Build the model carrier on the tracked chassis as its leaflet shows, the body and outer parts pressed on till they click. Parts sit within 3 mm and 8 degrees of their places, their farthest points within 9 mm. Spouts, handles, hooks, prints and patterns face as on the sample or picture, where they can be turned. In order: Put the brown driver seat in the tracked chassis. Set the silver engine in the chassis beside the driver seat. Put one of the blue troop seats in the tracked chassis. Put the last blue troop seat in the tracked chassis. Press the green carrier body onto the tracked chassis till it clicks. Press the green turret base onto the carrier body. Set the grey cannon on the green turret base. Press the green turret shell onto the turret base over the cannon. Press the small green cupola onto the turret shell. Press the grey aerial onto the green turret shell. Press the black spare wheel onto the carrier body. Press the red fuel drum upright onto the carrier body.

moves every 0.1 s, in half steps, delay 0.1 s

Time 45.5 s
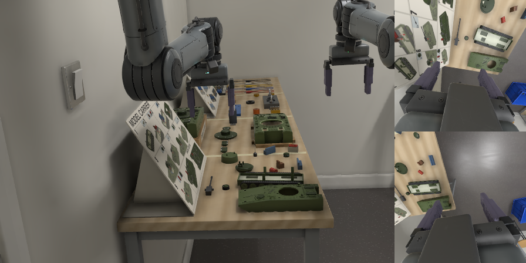C517 R599571554500600500599500490094e597526464 L504576542500600500599500490094e477531456

hold
B500499502
B502495507
B504490514
B505484521
B507479527
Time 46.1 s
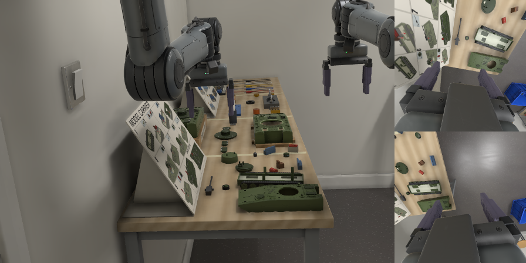C517 R598571556500600500600500492094e599526466 L504576542500600500600500492094e479531455

B509475533
B511471540
B512467546
B514462552
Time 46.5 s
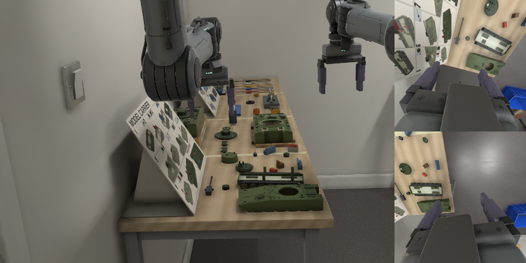C517 R597571563500600500600500500094e606526475 L504576541500600500600500500094e488531452

B516458557
B518455561
B519452566
B520450570
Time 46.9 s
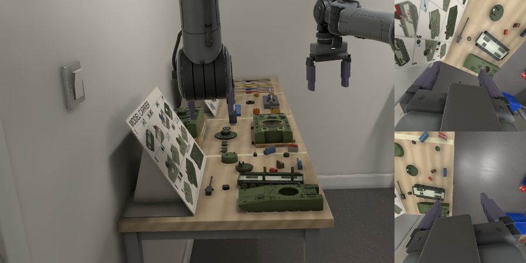C517 R591571579500600500598500519094e615526492 L504576540500600500598500519094e503531450

B521447574
B522445577
B524443579
B524441580
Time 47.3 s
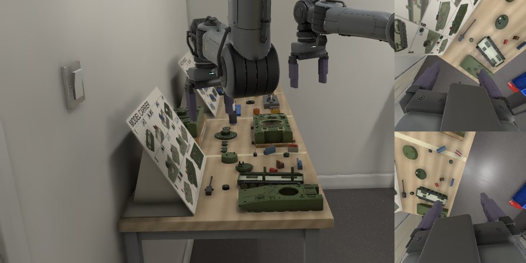C517 R581571593500600500592500538094e623526517 L504576538500600500593500538094e523531450

B524440582
B525440583
B525441583
B525441583
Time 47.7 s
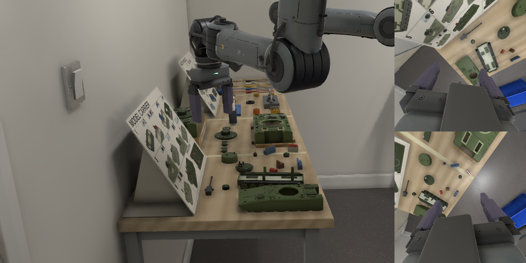C517 R566571609500600500580500560094e625526546 L505576537500600500580500560094e545531456

B524441582
B524442581
B523443579
B522445576
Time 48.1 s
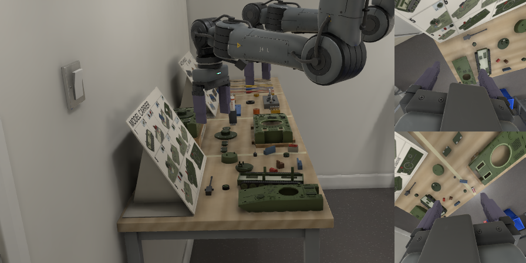C517 R544571622500600500560500580094e620526574 L505576535500600500560500580094e565531467

B521447572
B520450569
B519453565
B517457560
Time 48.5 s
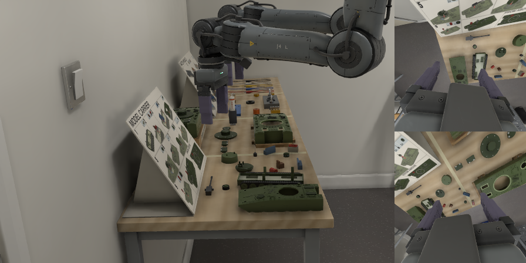C517 R524571628500600500540500591094e609526598 L506576534500600500541500591094e579531482

B515460555
B514464550
B512468545
B510472539
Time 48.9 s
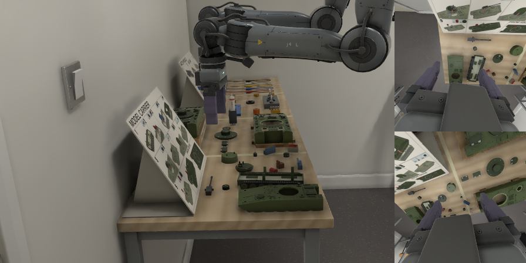C517 R508571628500600500524500597094e597526614 L507576533500600500524500597094e588531494

B508476532
B507481525
B505486519
B503491513
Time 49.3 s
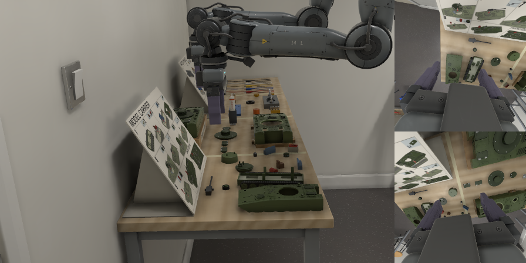C517 R499571628500600500514500599094e589526623 L508576533500600500514500599094e592531502

hold
hold
hold
hold
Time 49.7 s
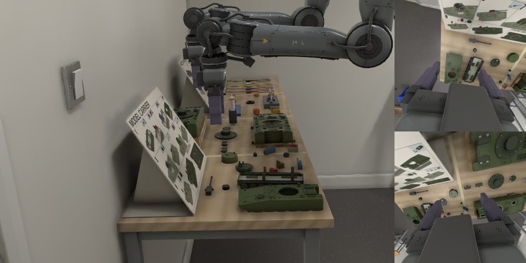C517 R497571627500600500512500599094e587526624 L508576533500600500512500599094e593531504

hold
R500502500 L500502500
R500512500e500512500 L500512500e500512500
R500528500e500530500 L500528500e500530500
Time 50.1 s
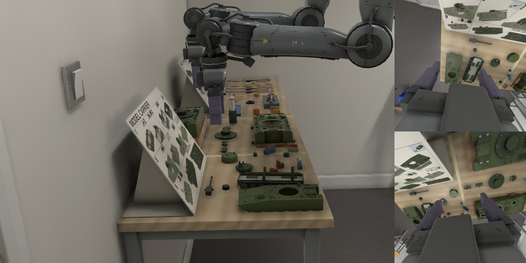C517 R497571627500600500512500599094e587526624 L508576533500600500512500599094e593531504

R500542500e500542500 L500542500e500542500
R500552500e500544500 L500552500e500544500
R500552500e500542500 L500552500e501542499
R500546500e500540500 L500546500e501540499
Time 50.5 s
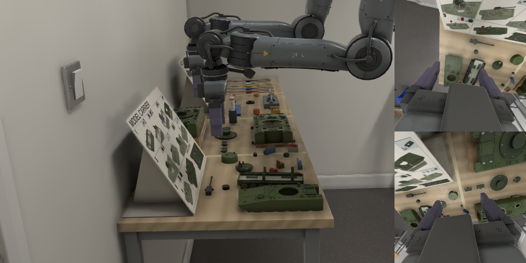C517 R497580627500600500512500599094e587534624 L508585533500600500512500599094e593539504

R500538500e500540500 L500538500e500540500
R500538500e500540500 L500538500e500540500
R500538500e500540500 L500538500e500540500
R500532500e500540500 L500532500e500540500
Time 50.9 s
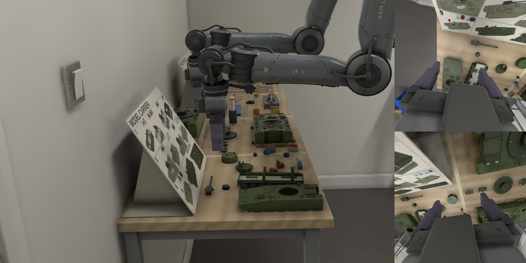C517 R497590627500600500512500599094e587543624 L508594533500600500512500599094e593548504

R500518500e500532500 L500518500e499532501
hold
hold
hold
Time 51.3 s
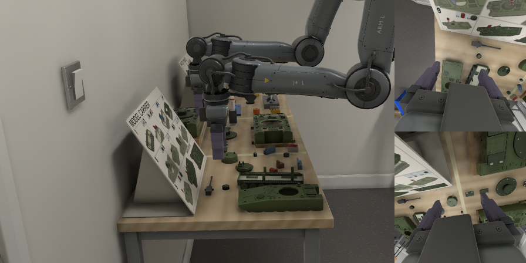C517 R497594627500600500512500599094e587550624 L508599533500600500512500599094e593554504

hold
hold
L516508515500510500460
L532516533500520500460
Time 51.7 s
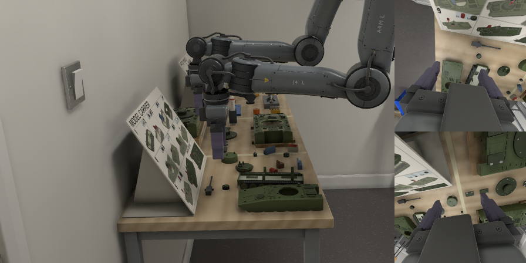C517 R497594627500600500512500599094e587549624 L508599533500600500512500599094e593554504

L548522551500530500460
L559528563500540500460
L568530571500544500460
L569532573500544500500
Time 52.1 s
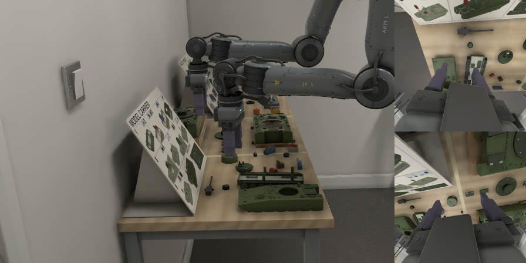C517 R497594627500600500512500599094e587549624 L517603543500600500534500594060e599555503

L568530571500546500500
L568532571501546499500
L568532574501544499500
L568530574501544499500
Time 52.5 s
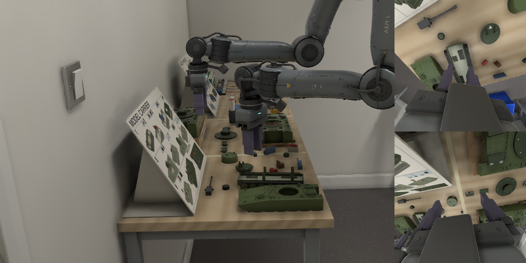C517 R497594627500600500512500599094e587549624 L535611561500600500567500574034e603555502

L566530573500546500500
L568530571500546500500
L566530570501544499500
L560530564501538499500
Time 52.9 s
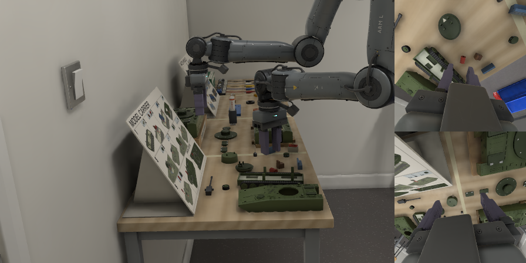C517 R497594627500600500512500599094e587549624 L550618577500600499588500547034e601555503

L541532544500526500500
L519532521501514501500
L506520505
L500508500501500499500
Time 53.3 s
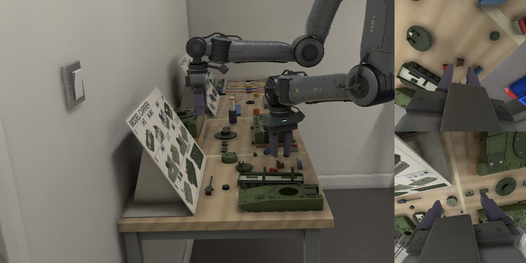C517 R497594627500600500512500599094e587549624 L557625585499600500595501531034e597554506

hold
hold
L500512497500498500500
L500526497
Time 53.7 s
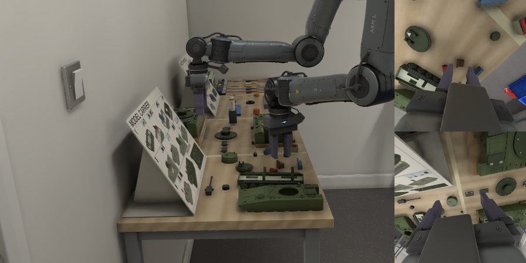C517 R497594627500600500512500599094e587549624 L557625585500600500595500531034e598554506

L499530499500498500500
L500528500
L500522500
L500514500
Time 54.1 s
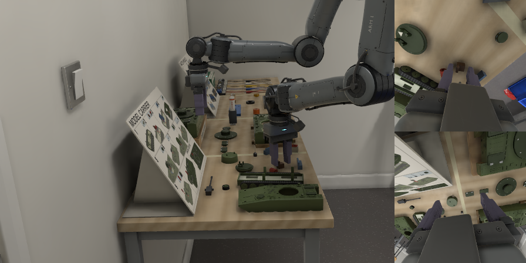C517 R497594627500600500512500599094e587549624 L557631585500600500595500532034e596554507

hold
hold
L500500500500500500466
hold
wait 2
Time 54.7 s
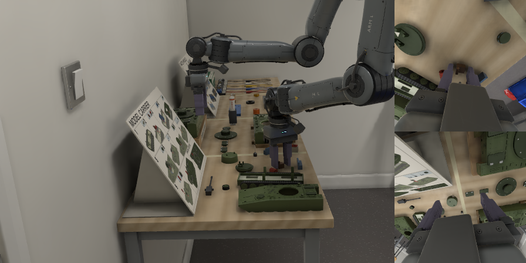C517 R497594627500600500512500599094e587549624 L557633585500600500595500532034e596554507

hold
hold
hold
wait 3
R520506499500500500460 L499480499500494500500
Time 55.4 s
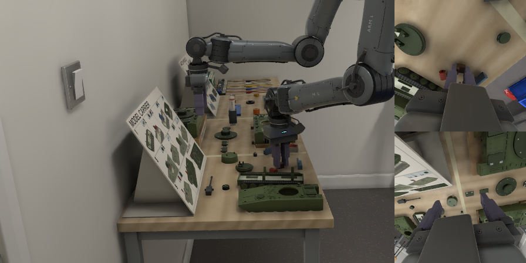C517 R497594627500600500512500599094e587549624 L557633585500600500595500532019e596554507

R544512497500500500460 L497460494500486500500
R571522495500498500460 L492456485500464500500
R586528493500494500500 L481460477500440500500
R593532491500486500500 L476468473500430500500
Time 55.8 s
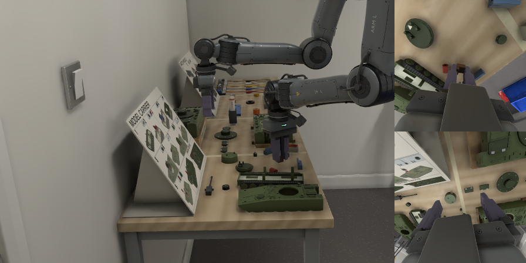C517 R506597627500600500511500599094e596552624 L556626583500600500589500545019e598555505

R596532491500480500465 L476478473499428501500
R597532492500472500500 L478484474499428501500
R596534494500462497500 L476484473500428500500
R595534493500452497500 L475486471500428500500
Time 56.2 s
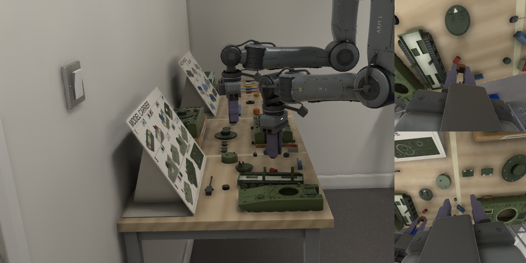C517 R527604625499600500496500600048e618555623 L551621577500600500552500585019e601555503

R593534491500444500500 L475488471500428500500
R595536493500436500500 L476492473500428500500
R592536493500432500500 L478494474500428500500
R589534493500428500500 L476498473499428501500
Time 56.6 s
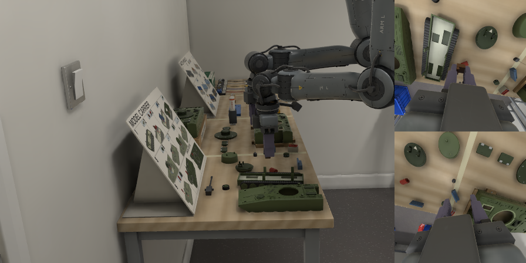C517 R548611623500600500455500589048e638552621 L545618571500600500499500600019e603555502

R588534494500428500500 L475502471499428501500
R583534493500430500500 L475504471500428500500
R576534495499436499500 L474506473500428500500
R551534498499458499500 L474510473500428500500
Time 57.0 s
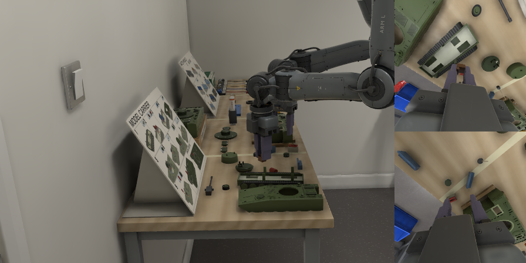C517 R565618622500600500419499559048e655546626 L541618565500600500452500588019e602555502

R524532498500480500500 L473510470500430500500
R507520498 L475512471499430499500
L477514475497436500500
L484522482499454501500
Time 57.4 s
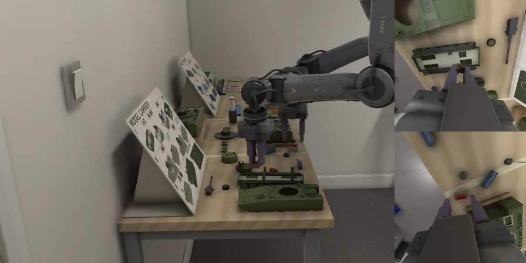C517 R575625621500600500406500534048e658543635 L534620558501600500410500544019e602555505

L491526489500474500500
L498518496500490500500
hold
hold
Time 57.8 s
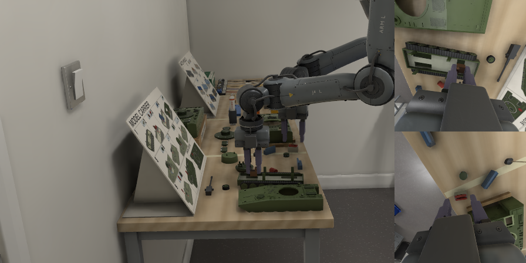C517 R575625621500600500406500534048e658544635 L532625556501600500402501521019e603554510

hold
L500512497
L500522494
L501520496
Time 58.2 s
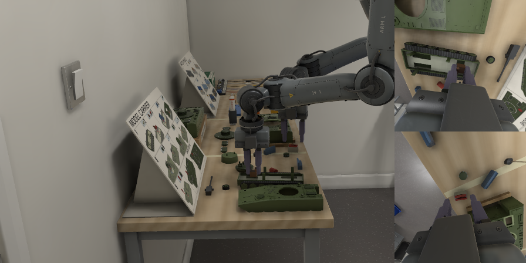C517 R574625621500600500406500534048e658544635 L532626555500600500402500522019e603554510

L500514500
L500512500
L501512499
L500508500
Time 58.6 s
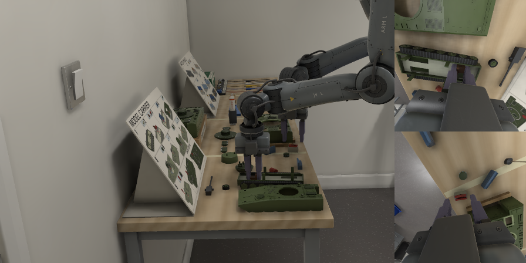C517 R574625621500600500406500534048e658544635 L532630555500600500402500522019e604554512

hold
hold
L500500500
hold
R500500500
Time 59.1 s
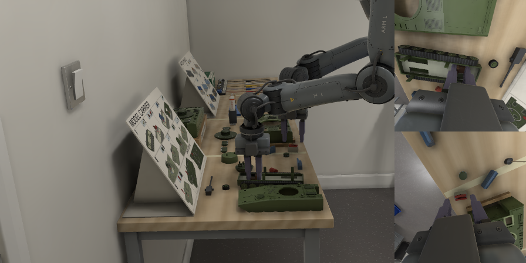C517 R574625621500600500406500534048e658544635 L532630555500600500402500522019e605554513

hold
R500502500 L500500500500500500510
R500514500 L500500500500500500506
R499528499
R499528499
R500522500
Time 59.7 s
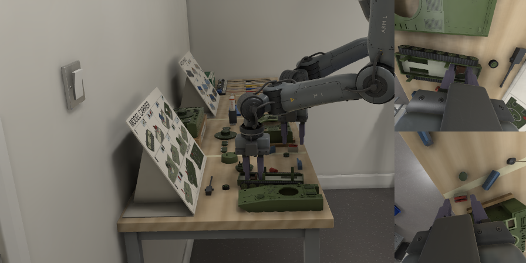C517 R574628621500600500406500535048e657544637 L532630555500600500402500522028e605554513

R500512500
hold
hold
R500500500500500500460
R500500500500500500460
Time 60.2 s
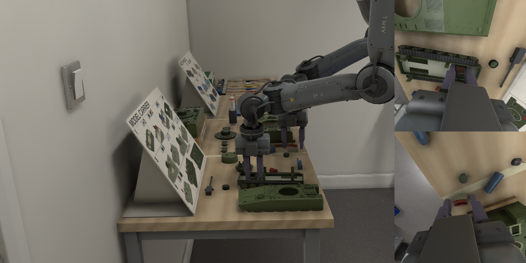C517 R574631621500600500406500534048e656544639 L532630555500600500402500522025e605554513

R500500500500500500460
hold
R500500500500500500466
hold
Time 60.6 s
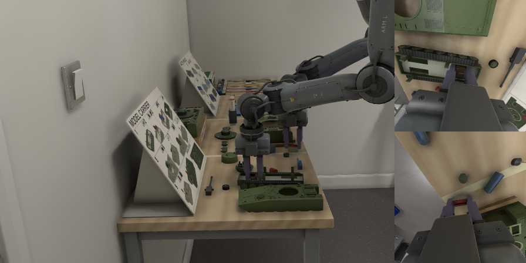C517 R574631621500600500406500534033e656544639 L532630555500600500402500522025e605554513

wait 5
R499480499 L500480500
R493462490 L499456499
R476460464500498500500 L498428496
R458468439500496500500 L507412490
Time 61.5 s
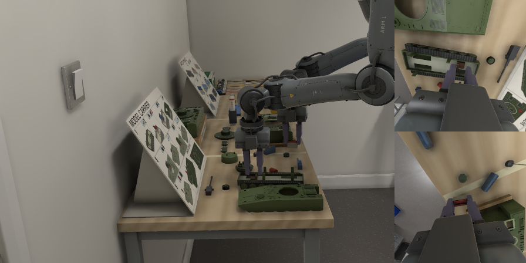C517 R574627620500600500406500534033e657544636 L532625555500600500402500522025e603554510

R446476425500496500500 L534434469
R443486420500496500500 L563466444
R446490417499494499500 L581490431
R445490418499494499500 L582502429
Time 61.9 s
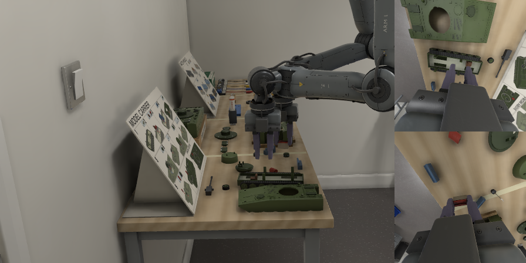C517 R562622603500600500405500531033e645549635 L541611546500600500402500522025e602554492

R442490421500494500500 L580506429
R442490421500494500500 L580506429
R442490419500496500500 L578504431
R443490417500496500500 L574504435
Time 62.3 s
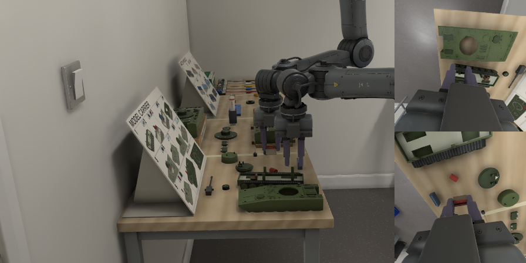C517 R550620587500600500404500527033e629554629 L557612533500600500402500522025e619550478

R443488420499494501500 L558504450
R444490423499494501500 L539504468
R447502428500496500500 L518502484
R454516435500496500500
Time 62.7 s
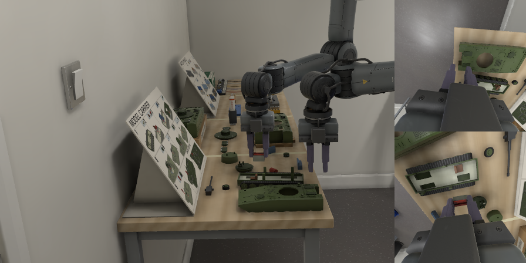C517 R538618569500600500403500523033e612555620 L570612521500600500402500522025e638543476

R472526460
R490532488
R501522501
R501508501
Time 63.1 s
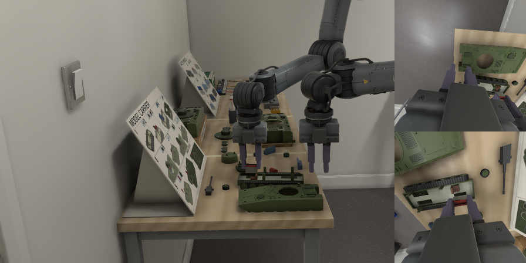C517 R531624560500600500402500522033e601553614 L570612521500600500402500522025e639543476

hold
hold
R500510500
R499518501500498500500
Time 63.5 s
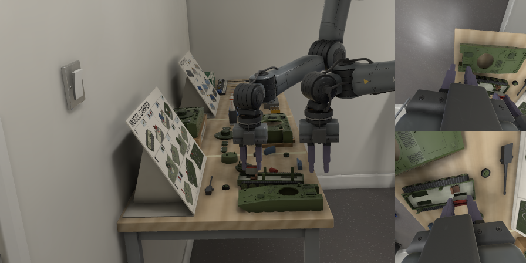C517 R531624560500600500402500522033e601553615 L570612521500600500402500522025e639543476

R497518500
R499514499
R501510499
R503512500
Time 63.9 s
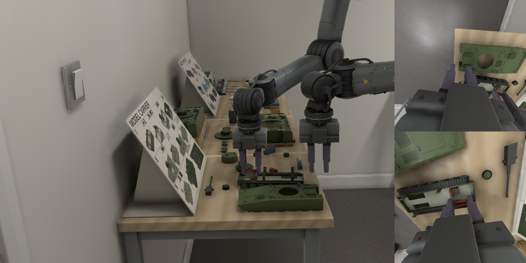C517 R531627560500600500402500521033e600552615 L570612521500600500402500522025e639543476

hold
hold
R501506501
R501500501
R503498500
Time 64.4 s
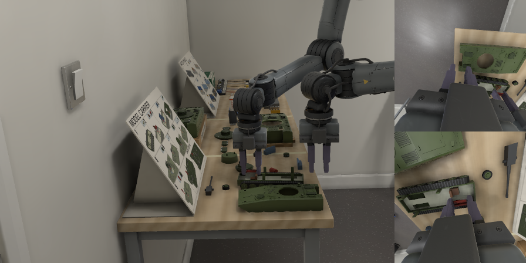C517 R531627560500600500402500521033e600553615 L570613521500600500402500522025e639543476

R503496500
hold
R500502500
R500504500
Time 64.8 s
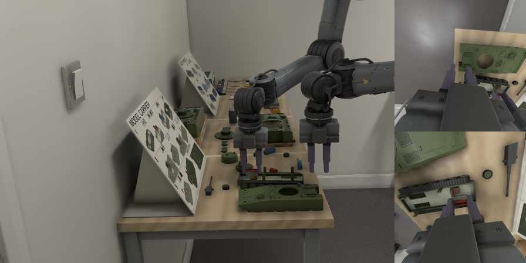C517 R531627560500600500402500521033e600553615 L570612521500600500402500522025e639543476

R500504500
R500508500
R500510500
R500506500
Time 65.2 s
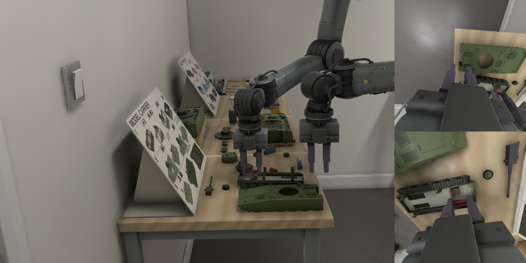C517 R531628560500600500402500521033e600553615 L570612521500600500402500522025e639543476

hold
hold
R500500500
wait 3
R500500500500500500510
R500500500500500500506
hold
hold
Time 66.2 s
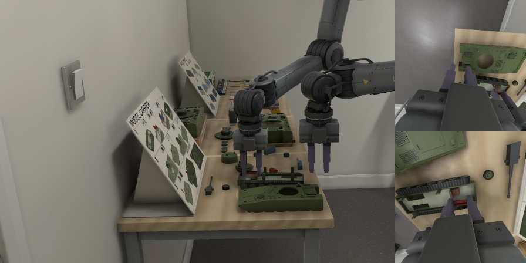C517 R531628560500600500402500521039e600553615 L570612521500600500402500522025e639543476

hold
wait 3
R500480500
R502458504
R508440521500494500500
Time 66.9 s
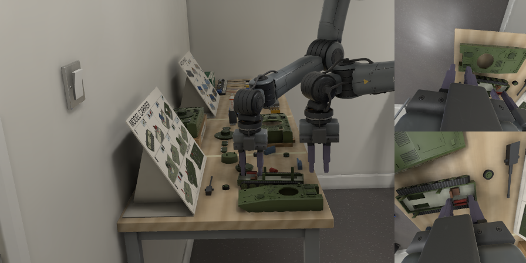C517 R531627560500600500402500521039e600553615 L570612521500600500402500522025e639543476

R514434543500484500519 L502502504500504500533
R524450569500474500500 L502504524500516500500
R531474587500468500500 L502506545500530500500
R533488594501466499500 L502510571500546500500
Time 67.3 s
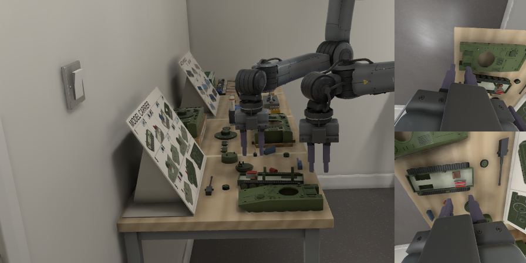C517 R533615567500600500401500513039e609554617 L570613522500600500403500524025e637543475

R533494597501466499500 L503512590500562500500
R532496595500466500500 L503512599500568500500
R533496597500466500500 L505514603501570499500
R534496595501464499500 L506514604503570500500
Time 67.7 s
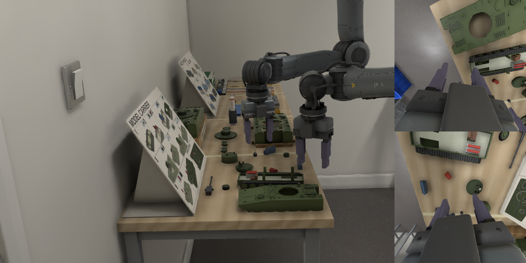C517 R541612590500600499401500484058e624555621 L571616541500600499423501564058e620548472

R533496594501464499500 L507512607503570500500
R531502592500466500500 L505512606501570499500
R531512589501468501500 L504512605501570499500
R525538573501474501500 L506514602501568499500
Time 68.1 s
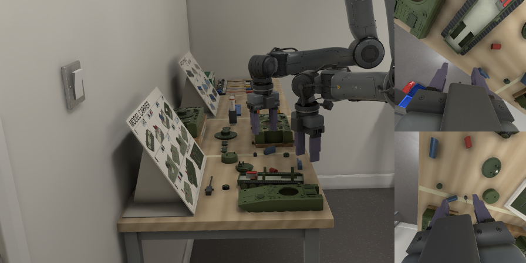C517 R549611610500600499409500458058e634553617 L572619564500600499467501595058e609553485

R517562549501482499500 L505516592501562499500
R507560525501490499500 L502522562501542501500
R502544507 L501526531501520501500
R501524496 L502520507501508499500
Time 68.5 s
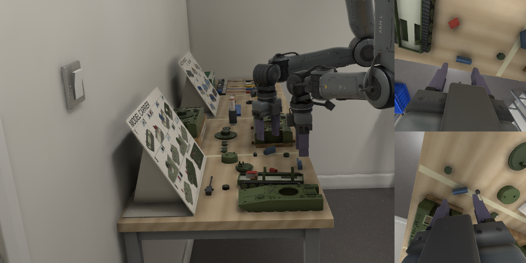C517 R553622623500600500416501445058e636553628 L573623583500600500511500599058e605555500

hold
hold
hold
R500500500
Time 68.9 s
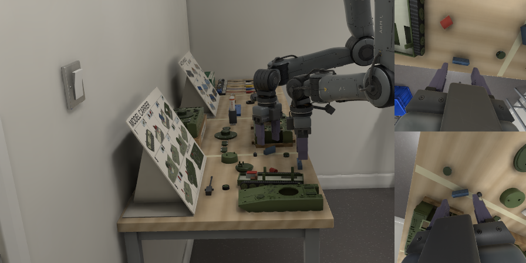C517 R553625622500600500416500445058e636552632 L574625584500600500515500599058e606555502

hold
L500506500
L500520500
L500528500
L500530500
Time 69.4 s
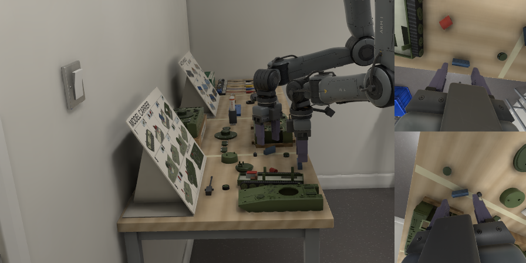C517 R553625622500600500416500445058e636552632 L574628584500600500514500599058e606555503

L500526500
L500516500
L500508500
hold
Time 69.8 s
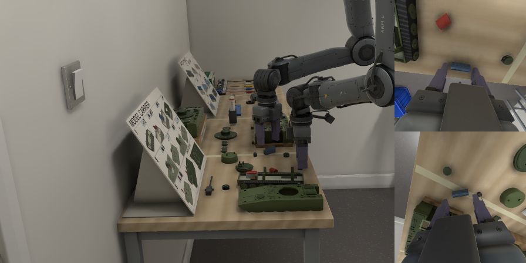C517 R553625622500600500416500445058e636552632 L573633584500600500514500599058e608555504

hold
L500500500500502500460
L500500500499502501460
L500500500499500501460
hold
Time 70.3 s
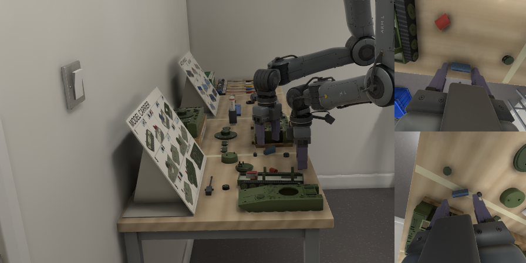C517 R553625622500600500416500445058e636552632 L573633584500600500515500599058e607555504

L500500500501500499460
L500500500501500499490
L500500500500500500490
L500500500500500500490
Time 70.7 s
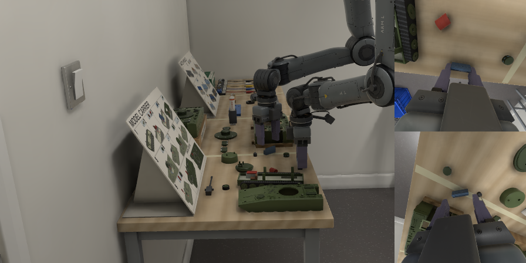C517 R553625622500600500416500445058e636552632 L573633584500600500515500599043e608555504

hold
hold
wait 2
L501480499500502500500
L498460496500508500500
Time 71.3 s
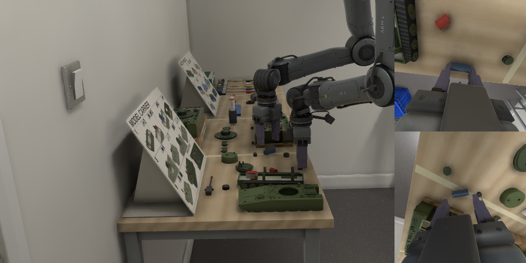C517 R553625622500600500416500445058e636552632 L574632584500600500515500599043e608555504

L491442483500528500500
L485434472500550500500
L480436465500562500500
L479442464499568501500
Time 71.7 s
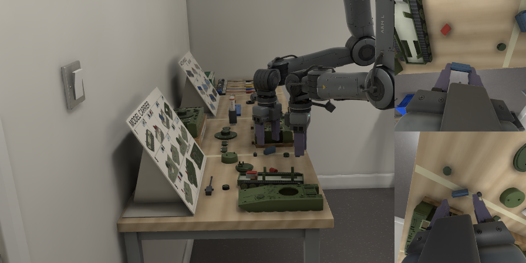C517 R553625622500600500416500445058e636552632 L571619580500600501541499591043e605555498

L480446462499570501500
L479448461499570499500
L479460458499568499500
L477474457500568500500
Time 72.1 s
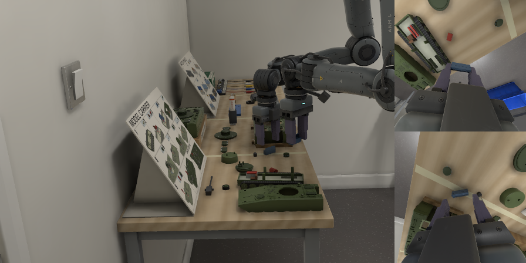C517 R553625622500600500416500445058e636552632 L567609572500600500578500563043e607554491

L474492451500570500500
L473508447500570500500
L471524446500570500500
L471540449499566501500
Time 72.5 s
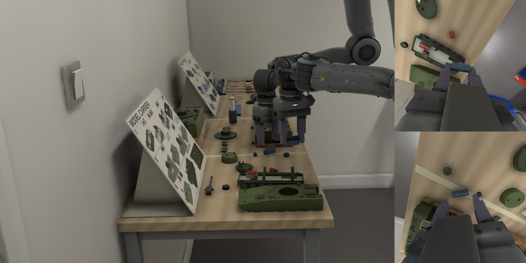C517 R553625622500600500416500445058e636552632 L562606562500600501599500515043e615553489

L480562465499546501500
L489576482500522500500
L496566493500508500500
L500544497
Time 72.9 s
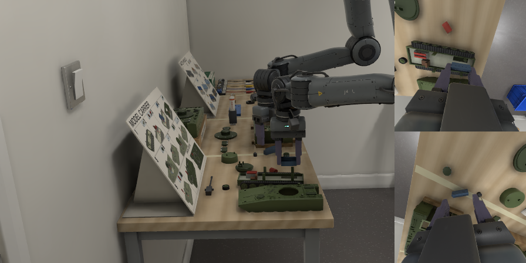C517 R553625622500600500416500445058e636552632 L557619554500600500598500480043e616553487

L500522500
L500506500
hold
hold
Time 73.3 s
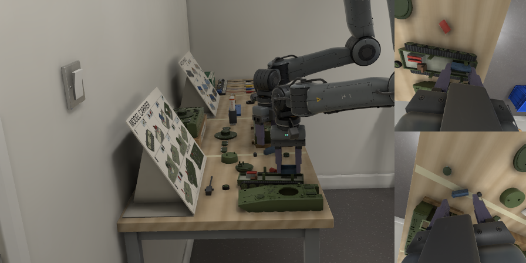C517 R553625622500600500416500445058e636552632 L557625553500600500598500479043e613553486

L500510503
L500520503
L500520503
L500514500
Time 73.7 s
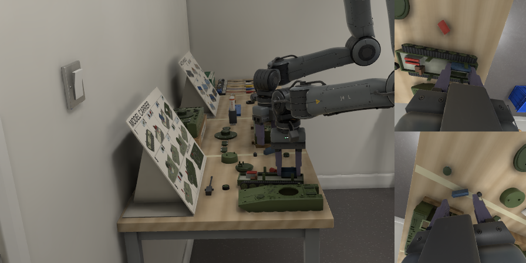C517 R553625622500600500416500445058e636552632 L557627554500600500598500479043e612553485

L500510500
L500510500
L500508500
L500504500
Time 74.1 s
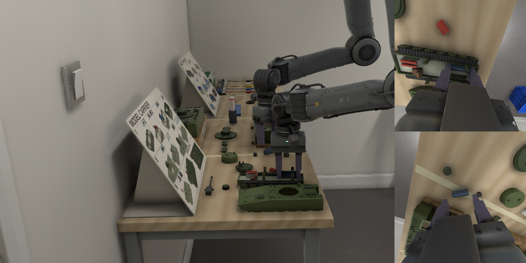C517 R553625622500600500416500445058e636552632 L557630554500600500598500479043e611553485

hold
hold
L500500500500500500500
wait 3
R500514500 L500500500500500500510
R499526501 L500500500500500500506
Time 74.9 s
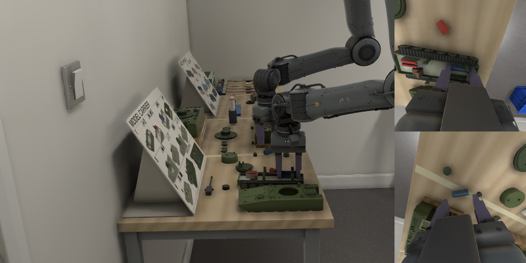C517 R553625622500600500416500445058e636552632 L557630554500600500598500479043e611553485

R497530503
R500530500
R501522499499498501500
R500512500
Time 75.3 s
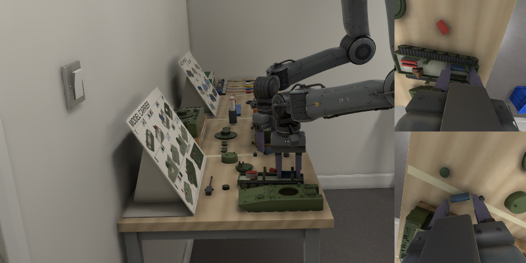C517 R553632622500600500416500445058e634552638 L557630554500600500598500479047e611553485

R500506500500500500500
hold
hold
R500498500500500500460
R500498500500500500460
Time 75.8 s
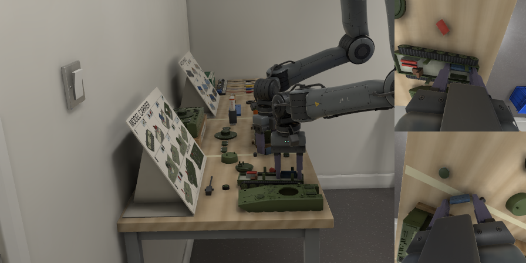C517 R553633622500600500417500445058e633552640 L557630554500600500598500479049e611553485

R500500500500500500460
hold
R500500500500500500460
R500500500500500500490
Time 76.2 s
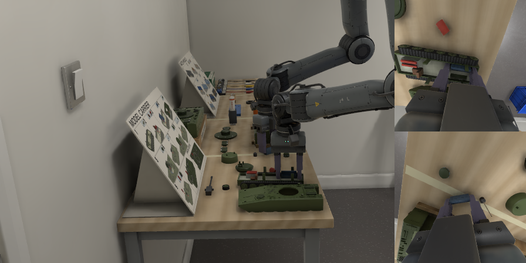C517 R553633622500600500417500445043e633552640 L557630554500600500598500479049e611553485

R500500500500500500490
R500500500500500500490
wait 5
R499478499 L500480500
R500456492500502500500 L498458496500498500500
R502442469500510500500 L495440479500488500500
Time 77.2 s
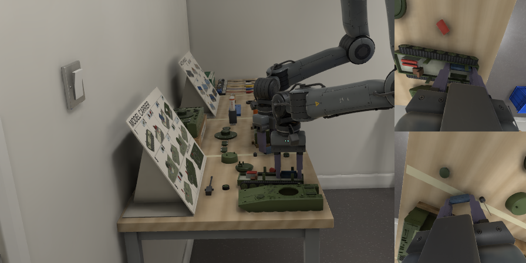C517 R553631622500600500417500445043e634552638 L557628554500600500598500479049e612553485

R505440445500518500500 L490432455500474500500
R506450421500524500500 L483448427499458499500
R507466408501530499500 L478474409499446499500
R504476402500532500500 L474488402500440500500
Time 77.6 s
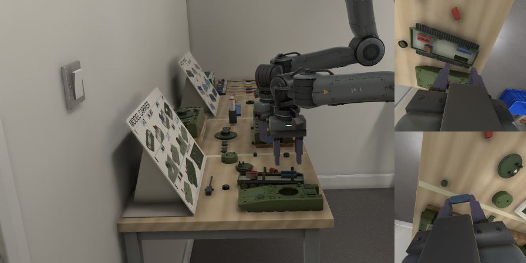C517 R553620613499600500412499453043e637552627 L556616547500600500600500493049e622551486

R504480399499532499500 L473492400500440500500
R506486399499532499500 L475494403499442501500
R505492398499532501500 L477494407497444500500
R505500398500532500500 L482496428499456499500
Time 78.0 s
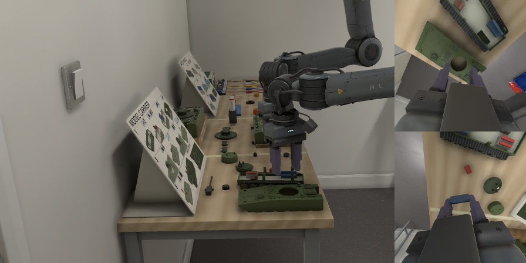C517 R554614589500600500402500479043e633553627 L549613523500600500591500541049e633549491

R504504399500532500500 L487498455500472500500
R505508398499532501500 L492500476499486501500
R506514399497532500500
R507526408499530499500 L500500500
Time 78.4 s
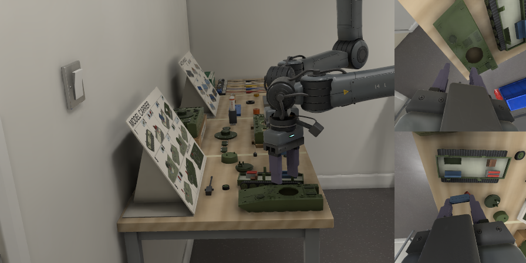C517 R556615567500600501400500503043e622555626 L547613511500600500579500562049e635548497

R504536422500524500500 L500500500500500500500
R501538452499514501500 L500500500
R501536482
R501522499499502499500
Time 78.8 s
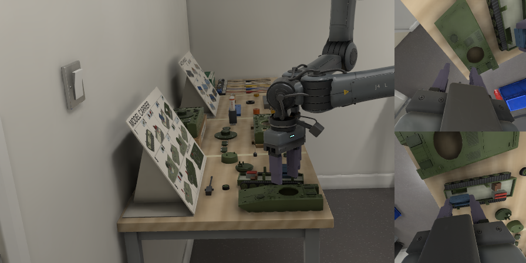C517 R556622550500600501402500521043e612555620 L546613511500600500578500562049e635548496

hold
R500500500
hold
R501502501
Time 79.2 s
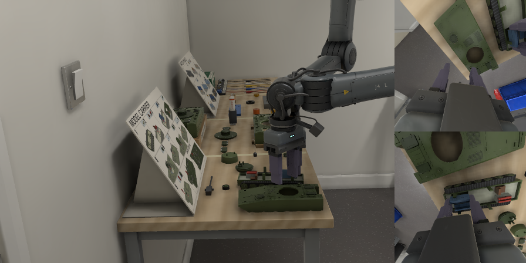C517 R557625550500600500402500522043e612555619 L547613511500600500579500562049e635548496

R500512500500498500500
R499520499
R499518499500498500500
R499512499
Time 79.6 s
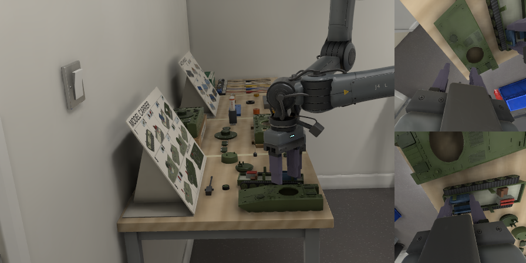C517 R556628550500600500402500521043e611555619 L547613511500600500579500562049e635548496

R500510500
R500510500
hold
hold
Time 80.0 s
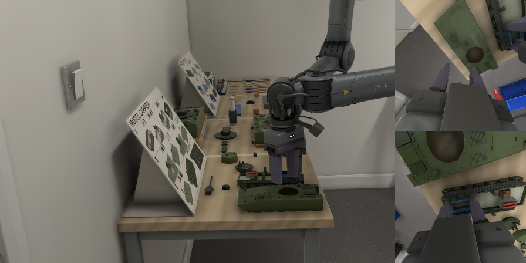C517 R556630549500600500402500521043e610554619 L547613511500600500579500562049e635548496

R500502500500500500510
R500502500500500500506
hold
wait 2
R500500500
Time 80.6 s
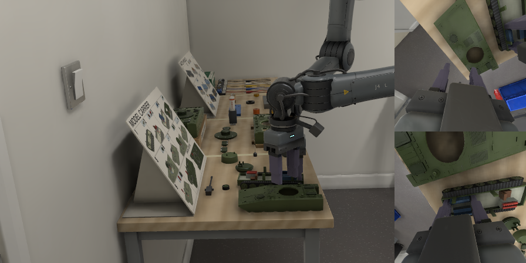C517 R556630550500600500402500521049e610554619 L547613511500600500579500562049e635548496

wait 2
R500480500
R499456501
R497432509500506500500
R492418520500516500500 L500500503500498500540
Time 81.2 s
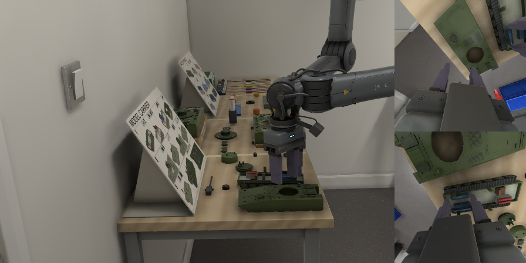C517 R556626550500600500402500521049e612555619 L547613511500600500579500562049e635548496

R482422540500536500500 L500504508500484500540
R471436560500554500500 L502512515500468500540
R466458575501564499500 L505518524500450500540
R465476582501570499500 L505522530500436500537
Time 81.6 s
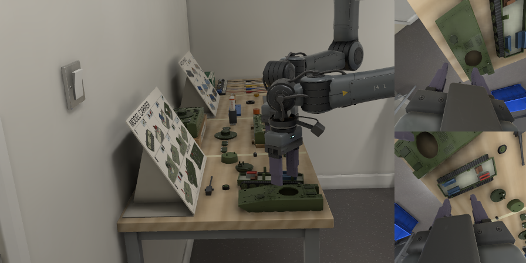C517 R552608560500600499413500550049e618555621 L547614514500600500567500575064e635548495

R462490582500572500500 L505524532500430500500
R462500582501572501500 L505522532500432500500
R462510582503572500500 L507518525500446500500
R462516582501570499500 L503512517500464500500
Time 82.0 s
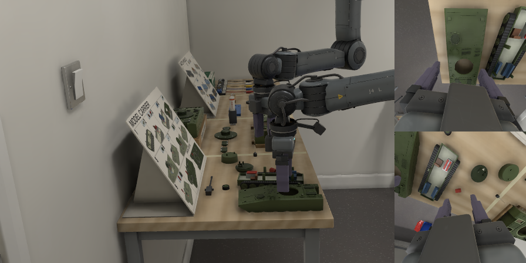C517 R543606578500600500453500588049e621555625 L548619521500600500522500598094e632549491

R463522578500568500500 L500506508500482500500
R466526572501564501500
R475522556501550501500
R483512539500534500500
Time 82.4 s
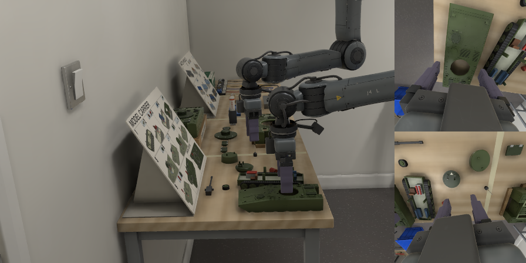C517 R536611595500600500501500600049e621555625 L549621522500600500510500600094e631549490

R491506519500516500500
R496502504501504501500
hold
hold
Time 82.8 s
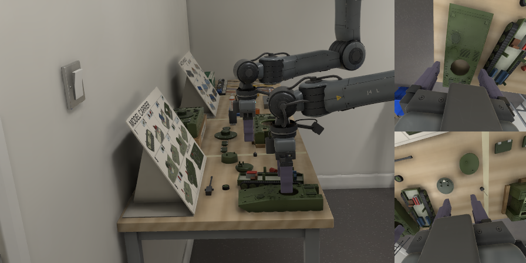C517 R534613598500600500512500599049e620555625 L549620522500600500510500599094e631549490

L501512501
L504526501
L503530503
L501528501
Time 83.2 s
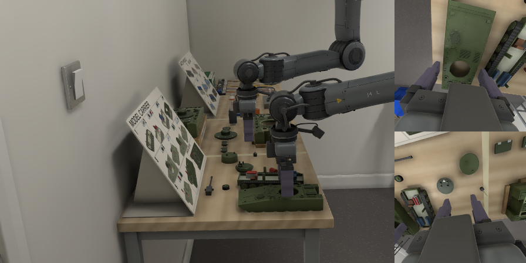C517 R534613598500600500512500599049e620555625 L549624522500600500510500599094e631549491

L500528500
L500526500
L500522500
L500514500
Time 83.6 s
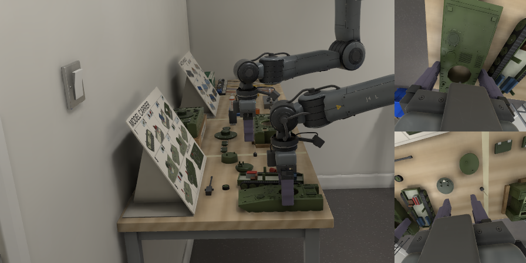C517 R534613598500600500512500599049e620555625 L549630523500600500510500599094e631550493

L500506500
L500502500
hold
L500500500499500501460
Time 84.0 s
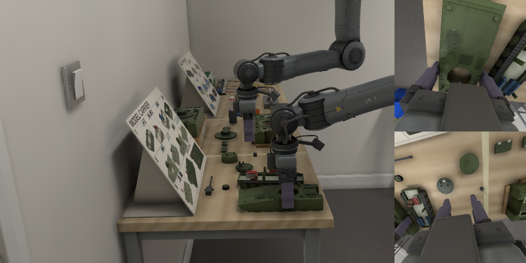C517 R534613598500600500512500599049e620555625 L549631523500600500510500599094e630550494

L500500500499500501460
L500500500500500500460
hold
L500500500500500500490
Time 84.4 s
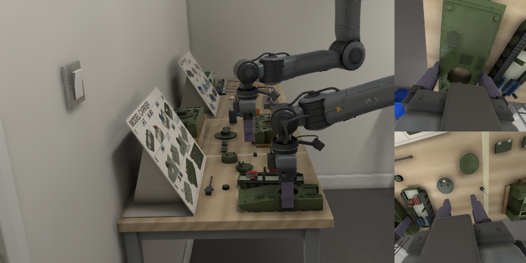C517 R534613598500600500512500599049e620555625 L549631523500600500510500599089e630550493

L500500500500500500490
L500500500500500500490
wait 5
L500480500
L502456504
L501436523500504500500
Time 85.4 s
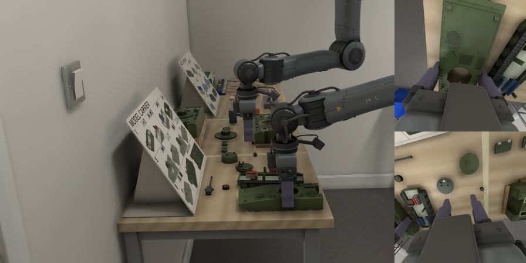C517 R534613598500600500512500599049e620555625 L549630523500600500510500599089e630550493

L499428545501506499500
L497442571501508499500
L499464589500510500500
L500494593500510500500
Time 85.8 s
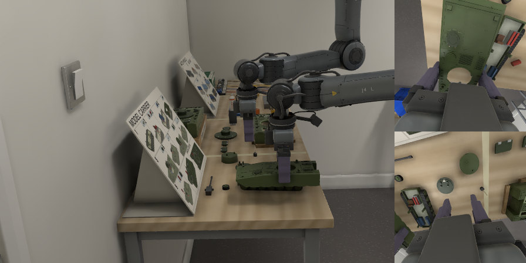C517 R534613598500600500512500599049e620555625 L549616532500600500514500599089e626550486

L500518588500508500500
L501522569501506499500
L502516545503506500500
R501500499 L501510523
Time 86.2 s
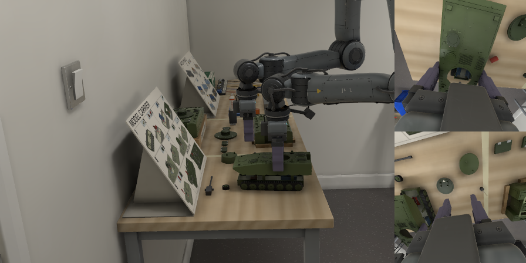C517 R534613598500600500512500599049e620555625 L549618550500600499520501598089e614553489

hold
hold
hold
L500514500
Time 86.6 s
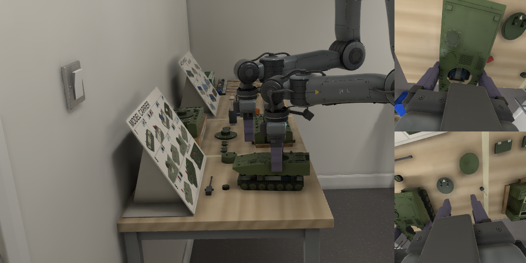C517 R534613598500600500512500599049e620555625 L549619553500600500522500598089e613554491

L500526500
L501526499
L501520499
L501514499
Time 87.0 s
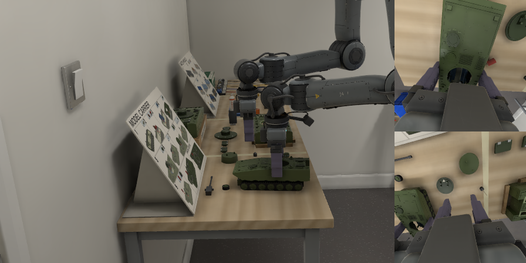C517 R534613598500600500512500599049e620555625 L549624553500600501522500598089e614554492

L500510500
L497510500
L500512500
L500514500
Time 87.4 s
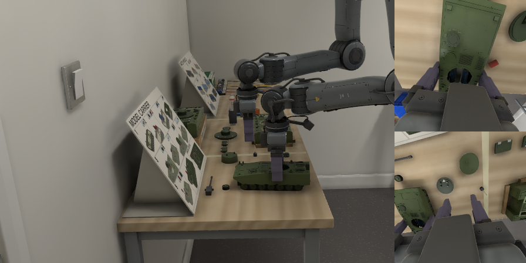C517 R534613598500600500512500599049e620555625 L549627553500600500522500598089e614554493

L500516500
L500516500
L500522500
L501524499
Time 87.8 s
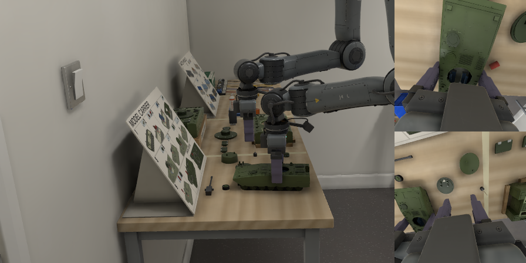C517 R534613598500600500512500599049e620555625 L549628553500600500522500598089e614554494

hold
hold
hold
L501512499
L501502499501500499510
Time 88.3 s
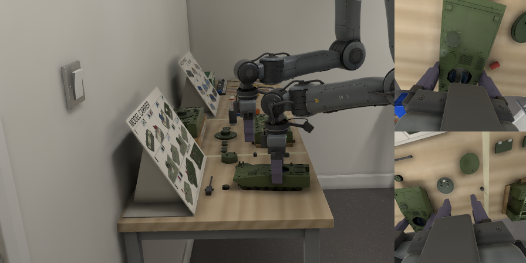C517 R534613598500600500512500599049e620555625 L549628553500600500522500598089e614554494

L501500499
hold
hold
hold
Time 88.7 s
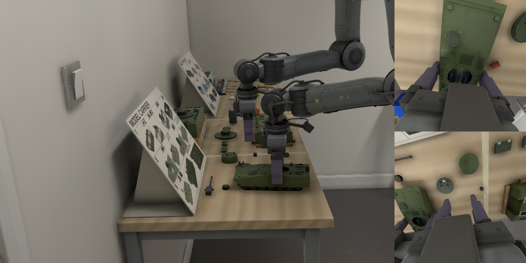C517 R534613598500600500512500599049e620555625 L549628553500600500522500598094e614554494

hold
L499480501
L500456500
L496432496500504500500
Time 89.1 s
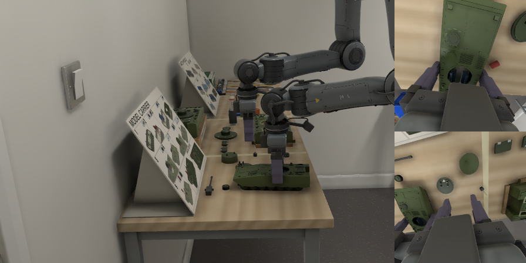C517 R534613598500600500512500599049e620555625 L549626553500600500522500598094e614554493

R499502499500500500491 L491418486500514500500
R491514489500502500500 L479422467500536500500
R484528477 L467440447500554500500
R475542463500502500500 L460462435500566500500
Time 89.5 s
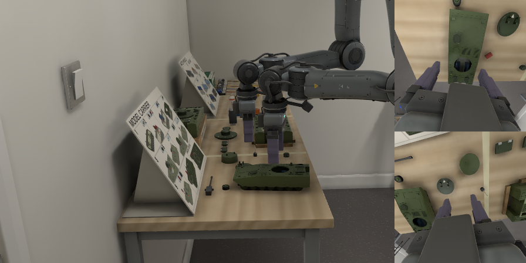C517 R533614598500600500512500599045e619555625 L547610550500600501535499594094e614553489

R470550456500504500500 L457480432500570500500
R475542463 L458496434499570499500
R482528475500502500500 L458504434499570501500
R492514488 L460514435499572501500
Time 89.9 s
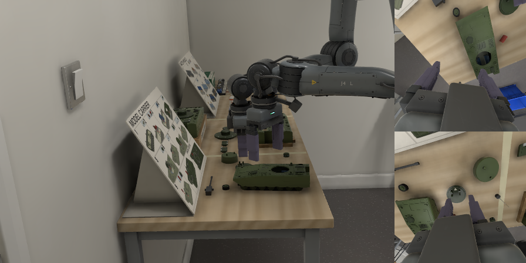C517 R528623590500600500514500599040e612555619 L539605537500600501572499569094e618553494

R498504496 L460522435499572501500
L460528438500570500500
L463528443500564500500
L470520456499550501500
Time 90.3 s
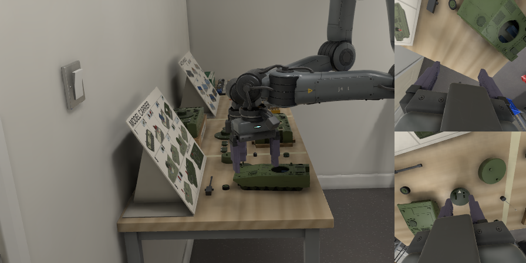C517 R527625588500600500515500599040e610554618 L529609521500600500599499516094e617554501

L482514469499534501500
L491508486500516500500
hold
L500500500
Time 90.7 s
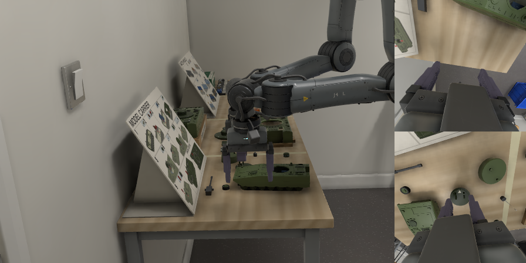C517 R527625587500600500515500599040e610554618 L524613514500600500599500488094e613554502

hold
hold
hold
R500506500500506500500
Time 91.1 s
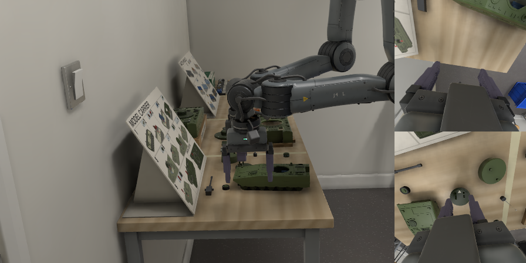C517 R527625588500600500515500599040e610554618 L524613514500600500599500488094e613554502

R499514499500512500500
R499522499499514501500
R497524500499512501500
R500522500500506500500
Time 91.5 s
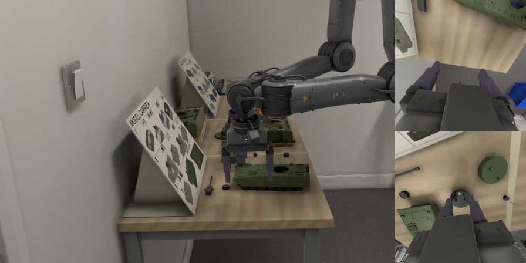C517 R527627587500600500520500598040e610554617 L524613514500600500599500489094e613554502

R499514499
hold
hold
R501500501500500500460
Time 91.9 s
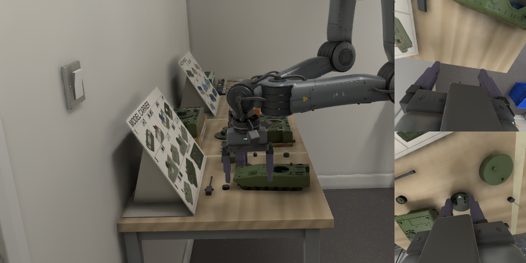C517 R526631587500600500525500597040e609554616 L524613514500600500599500489094e613554502

hold
hold
hold
hold
hold
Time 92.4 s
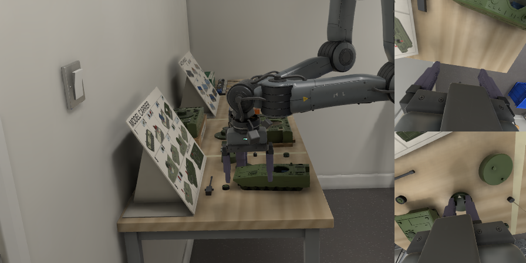C517 R526631587500600500525500597026e609554616 L524613514500600500599500489094e613554502

hold
hold
R501480499
R504458493
R517444473
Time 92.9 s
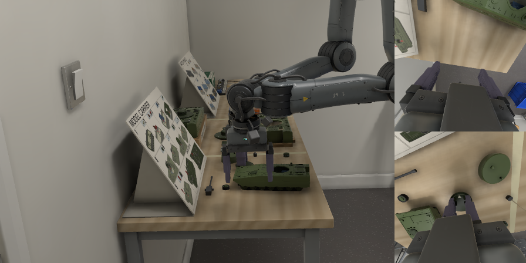C517 R527628587500600500525500597025e610554616 L524613514500600500599500489094e613554502

R532438451500498500500
R543440436
R547448429
R551464422501498499500
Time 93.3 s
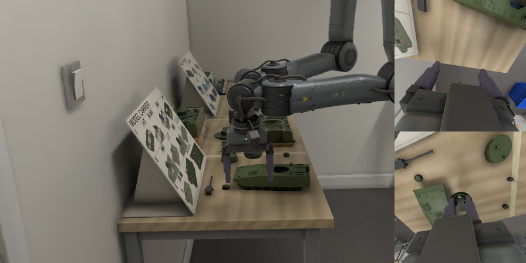C517 R534615576499600500524500597025e612555620 L524613514500600500599500489094e613554502

R554480419
R554494419499498499500
R551506425
R535520448
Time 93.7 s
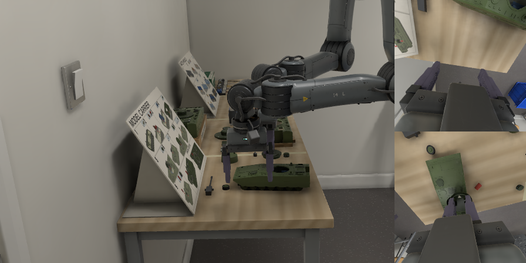C517 R546612558500600500522500597025e611555620 L524613514500600500599500489094e613554502

R515526475500498500500
R505518494
R501506499
hold
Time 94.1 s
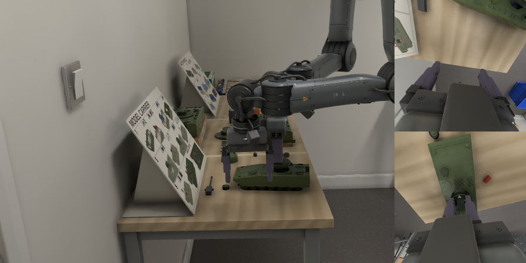C517 R549616553500600500521500598025e611554617 L524613514500600500599500489094e613554502

hold
R500508500
R499516499
R499516499
R499512501
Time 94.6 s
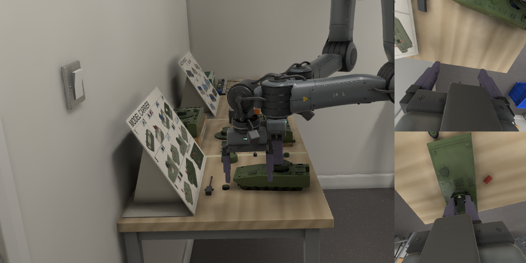C517 R549617553500600500521500598025e612554616 L524613514500600500599500489094e613554502

R500510503
R500510500
R500512500
R500514500
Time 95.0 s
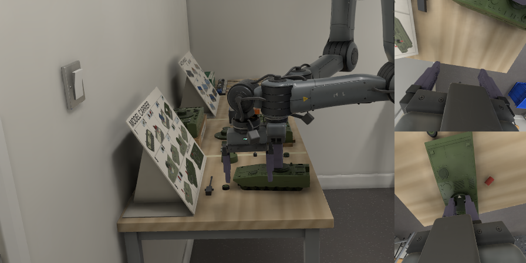C517 R549620553500600500521500598025e612554615 L524613514500600500599500489094e613554502

R500518500
R501524501
R501526501
hold
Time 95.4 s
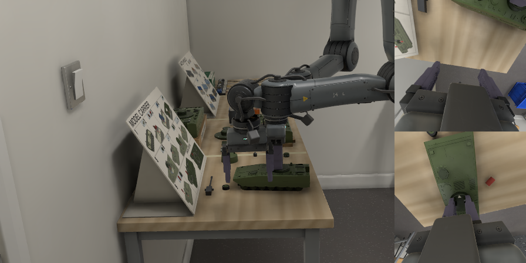C517 R549621553501600500521500598025e612554614 L524613514500600500599500489094e613554502

hold
hold
R500512500
R500502500500500500510
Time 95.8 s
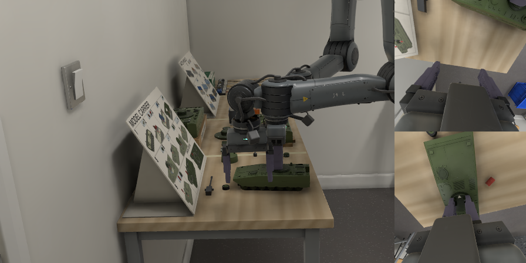C517 R549621553500600500521500598025e612554615 L524613514500600500599500489094e613554502

R500500500500502500506
hold
hold
hold
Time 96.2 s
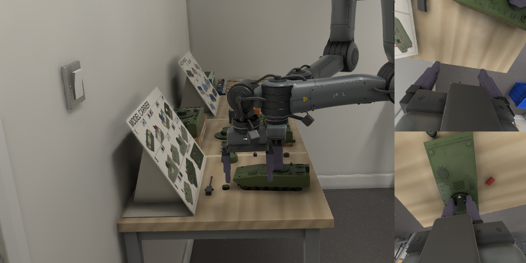C517 R549621553500600500522500598035e612554615 L524613514500600500599500489094e613554502

hold
hold
hold
R500480500 L485506516499500501460
R499458504500500500540 L469514534499500501460
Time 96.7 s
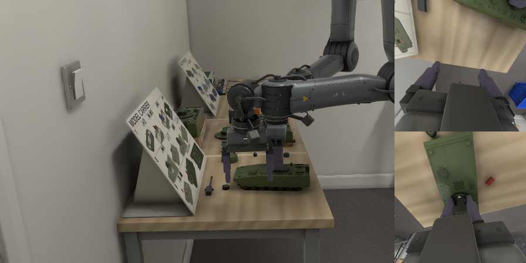C517 R549621553500600500522500598031e612554615 L524613514500600500599500489094e613554502

R484448526 L450520554500500500460
R471452552 L439526569501500499460
R459470574500502500500 L433528577500500500460
R453492585500504500500 L435530576500500500469
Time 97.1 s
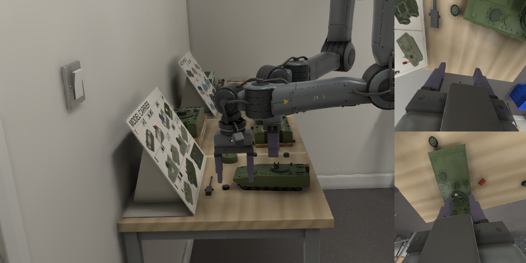C517 R546611559500600500522500598049e611555620 L515617525500600500599500488061e601555502

R453506588501504499500 L437530573
R452510589500504500500 L440528570
R451516588500504500500 L458530548
R453524585 L480532522
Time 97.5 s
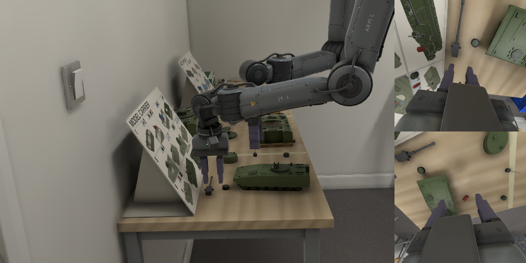C517 R537610575500600500525500597071e613555623 L502623539501600500599499488030e581552506

R456534582500502500500 L496522504
R456538582500504500500
R456538579501504501500
R459538574501504501500 L500500500
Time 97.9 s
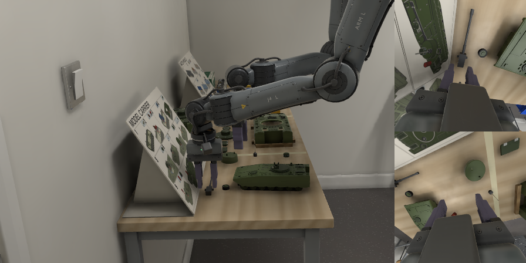C517 R526617597501600500527500596071e612555621 L498628544501600500599499488030e577550508

R469530556
R480518539
R488508519
hold
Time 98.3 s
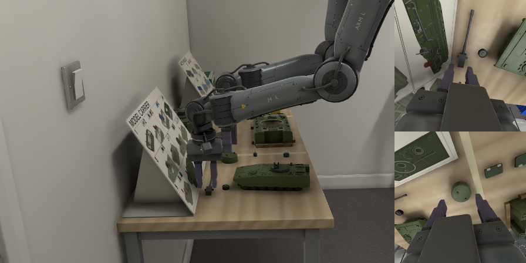C517 R519624610500600500529500596071e607554619 L498628544500600500599500488030e577550508

hold
hold
L500518500500502500500
L500534500
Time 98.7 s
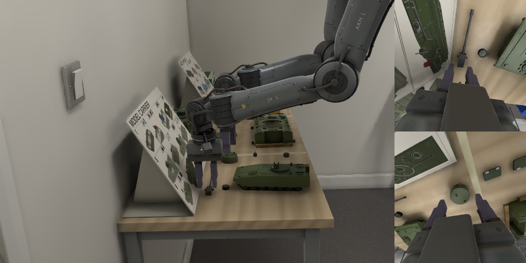C517 R518624610500600500529500596071e606554620 L498628544500600500599500488030e577550508

L501530499
L500518500
L500510500
hold
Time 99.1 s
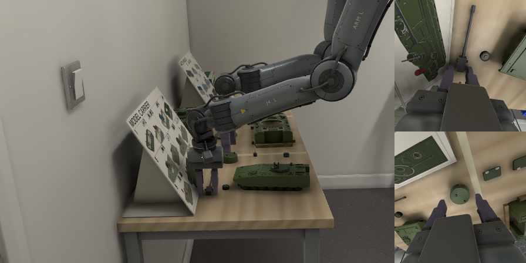C517 R518624610500600500529500596071e606554620 L498634544500600500599500488030e575550508

hold
L500500500500500500470
hold
hold
hold
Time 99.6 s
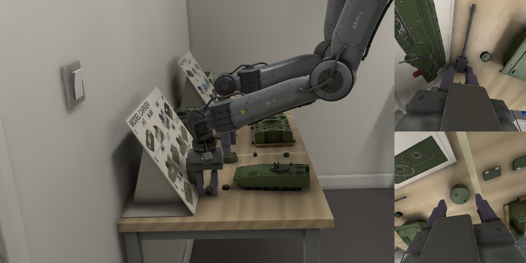C517 R518624610500600500529500596071e606554620 L498635544500600500599500488022e575550508

hold
hold
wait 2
L503478500500498500500
L511454502500492500500
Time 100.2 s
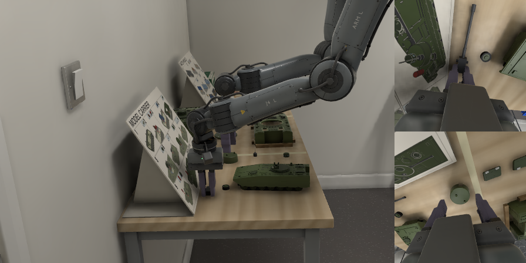C517 R518624610500600500529500596071e606554620 L498634544501600500599499488015e575550508

L538442506500470500500
L568440509500446500500
L588444514500432500500
L595450515500426500500
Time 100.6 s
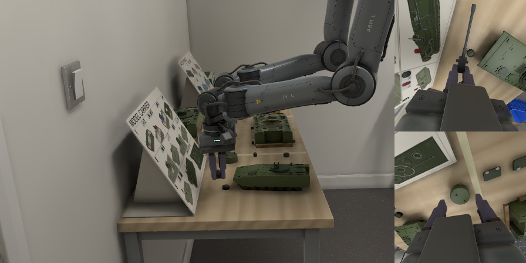C517 R518624610500600500529500596071e606554620 L508621545500600500599500516015e587553507

R500500500 L598458515499422499500
L601468515499422499500
L604478515499422499500
L607486515501424499500
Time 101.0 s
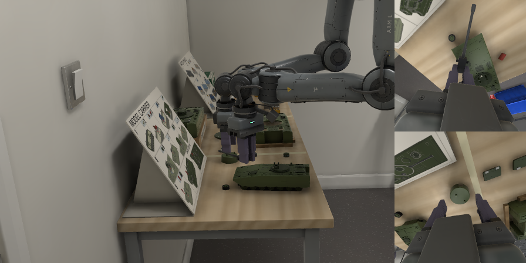C517 R518624610500600500529500596071e606554620 L527613548499600500578501562015e603555499

L604494515501426499500e526492442
L597502514500432500500e509492446
L565514509499452499500e509494470
L534524504499474499500
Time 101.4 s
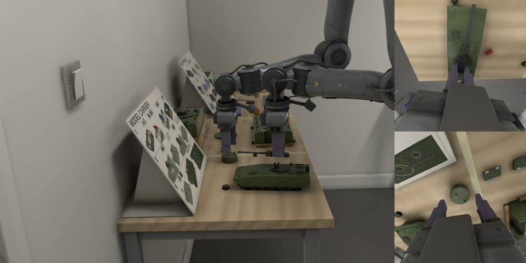C517 R518624610500600500529500596071e607554620 L550611551499600500533500594015e609553486

L513518504
hold
hold
hold
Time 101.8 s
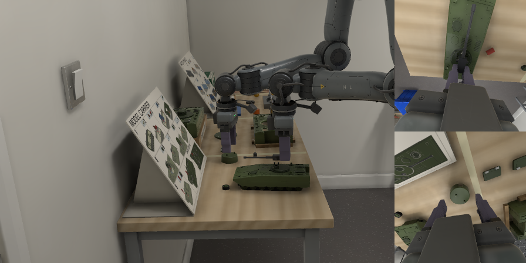C517 R518624610500600500529500596071e606554620 L554615552500600499522501598015e611553486

L500510500
L500518500
L500516500
L497512500
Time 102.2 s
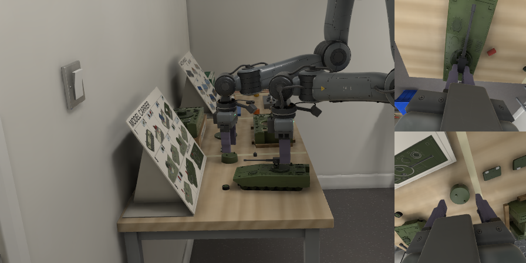C517 R518624610500600500529500596071e606554620 L555617552500600499522501597015e612553487

L499510499
L500510500
L500512500
L500514500
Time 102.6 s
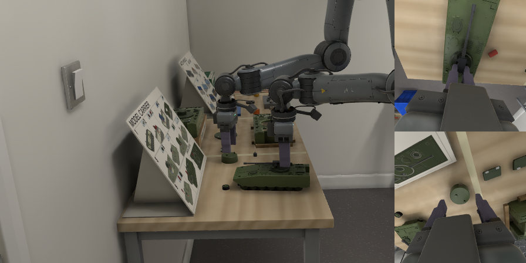C517 R518624610500600500529500596071e606554620 L554620552500600499522501597015e613553488

hold
hold
hold
L500500500
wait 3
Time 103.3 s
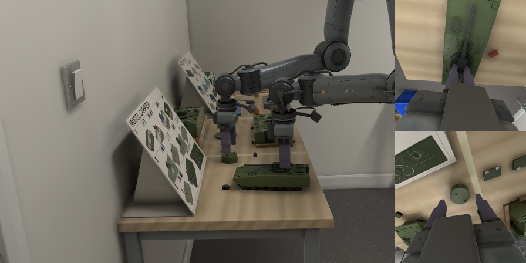C517 R518624610500600500529500596071e606554620 L554620552500600499522501597015e614553489

R497516500 L500500500500500500510
R497532500500502500500 L500500500500500500506
R499540499
R499538499
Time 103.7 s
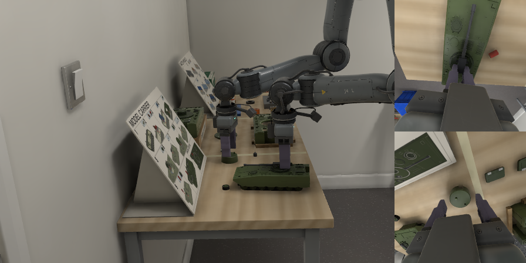C517 R518629610500600500530500595071e605554619 L554620552500600499522501597015e614553489

R500528500
R500516500
R500508500
hold
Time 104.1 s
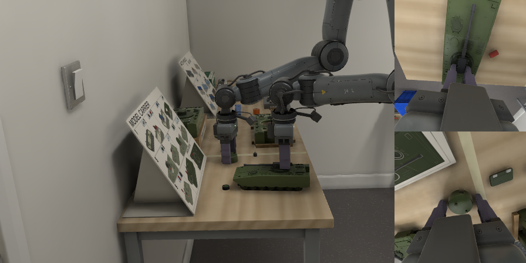C517 R518634610500600500530500595071e604553618 L554620552500600499522501597021e614553489

hold
R500500500500500500460
R500500500500500500460
R500500500500500500460
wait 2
R500500500500500500460
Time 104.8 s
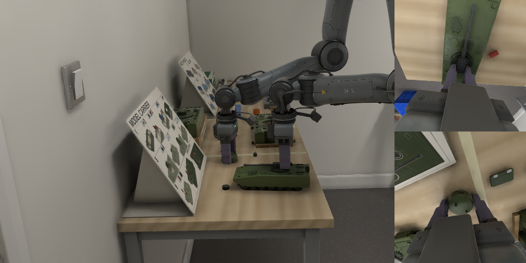C517 R518634610500600500530500595063e604553617 L554620552500600499522501597021e614553489

R500500500500500500490
R500500500500500500490
R500500500500500500490
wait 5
L500482500
R500496500 L499460499
R503480497 L491440489
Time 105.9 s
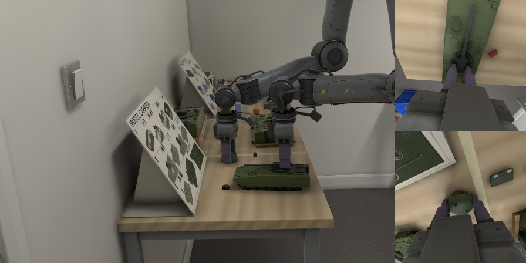C517 R518634610500600500530500596055e604553617 L554620552500600499522501597021e613553488

R507462490500498500500 L481432477
R519456465500494500500 L463456452
R535458439500490500500 L445488433
R547468423500486500500 L441504423
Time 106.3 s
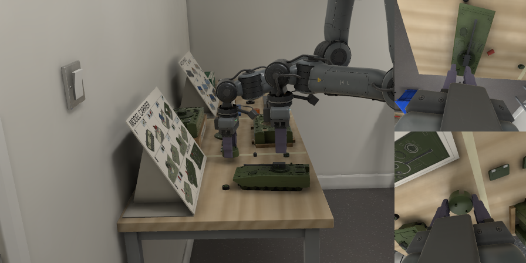C517 R520627607500600500528500596055e607554618 L549607546500600499522501597021e609552482

R548474416500484500500 L441506420
R548478413500486500500 L438506420500500500500
R549478412499486499500 L436506422
R551478416499486499500 L439506424
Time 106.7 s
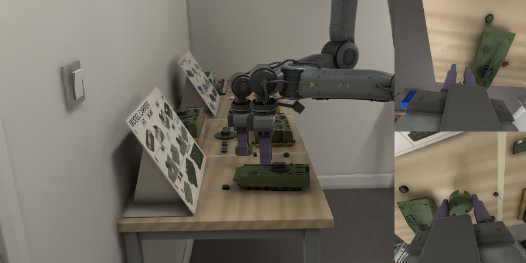C517 R530621588499600500517500599055e614555620 L536608529500600500522500597021e614553488

R548476416500486500500 L444508431
R548476413500486500500 L462518453
R548478416499484499500 L481526477
R550478418499484499500 L496520493
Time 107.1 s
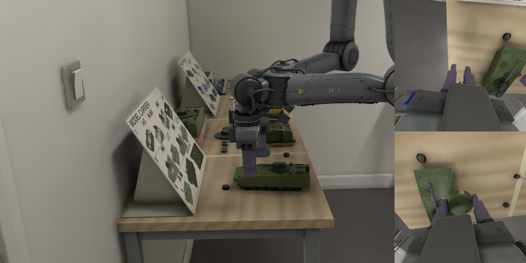C517 R541616570499600501506500600055e614555622 L525610515501600500522500597021e611554494

R544482423500488500500
R529500445500492500500
R515518473499496499500
R505516491499498499500
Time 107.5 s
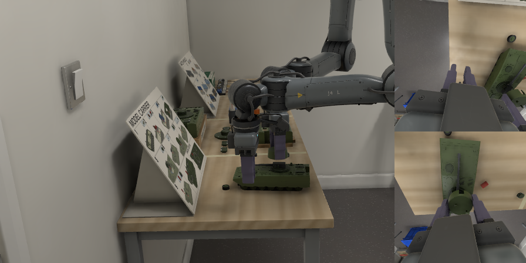C517 R550613554499600501497499600055e612554619 L524613514500600499522501597021e611554495

L500500500
hold
hold
R500510500
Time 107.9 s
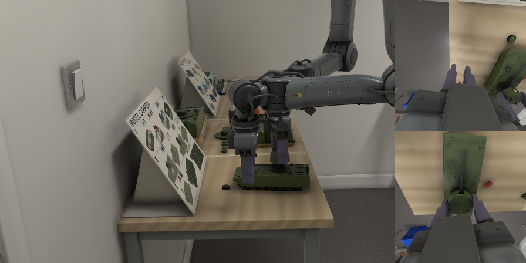C517 R551615553500600500496500600055e612554618 L524613514500600499522501597021e611554495

R500518500
R500516500
R500510500
R500510500
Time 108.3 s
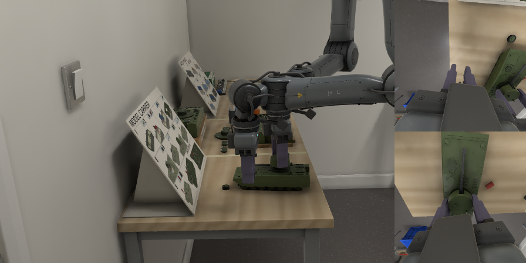C517 R551618553500600500496500600055e613554617 L524613514500600499522501597021e611554495

R500512500
R500514500
R499516499
R500518500
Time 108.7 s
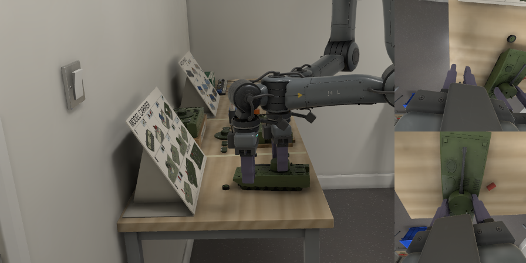C517 R551621553500600500496500600055e613554616 L524613514500600499522501597021e611554495

R500522500
R501524501
hold
hold
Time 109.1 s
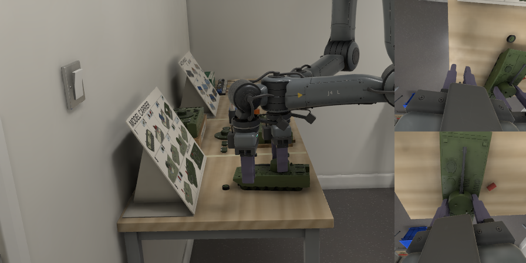C517 R551621553500600500496500600055e613554615 L524613514500600499522501597021e611554495

R500512500
R500504500499498501510
R500502500499498501507
hold
hold
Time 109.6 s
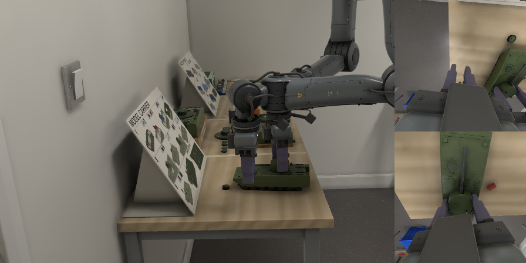C517 R551621553500600500496500600055e613554616 L524613514500600499522501597021e611554495

R500500500500500500500
hold
hold
hold
hold
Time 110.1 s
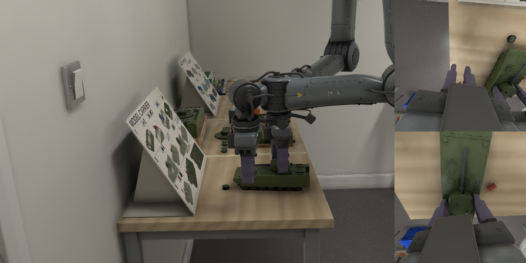C517 R551621553500600500496500600062e613554616 L524613514500600499522501597021e611554495

hold
R500480500
R500458503
R502434510
R505422524500500500472
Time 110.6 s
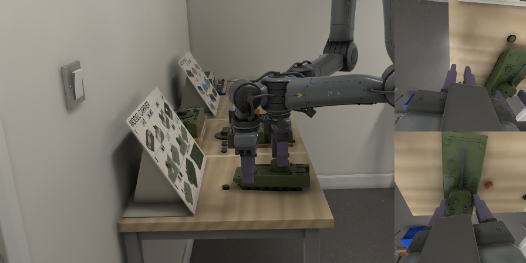C517 R551615553500600500496500600062e613554617 L524613514500600499522501597021e611554495

R515436552500498500500
R521460577500496500500
R526486590501496499500
R526504593501496499500
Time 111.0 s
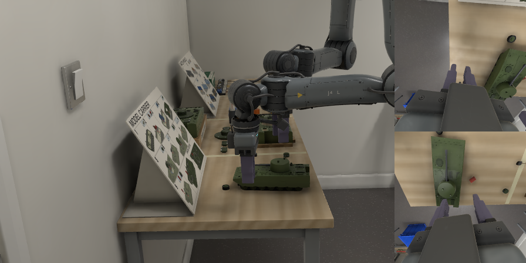C517 R554603566499600499493500600052e615555628 L524613514500600499522501597021e611554495

R526518593500496500500
R524528591500496500500
R524536588
R523542587501496501500
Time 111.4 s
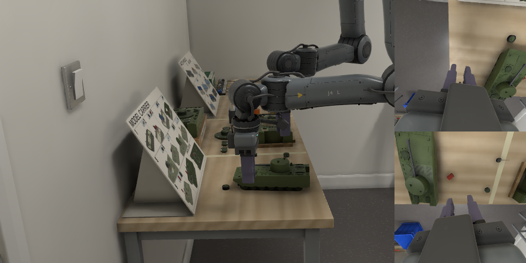C517 R559606584500600499491501600034e631552638 L524613514500600499522501597021e611554495

R523546584501496501500
R521548580501496499500
R519556570
R516562556501498501500
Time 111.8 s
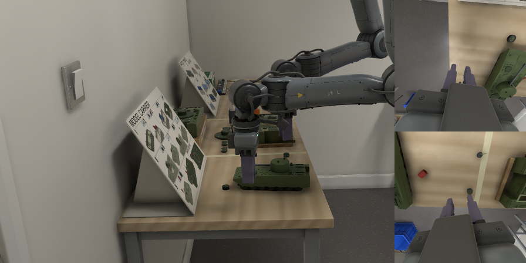C517 R565617604501600500488500599034e647549635 L524613514500600499522501597021e611554495

R510554534501498501500
R503540514
R497520503
hold
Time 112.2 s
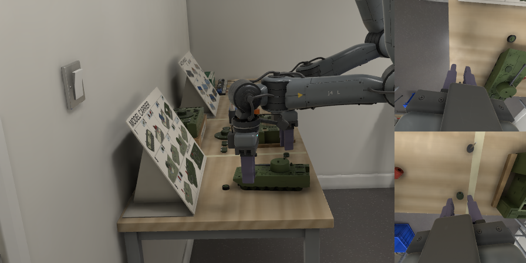C517 R567628611500600500487500599034e651548627 L524613514500600499522501597021e611554495

R501500499
hold
R500504500
R499518499
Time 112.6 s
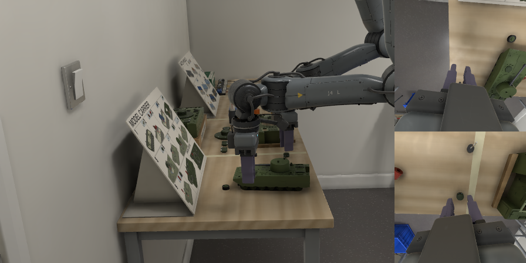C517 R567628610500600500487500599034e651548627 L524613514500600499522501597021e611554495

R499532499
R499528499
R500518500
R500510500
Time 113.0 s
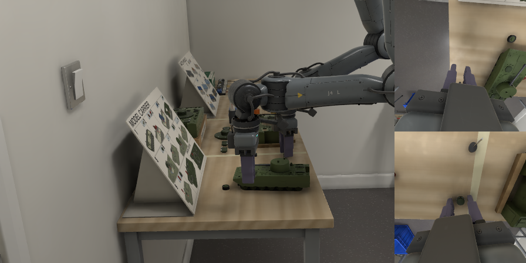C517 R566634610500600500487500599034e650548626 L524613514500600499522501597021e611554495

hold
R500500500
R500500500500500500466
hold
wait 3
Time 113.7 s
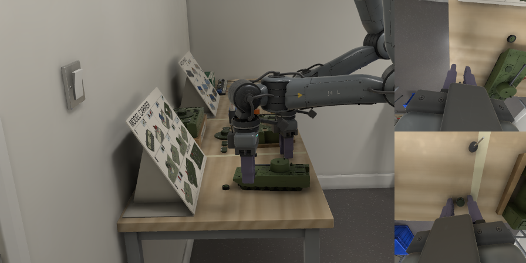C517 R566635610500600500487500599034e650548625 L524613514500600499522501597021e611554495

hold
hold
hold
R500480497
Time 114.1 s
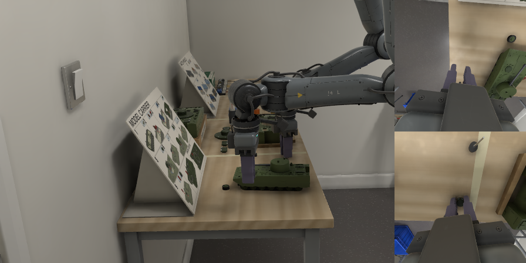C517 R566635610500600500487500599018e650548625 L524613514500600499522501597021e611554495

R497460492
R490452466500496500500
R481454438500492500500
R475460419500490500500
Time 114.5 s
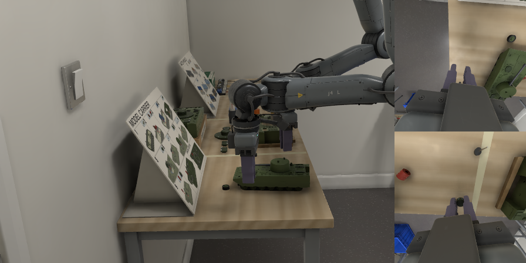C517 R565626605500600500485500599018e649548629 L524613514500600499522501597021e611554495

R474466413499490499500
R476470409499490499500
R474470407497490500500 L500500500
R473470409499490501500
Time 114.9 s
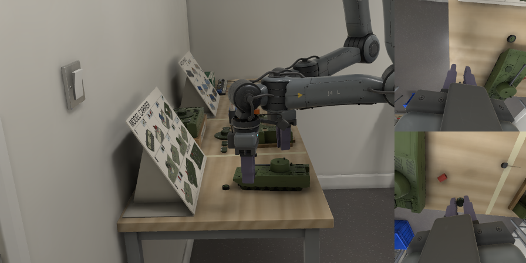C517 R559619586500600500477500597018e636552634 L524613514500600499522501597021e611554495

R474470407500490500500
R476470409500490500500
R476468409499490499500
R476470412499490499500
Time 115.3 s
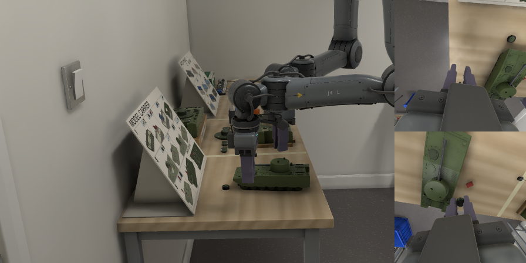C517 R554612566500600500470500595018e620554629 L524613514500600499522501597021e611554495

R476476420497490500500
R483496445
R493516472500498500500
R500516492
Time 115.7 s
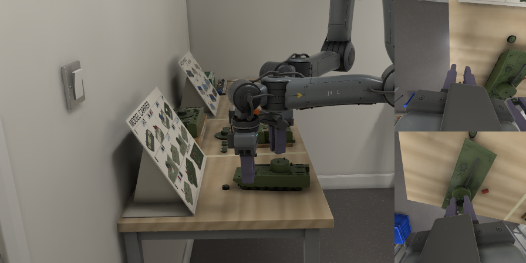C517 R549609552500600499465501594018e611554618 L524613514500600499522501597021e611554495

hold
hold
hold
R500510500
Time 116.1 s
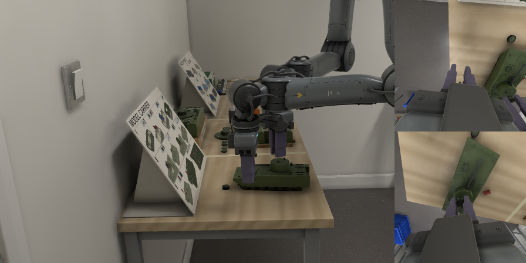C517 R549611551500600500465500594018e610554617 L524613514500600499522501597021e611554495

R500520500
R500518500
R500512500
R499512499
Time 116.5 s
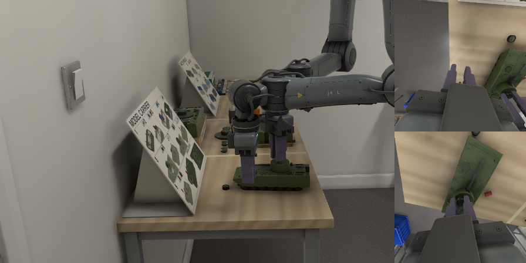C517 R549614550500600500465500594018e611554616 L524613514500600499522501597021e611554495

R500512500
R500512500
R500516500
R500518500
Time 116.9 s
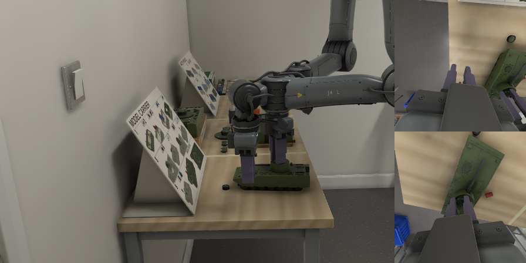C517 R549616550500600500465500594018e611554615 L524613514500600499522501597021e611554495

hold
hold
R500508500
R500502500499500501510
R500500500499500501507
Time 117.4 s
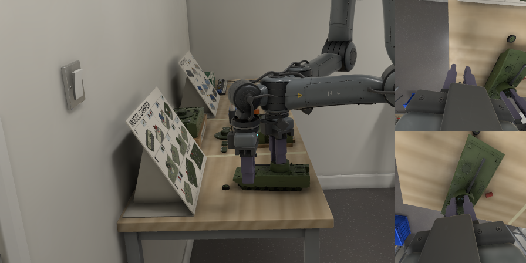C517 R549616550500600500465500594018e611554615 L524613514500600499522501597021e611554495

hold
hold
hold
hold
hold
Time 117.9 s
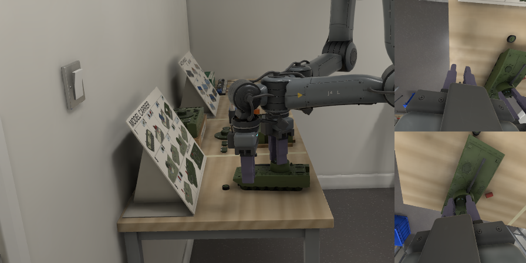C517 R549616550500600499465500594028e611554616 L524613514500600499522501597021e611554495

hold
hold
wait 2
R500478500
R499456504500500500505
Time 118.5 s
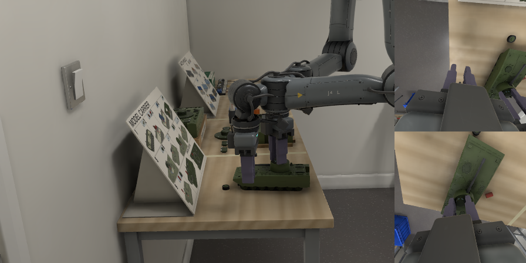C517 R549616550500600499465501594025e611554616 L524613514500600499522501597021e611554495

R494446533501504499500
R491448563501508499500
R489466588500512500500
R488486601500514500500
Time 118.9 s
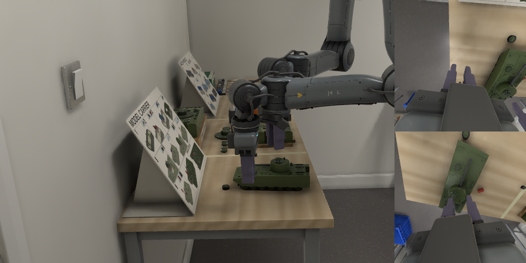C517 R548606555500600500467500594030e611554622 L524613514500600499522501597021e611554495

R488500607501514499500
R487506605500514500500
R485512604500514500500
R488520604503514500500
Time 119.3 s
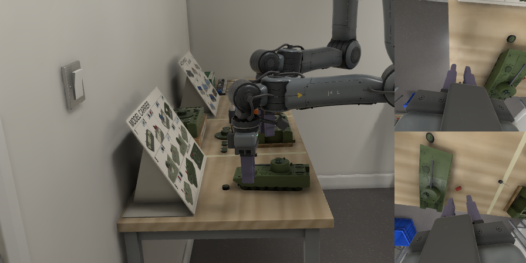C517 R545604580500600499478501597030e620554630 L524613514500600499522501597021e611554495

R487528602503514500500
R486534600500514500500
R488536595500514500500
R489538588501514501500
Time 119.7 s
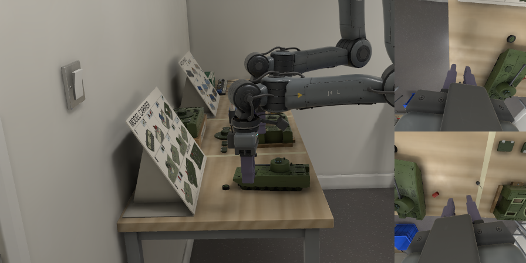C517 R543609603500600499488501599030e628554629 L524613514500600499522501597021e611554495

R491538560
R495536528500504500500
R497522509
hold
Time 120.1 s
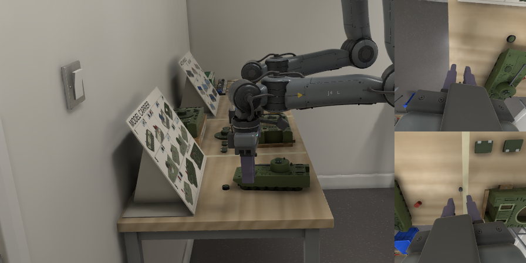C517 R541618617500600499495501600030e630554624 L524613514500600499522501597021e611554495

R500500500
hold
R500502497
R499516499
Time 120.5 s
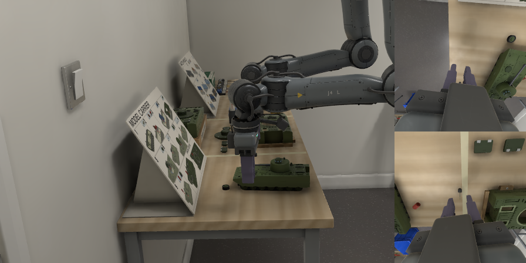C517 R541618617500600499496501600030e630554624 L524613514500600499522501597021e611554495

R497532500501500501500
R499544499
R499548499
R499548499
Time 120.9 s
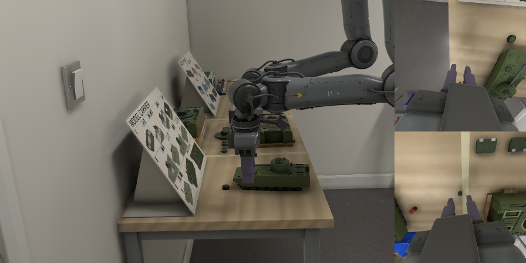C517 R541625617500600500495500600030e629554622 L524613514500600499522501597021e611554495

R500542500
R500530500e491500483
R500516500
R500506500
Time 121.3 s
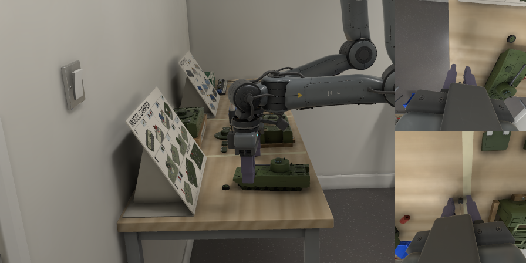C517 R540634617500600500495500600030e627554618 L524613514500600499522501597021e611554495

hold
R501500501500500500470
R500500500
hold
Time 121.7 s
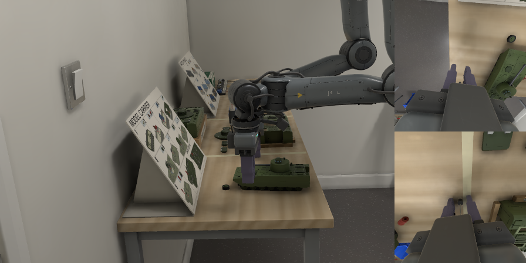C517 R540634617500600500496500600030e627554618 L524613514500600499522501597021e611554495

hold
hold
hold
hold
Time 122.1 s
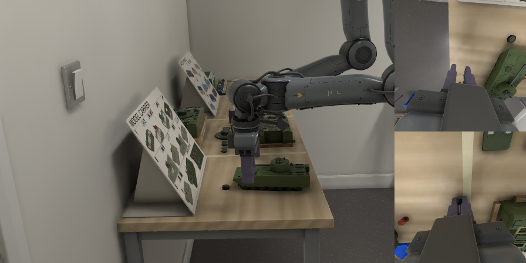C517 R540634617500600500496500600012e627554618 L524613514500600499522501597021e611554495

hold
R500480497
R502460489500498500500
R510454466501492499500
R516454439501486499500
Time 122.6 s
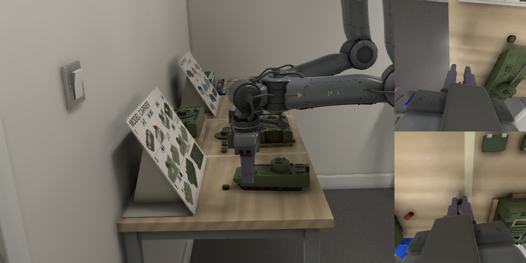C517 R540630615499600500495500600012e628554619 L524613514500600499522501597021e611554495

R520460417499484499500
R521468410499482499500
R521470407500482500500
R520470409500480500500
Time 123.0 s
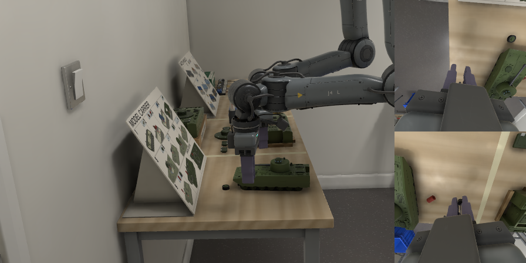C517 R545620596500600501481499598012e629554626 L524613514500600499522501597021e611554495

R521470407499480499500
R519470406499482499500
R521470407499482499500
R521470407499480499500
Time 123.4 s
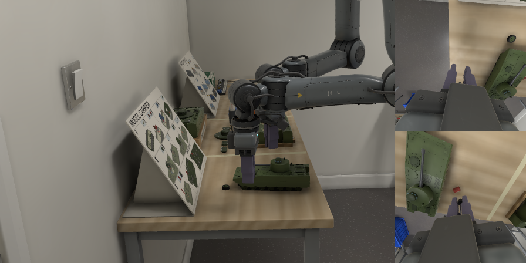C517 R550614576500600501467499595012e622554629 L524613514500600499522501597021e611554495

R521472410500482500500
R518476419499484501500
R512496443497488500500
R508516471499494499500
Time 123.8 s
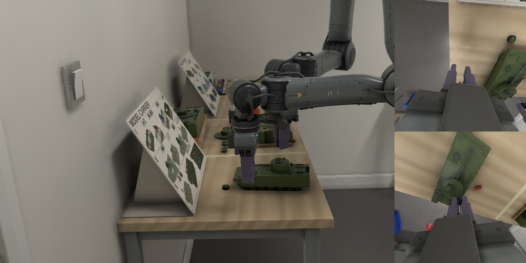C517 R554608558499600500455499589012e613555625 L524613514500600499522501597021e611554495

R504514490
hold
hold
hold
R500510500
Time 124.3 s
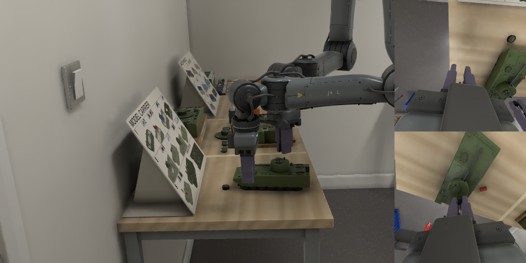C517 R554611555500600500454500589012e614555622 L524613514500600499522501597021e611554495

R499520501
R500520500
R500514500
R499510499
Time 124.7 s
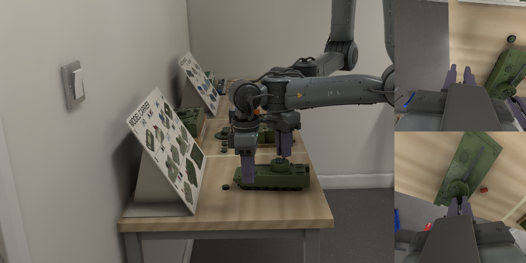C517 R554614555500600500454500589012e614555621 L524613514500600499522501597021e611554495

R497510500
R500514500
R500516500
R500516500
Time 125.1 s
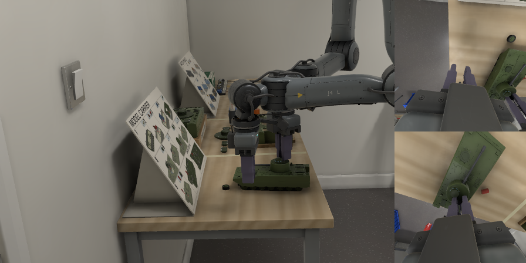C517 R554615555500600500454500589012e615555621 L524613514500600499522501597021e611554495

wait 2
R499508499
R499502499500500500510
R499502499500500500506
hold
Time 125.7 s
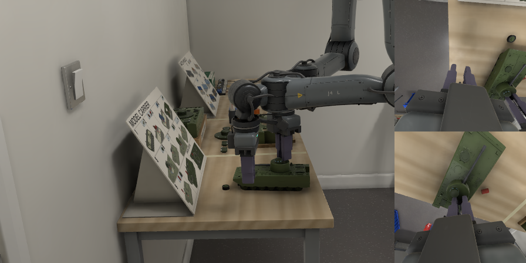C517 R554616555500600500454500589012e615555621 L524613514500600499522501597021e611554495

hold
hold
hold
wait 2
R500500500
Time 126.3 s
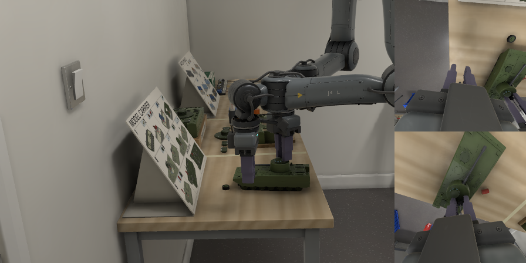C517 R554616555500600500454500589018e615555621 L524613514500600499522501597021e611554495

hold
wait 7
R500478500e507500510 L494502519501500501514
R501454501 L486504539
R507434510 L480508563
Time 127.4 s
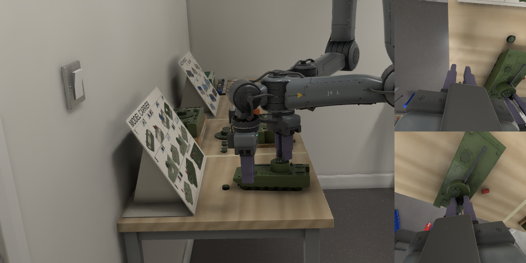C517 R554614555500600500454500589018e615555621 L524613515500600500522500597021e610554496

R517424511500498500500 L474510577
R533434526500492500500 L472512586
R544454538500488500500 L473510584
R534476529 L485506554
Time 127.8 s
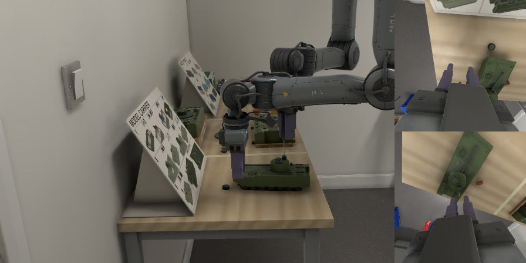C517 R558599558500600500452500587018e618555626 L518615531500600500522500597035e601555500

R513494509500496500500e518500501 L495502517
R500500497500498500514e518500487
R498508520500478500500 L491504524
R495516553500446500500 L480512566
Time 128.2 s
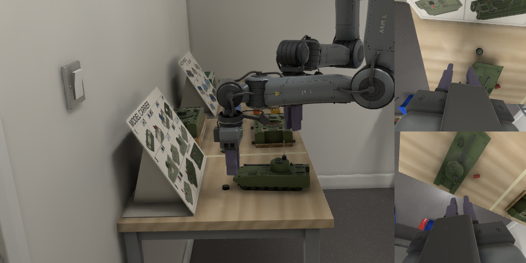C517 R562596562499600500448500585018e623554629 L516616538500600500522500598035e597555503

R493524572501428499500e554494501 L476530579
R493526572501426499500 L481552559
R492526567500424500500 L491556530
R490526570500424500500 L498544511
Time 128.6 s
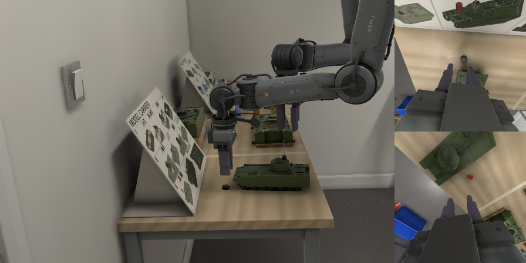C517 R561601575500600500414500552032e633553629 L512623551500600500522500597035e590553513

R490526570500424500500 L499526501500500500500
R488526568500424500500
R488526568500424500500 L500502500
R490524567501426501500
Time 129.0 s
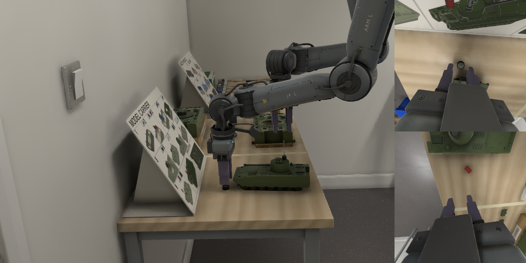C517 R559606590500600500400500496032e640552626 L512629553500600500522500597035e589552516

R493520554501440501500
R494514538500458500500
R496508521500476500500
hold
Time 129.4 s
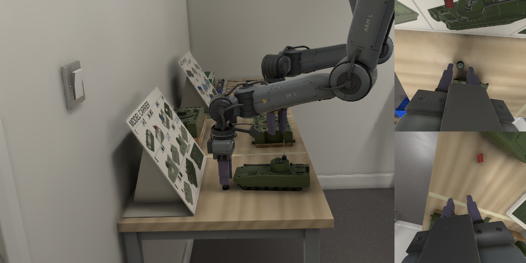C517 R557611602500600500410500456032e642551623 L512629553500600500522500597035e589552516

hold
hold
L499514501
L497528503
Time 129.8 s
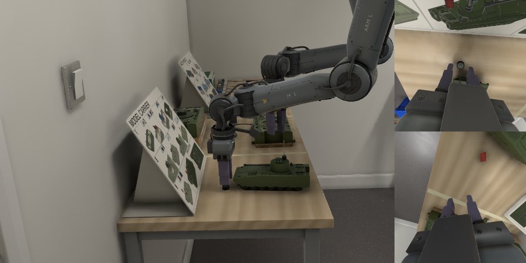C517 R557611603500600500414500449032e642551623 L512629553500600500522500597035e589552516

L497526503
L499516501
L499508499
hold
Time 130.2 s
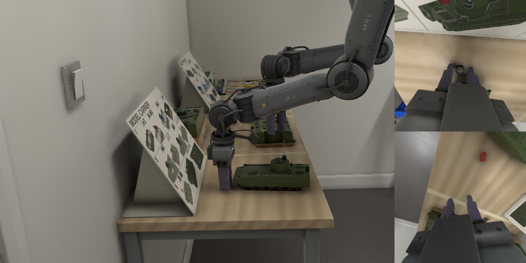C517 R557611603500600500414500450032e642551623 L511634553500600500522500597035e588552518

hold
L500500500500500500465
hold
hold
hold
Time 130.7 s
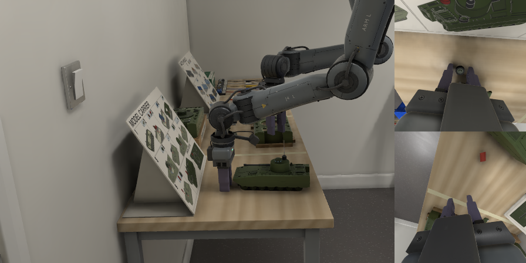C517 R557611603500600500414500450032e642551623 L511635553500600500522500597035e588552518

hold
hold
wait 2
L500478500
L500454500
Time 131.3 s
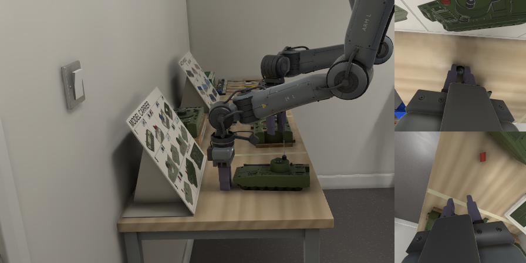C517 R557611603500600500414500450032e642551623 L511635553500600500522500598019e588552518

L506432500500496500500
L516416501500490500500
L531410505500482500500
L544414506501474499500
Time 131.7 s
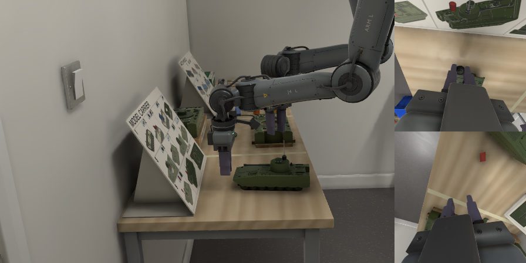C517 R557611603500600500414500450032e642551623 L513620553499600500519500598019e590553512

L554428507500470497500
L561442508499466499500
L564450508500466500500e484496441
L564454508501466499500e480494446
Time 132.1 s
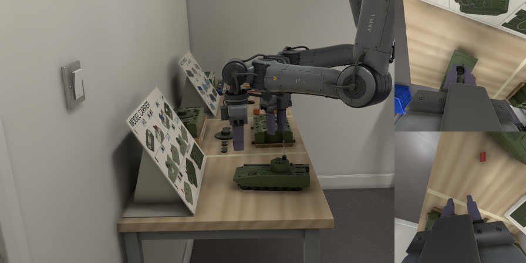C517 R557611603500600500414500450032e642551623 L524604555499600500497500600019e590554500

L564460508500464497500
L567466508499464499500
L570472508500464500500
L574478509501464499500
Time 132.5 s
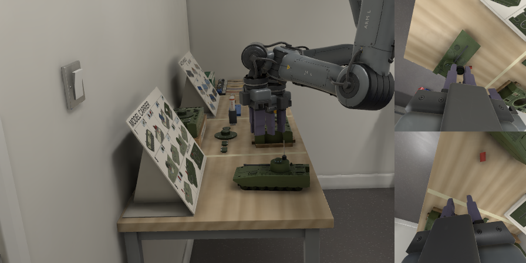C517 R557611603500600500414500450032e642551623 L538595557499600500471500596019e586552488

L577490509500464497500
L572506507499468499500
L558540508500474500500
L541572506500480500500
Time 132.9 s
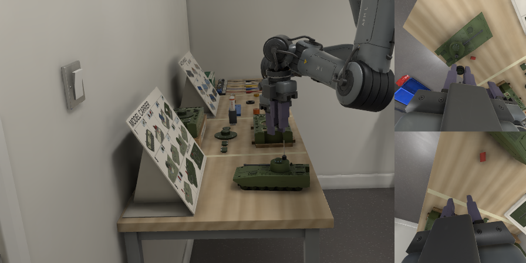C517 R557611603500600500414500450032e642551623 L554593558500600500447500585019e584550481

L523588505501490499500
L506588503
L501570499
L500548497500500503500
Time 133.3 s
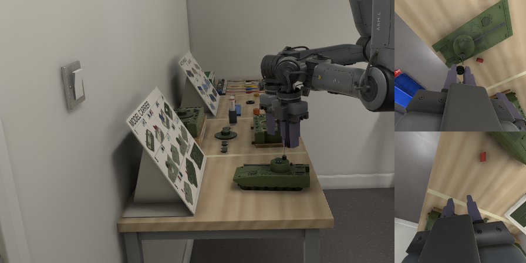C517 R557611603500600500414500450032e642551623 L560608559501600500439500580019e600553487

L499524499
hold
hold
hold
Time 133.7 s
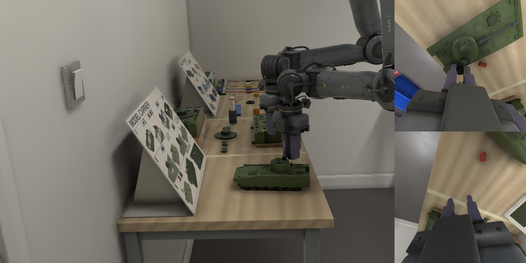C517 R557611603500600500414500450032e642551623 L560617559500600500439500579019e607554491

L500510500
L500518500
L501518501
L500512500
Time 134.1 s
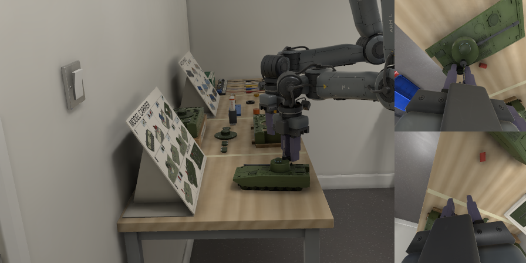C517 R557611603500600500414500450032e642551623 L560619559500600500439500580019e610554492

L499510499
L499510499
L499514499
L500514500
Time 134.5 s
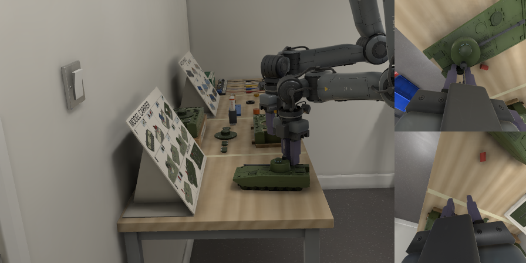C517 R557611603500600500414500450032e642551623 L560621559500600500439500580019e613554495

L499514499
hold
hold
L499506499
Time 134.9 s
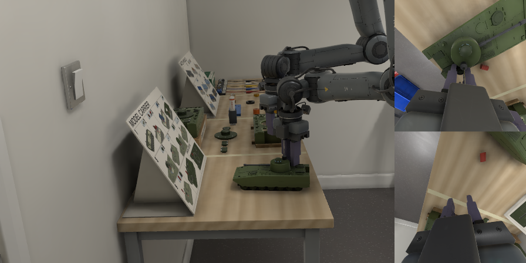C517 R557611603500600500414500450032e642551623 L560622559500600500439500580019e613554495

L499502499499500501510
L499500499499500501507
hold
hold
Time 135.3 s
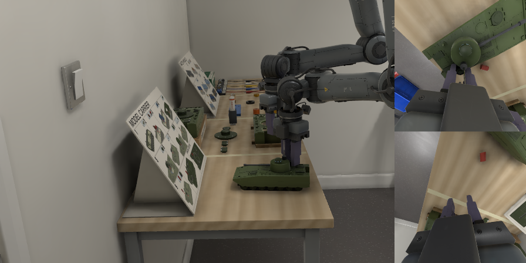C517 R557611603500600500414500450032e642551623 L560622559500600500439500580022e612554494

hold
hold
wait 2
L500484500
L499464501
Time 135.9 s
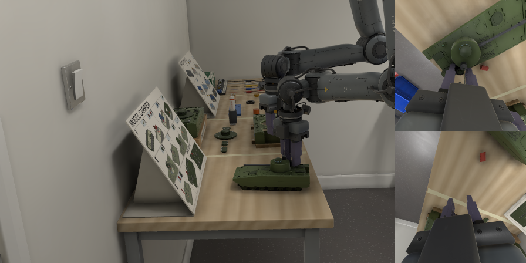C517 R557611603500600500414500450032e642551623 L560622559499600500439500580026e612554494

L497442500
L497428500
L500422500
L501426499
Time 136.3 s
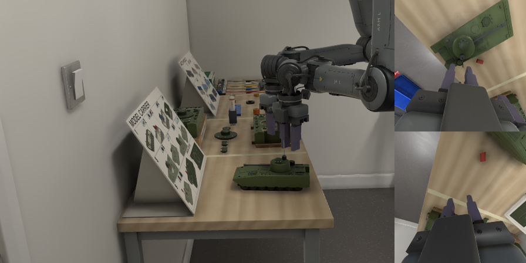C517 R557611603500600500414500450032e642551623 L560610559499600500440500580026e598553486

L501444499
L501464501
L501482501
hold
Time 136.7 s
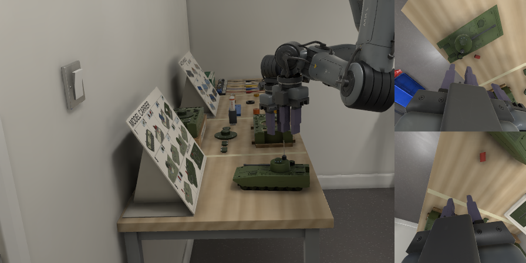C517 R557611603500600500414500450032e642551623 L560597559499600500439500580026e585550480

hold
hold
B500501499
B501508492
B504521478
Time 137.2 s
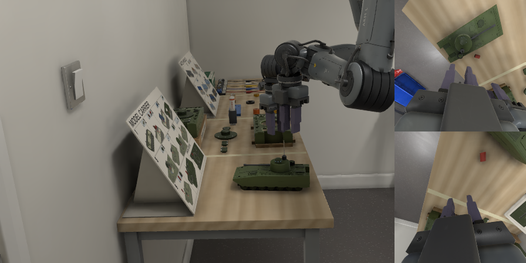C517 R557611603500600500413500450032e642551623 L560597559499600500440500580026e585550480

B507535462
B509546450
B511554442
B512557438
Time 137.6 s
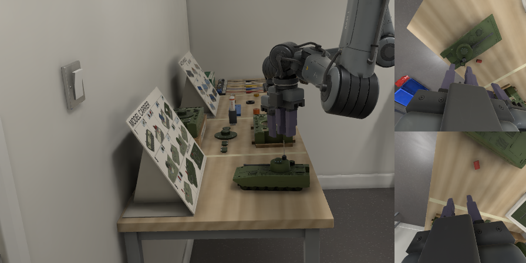C517 R557611595500600500408500461032e644551607 L555597551499600500450500587026e572550471

B512556439
B510551445
B508541455
B506529468
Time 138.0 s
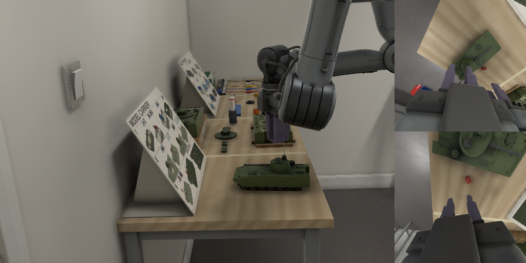C517 R556611582500600500402500478032e643551578 L545597539499600500466500594026e548550458

B503514484
hold
hold
hold
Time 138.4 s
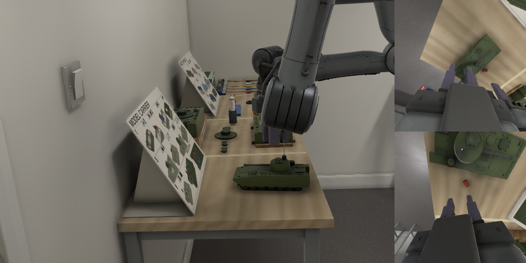C517 R555611580500600500402500482032e641551569 L543597538499600500470500596026e539550455

hold
hold
hold
hold
R499502499 L497502497500502500500
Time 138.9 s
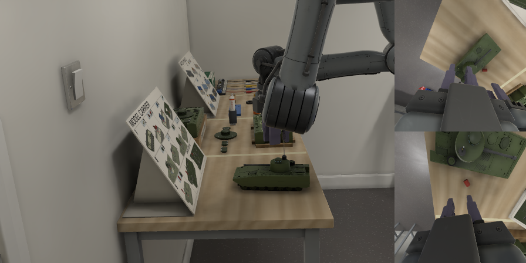C517 R555611580500600500402500482032e641551570 L543597538499600500470500595026e540550455

R496510496501494501500 L484508493500510500500
R493520493504486501500 L468516487500522500500
R488532489506476500500 L450524478500536500500
R485542484506470503500 L432532470500546500500
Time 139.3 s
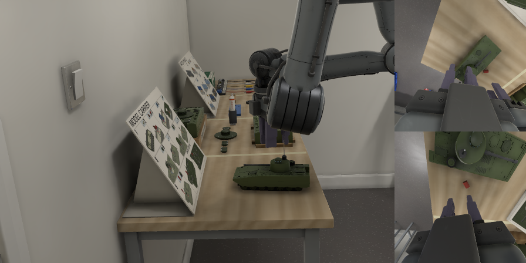C517 R555613580499600501402500479032e641552575 L541598537499600500476500597026e542551453

R484546482507468504500 L424538464500552500500
R487544485506470503500 L425540466500554500500
R490534488503476503500 L425538466500554500500
R493522490503484503500 L430534467500550500500
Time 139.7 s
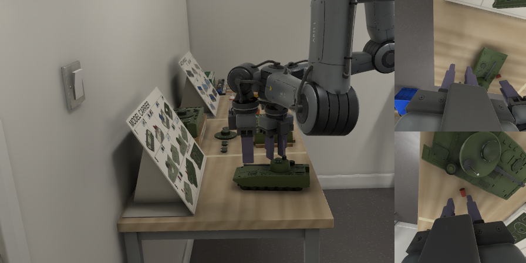C517 R552622576497600506409500458032e636552593 L526605530500600500511500599026e557553452

R497510497 L447526475499538501500
R499504499500498500500 L465518484500524503500
L481508494501512501500
L494502497500504500500
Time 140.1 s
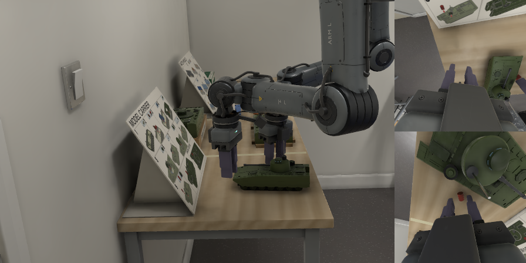C517 R550626575496600508414500449032e633551598 L512612523500600500544500590026e566554456

hold
hold
hold
hold
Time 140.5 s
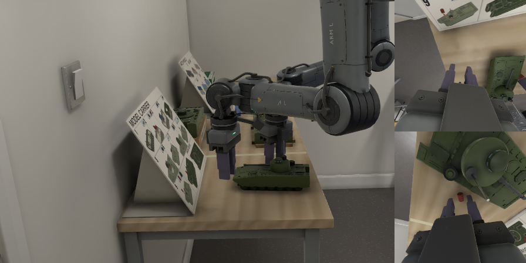C517 R550626575496600508414500449032e633551598 L511613523500600500545500589026e566554457

L500500503
hold
hold
hold
R499512501 L499498501
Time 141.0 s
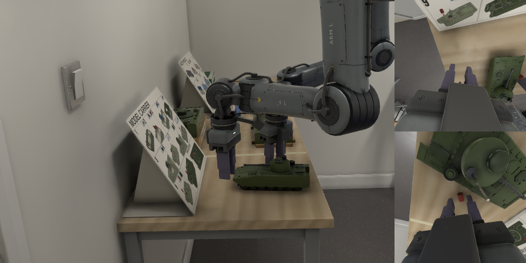C517 R550626575496600508414500449032e633551598 L511613523500600500545500589026e566554457

R499524501500498500500
R499530501
R499528501
R500520500
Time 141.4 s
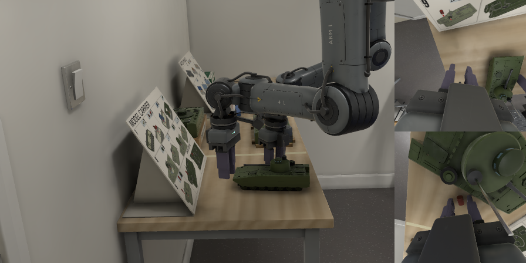C517 R550632575496600508415500448032e631551601 L511612523500600500545500589026e566554457

R500512500
R501506499
hold
R500500500
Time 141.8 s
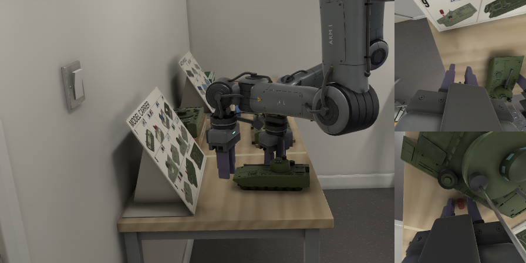C517 R550634575496600507415500448032e629550603 L511612523500600500545500589026e566554457

R499500501500500500468
hold
hold
hold
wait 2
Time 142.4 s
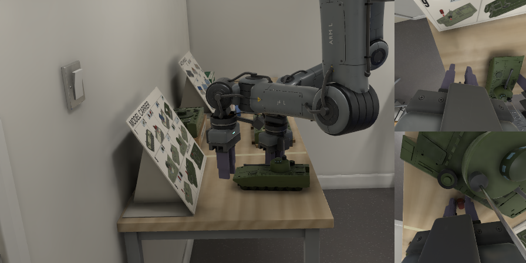C517 R550634575496600507415500448016e629550603 L511612523500600500545500589026e566554457

hold
hold
R501478499500504500500
R506456497500512500500
R518450495499536499500
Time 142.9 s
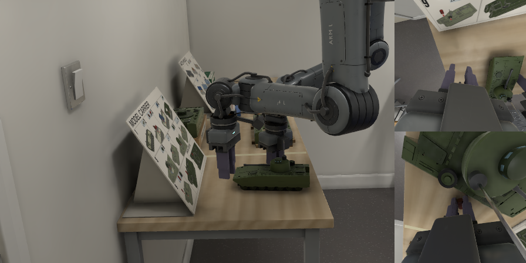C517 R550632575496600507414500449015e630551602 L511612523500600500545500589026e566554457

R529454492499560499500
R536468490497572500500
R535480492497574500500
R534488493499574499500
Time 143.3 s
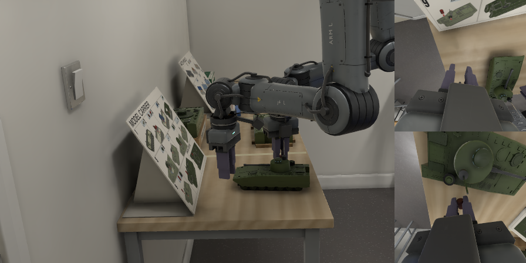C517 R555623573498600507402500479015e640551592 L511612523500600500545500589026e566554457

R532494489500576500500
R535496489499576501500
R536494490497574500500
R534494488496574502500
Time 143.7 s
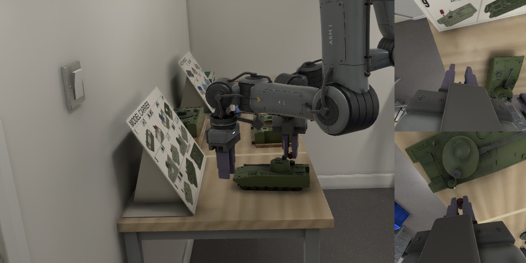C517 R563621571502600505410500543015e648549589 L511612523500600500545500589026e566554457

R529494486496574504500
R528494485495574509500
R525494482493574513500
R518492478492570520500
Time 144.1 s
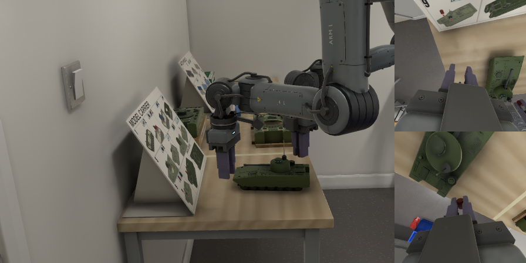C517 R570619568500600500447500585015e657545586 L511612523500600500545500589026e566554457

R509490476492568529500e541472527
R500490473494562538500e528476543
R493490469499556548500e521482528
R482486469503546558500
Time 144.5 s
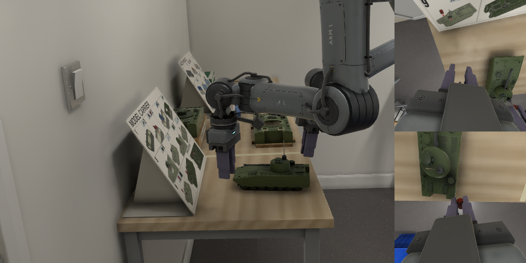C517 R572617563483599498491500600015e665540591 L511612523500600500545500589026e566554457

R473484467511536565500
R465482464515522569500
R459478462519512573500
R458476460521508574500
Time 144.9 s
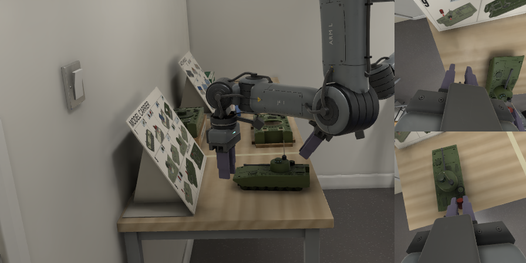C517 R567614555438577515524500597015e669538585 L511612523500600500545500589026e566554457

R459476459521506574500
R460482460521506571500
R465492462519504564500 L500500500
R476510473514502543500e438518412
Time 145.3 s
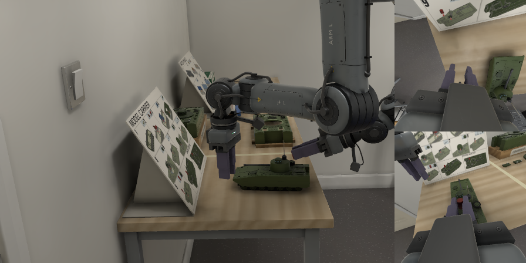C517 R559609547409530529530500595015e662543571 L511612523500600500545500589026e566554457

R491528486506500520500
R500524497
R501510501500500500500
hold
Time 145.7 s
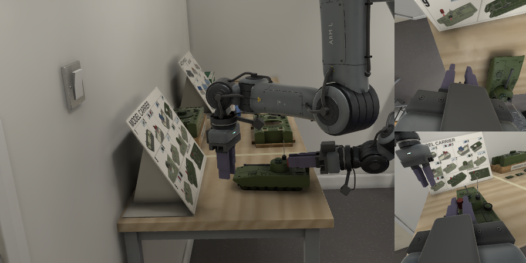C517 R555613543405509531531500595015e652545557 L511612523500600500545500589026e566554457

hold
R500510500
R500520500
R499518499
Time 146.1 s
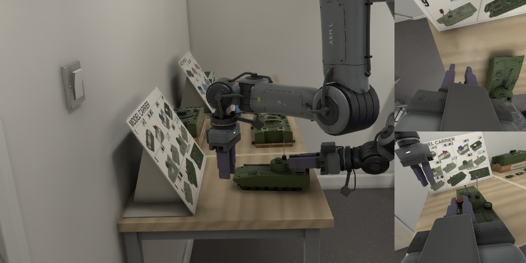C517 R556614543405509531531500595015e651545557 L511612523500600500545500589026e566554457

R499512499
R500510500
R500510500
R500512500
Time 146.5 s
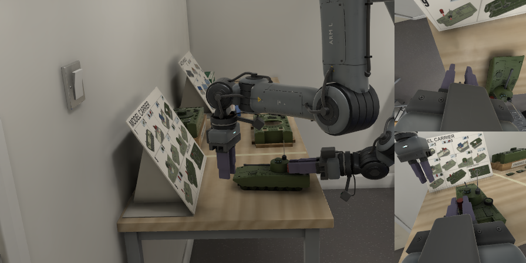C517 R555617543405509531531500595015e649546554 L511612523500600500545500589026e566554457

R497512500
R500510500
hold
hold
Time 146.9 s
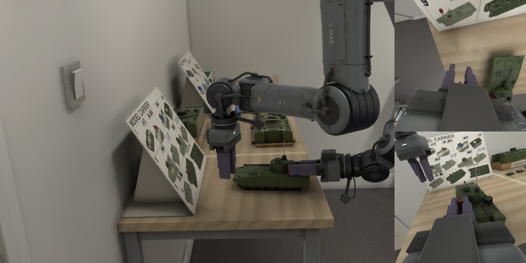C517 R556618543405508531531500595015e647546553 L512612523500600500545500589026e566554457

hold
R499506499
R499502499499500499510
R499502499499500499506
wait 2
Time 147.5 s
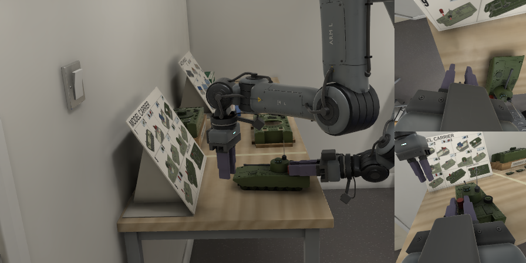C517 R556619543405509531531500595025e647546553 L511612523500600500545500589026e566554457

hold
hold
hold
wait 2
R503484500
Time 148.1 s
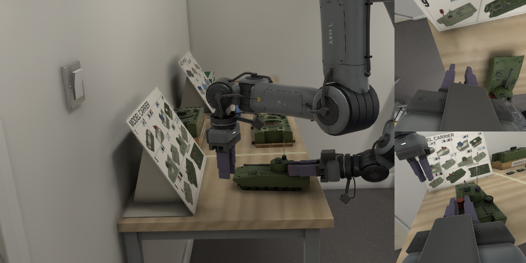C517 R555619543405509531531500595021e647546553 L511612523500600500545500589026e566554457

R511468497500500500539
R532458492
R550452484
R559452481
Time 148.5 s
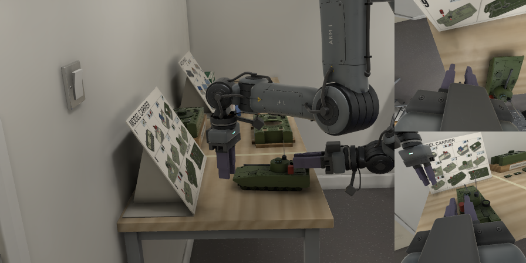C517 R560611542405509531531500595021e654544556 L511612523500600500545500589026e566554457

R556456481
R543466486
R528478491
R513490495
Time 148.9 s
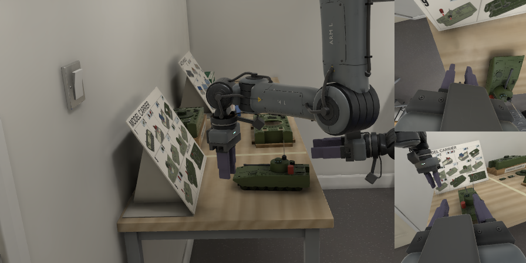C517 R571603538405509531531500595060e665539558 L512612523500600500545500589026e566554457

R503496500
hold
hold
hold
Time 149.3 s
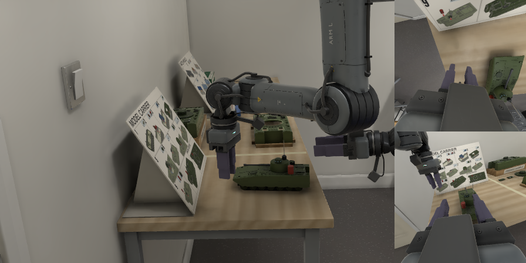C517 R572602538405509531531500595060e666538559 L511612523500600500545500589026e566554457

hold
hold
hold
hold
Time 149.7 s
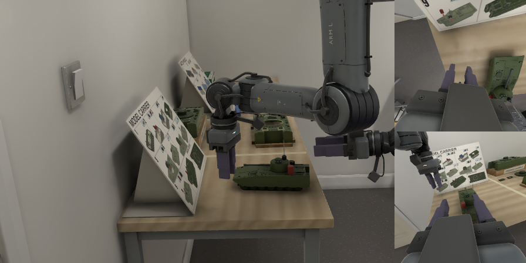C517 R572602538405509531531500595060e666538559 L511612523500600500545500589026e566554457

hold
hold
hold
hold
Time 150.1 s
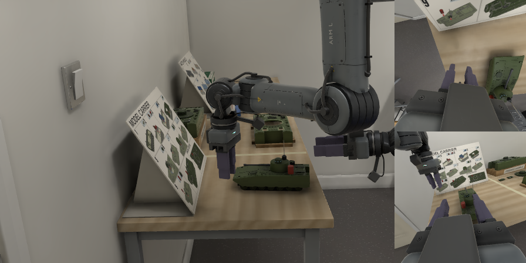C517 R572602538405509531531500595060e666538559 L511612523500600500545500589026e566554457

done
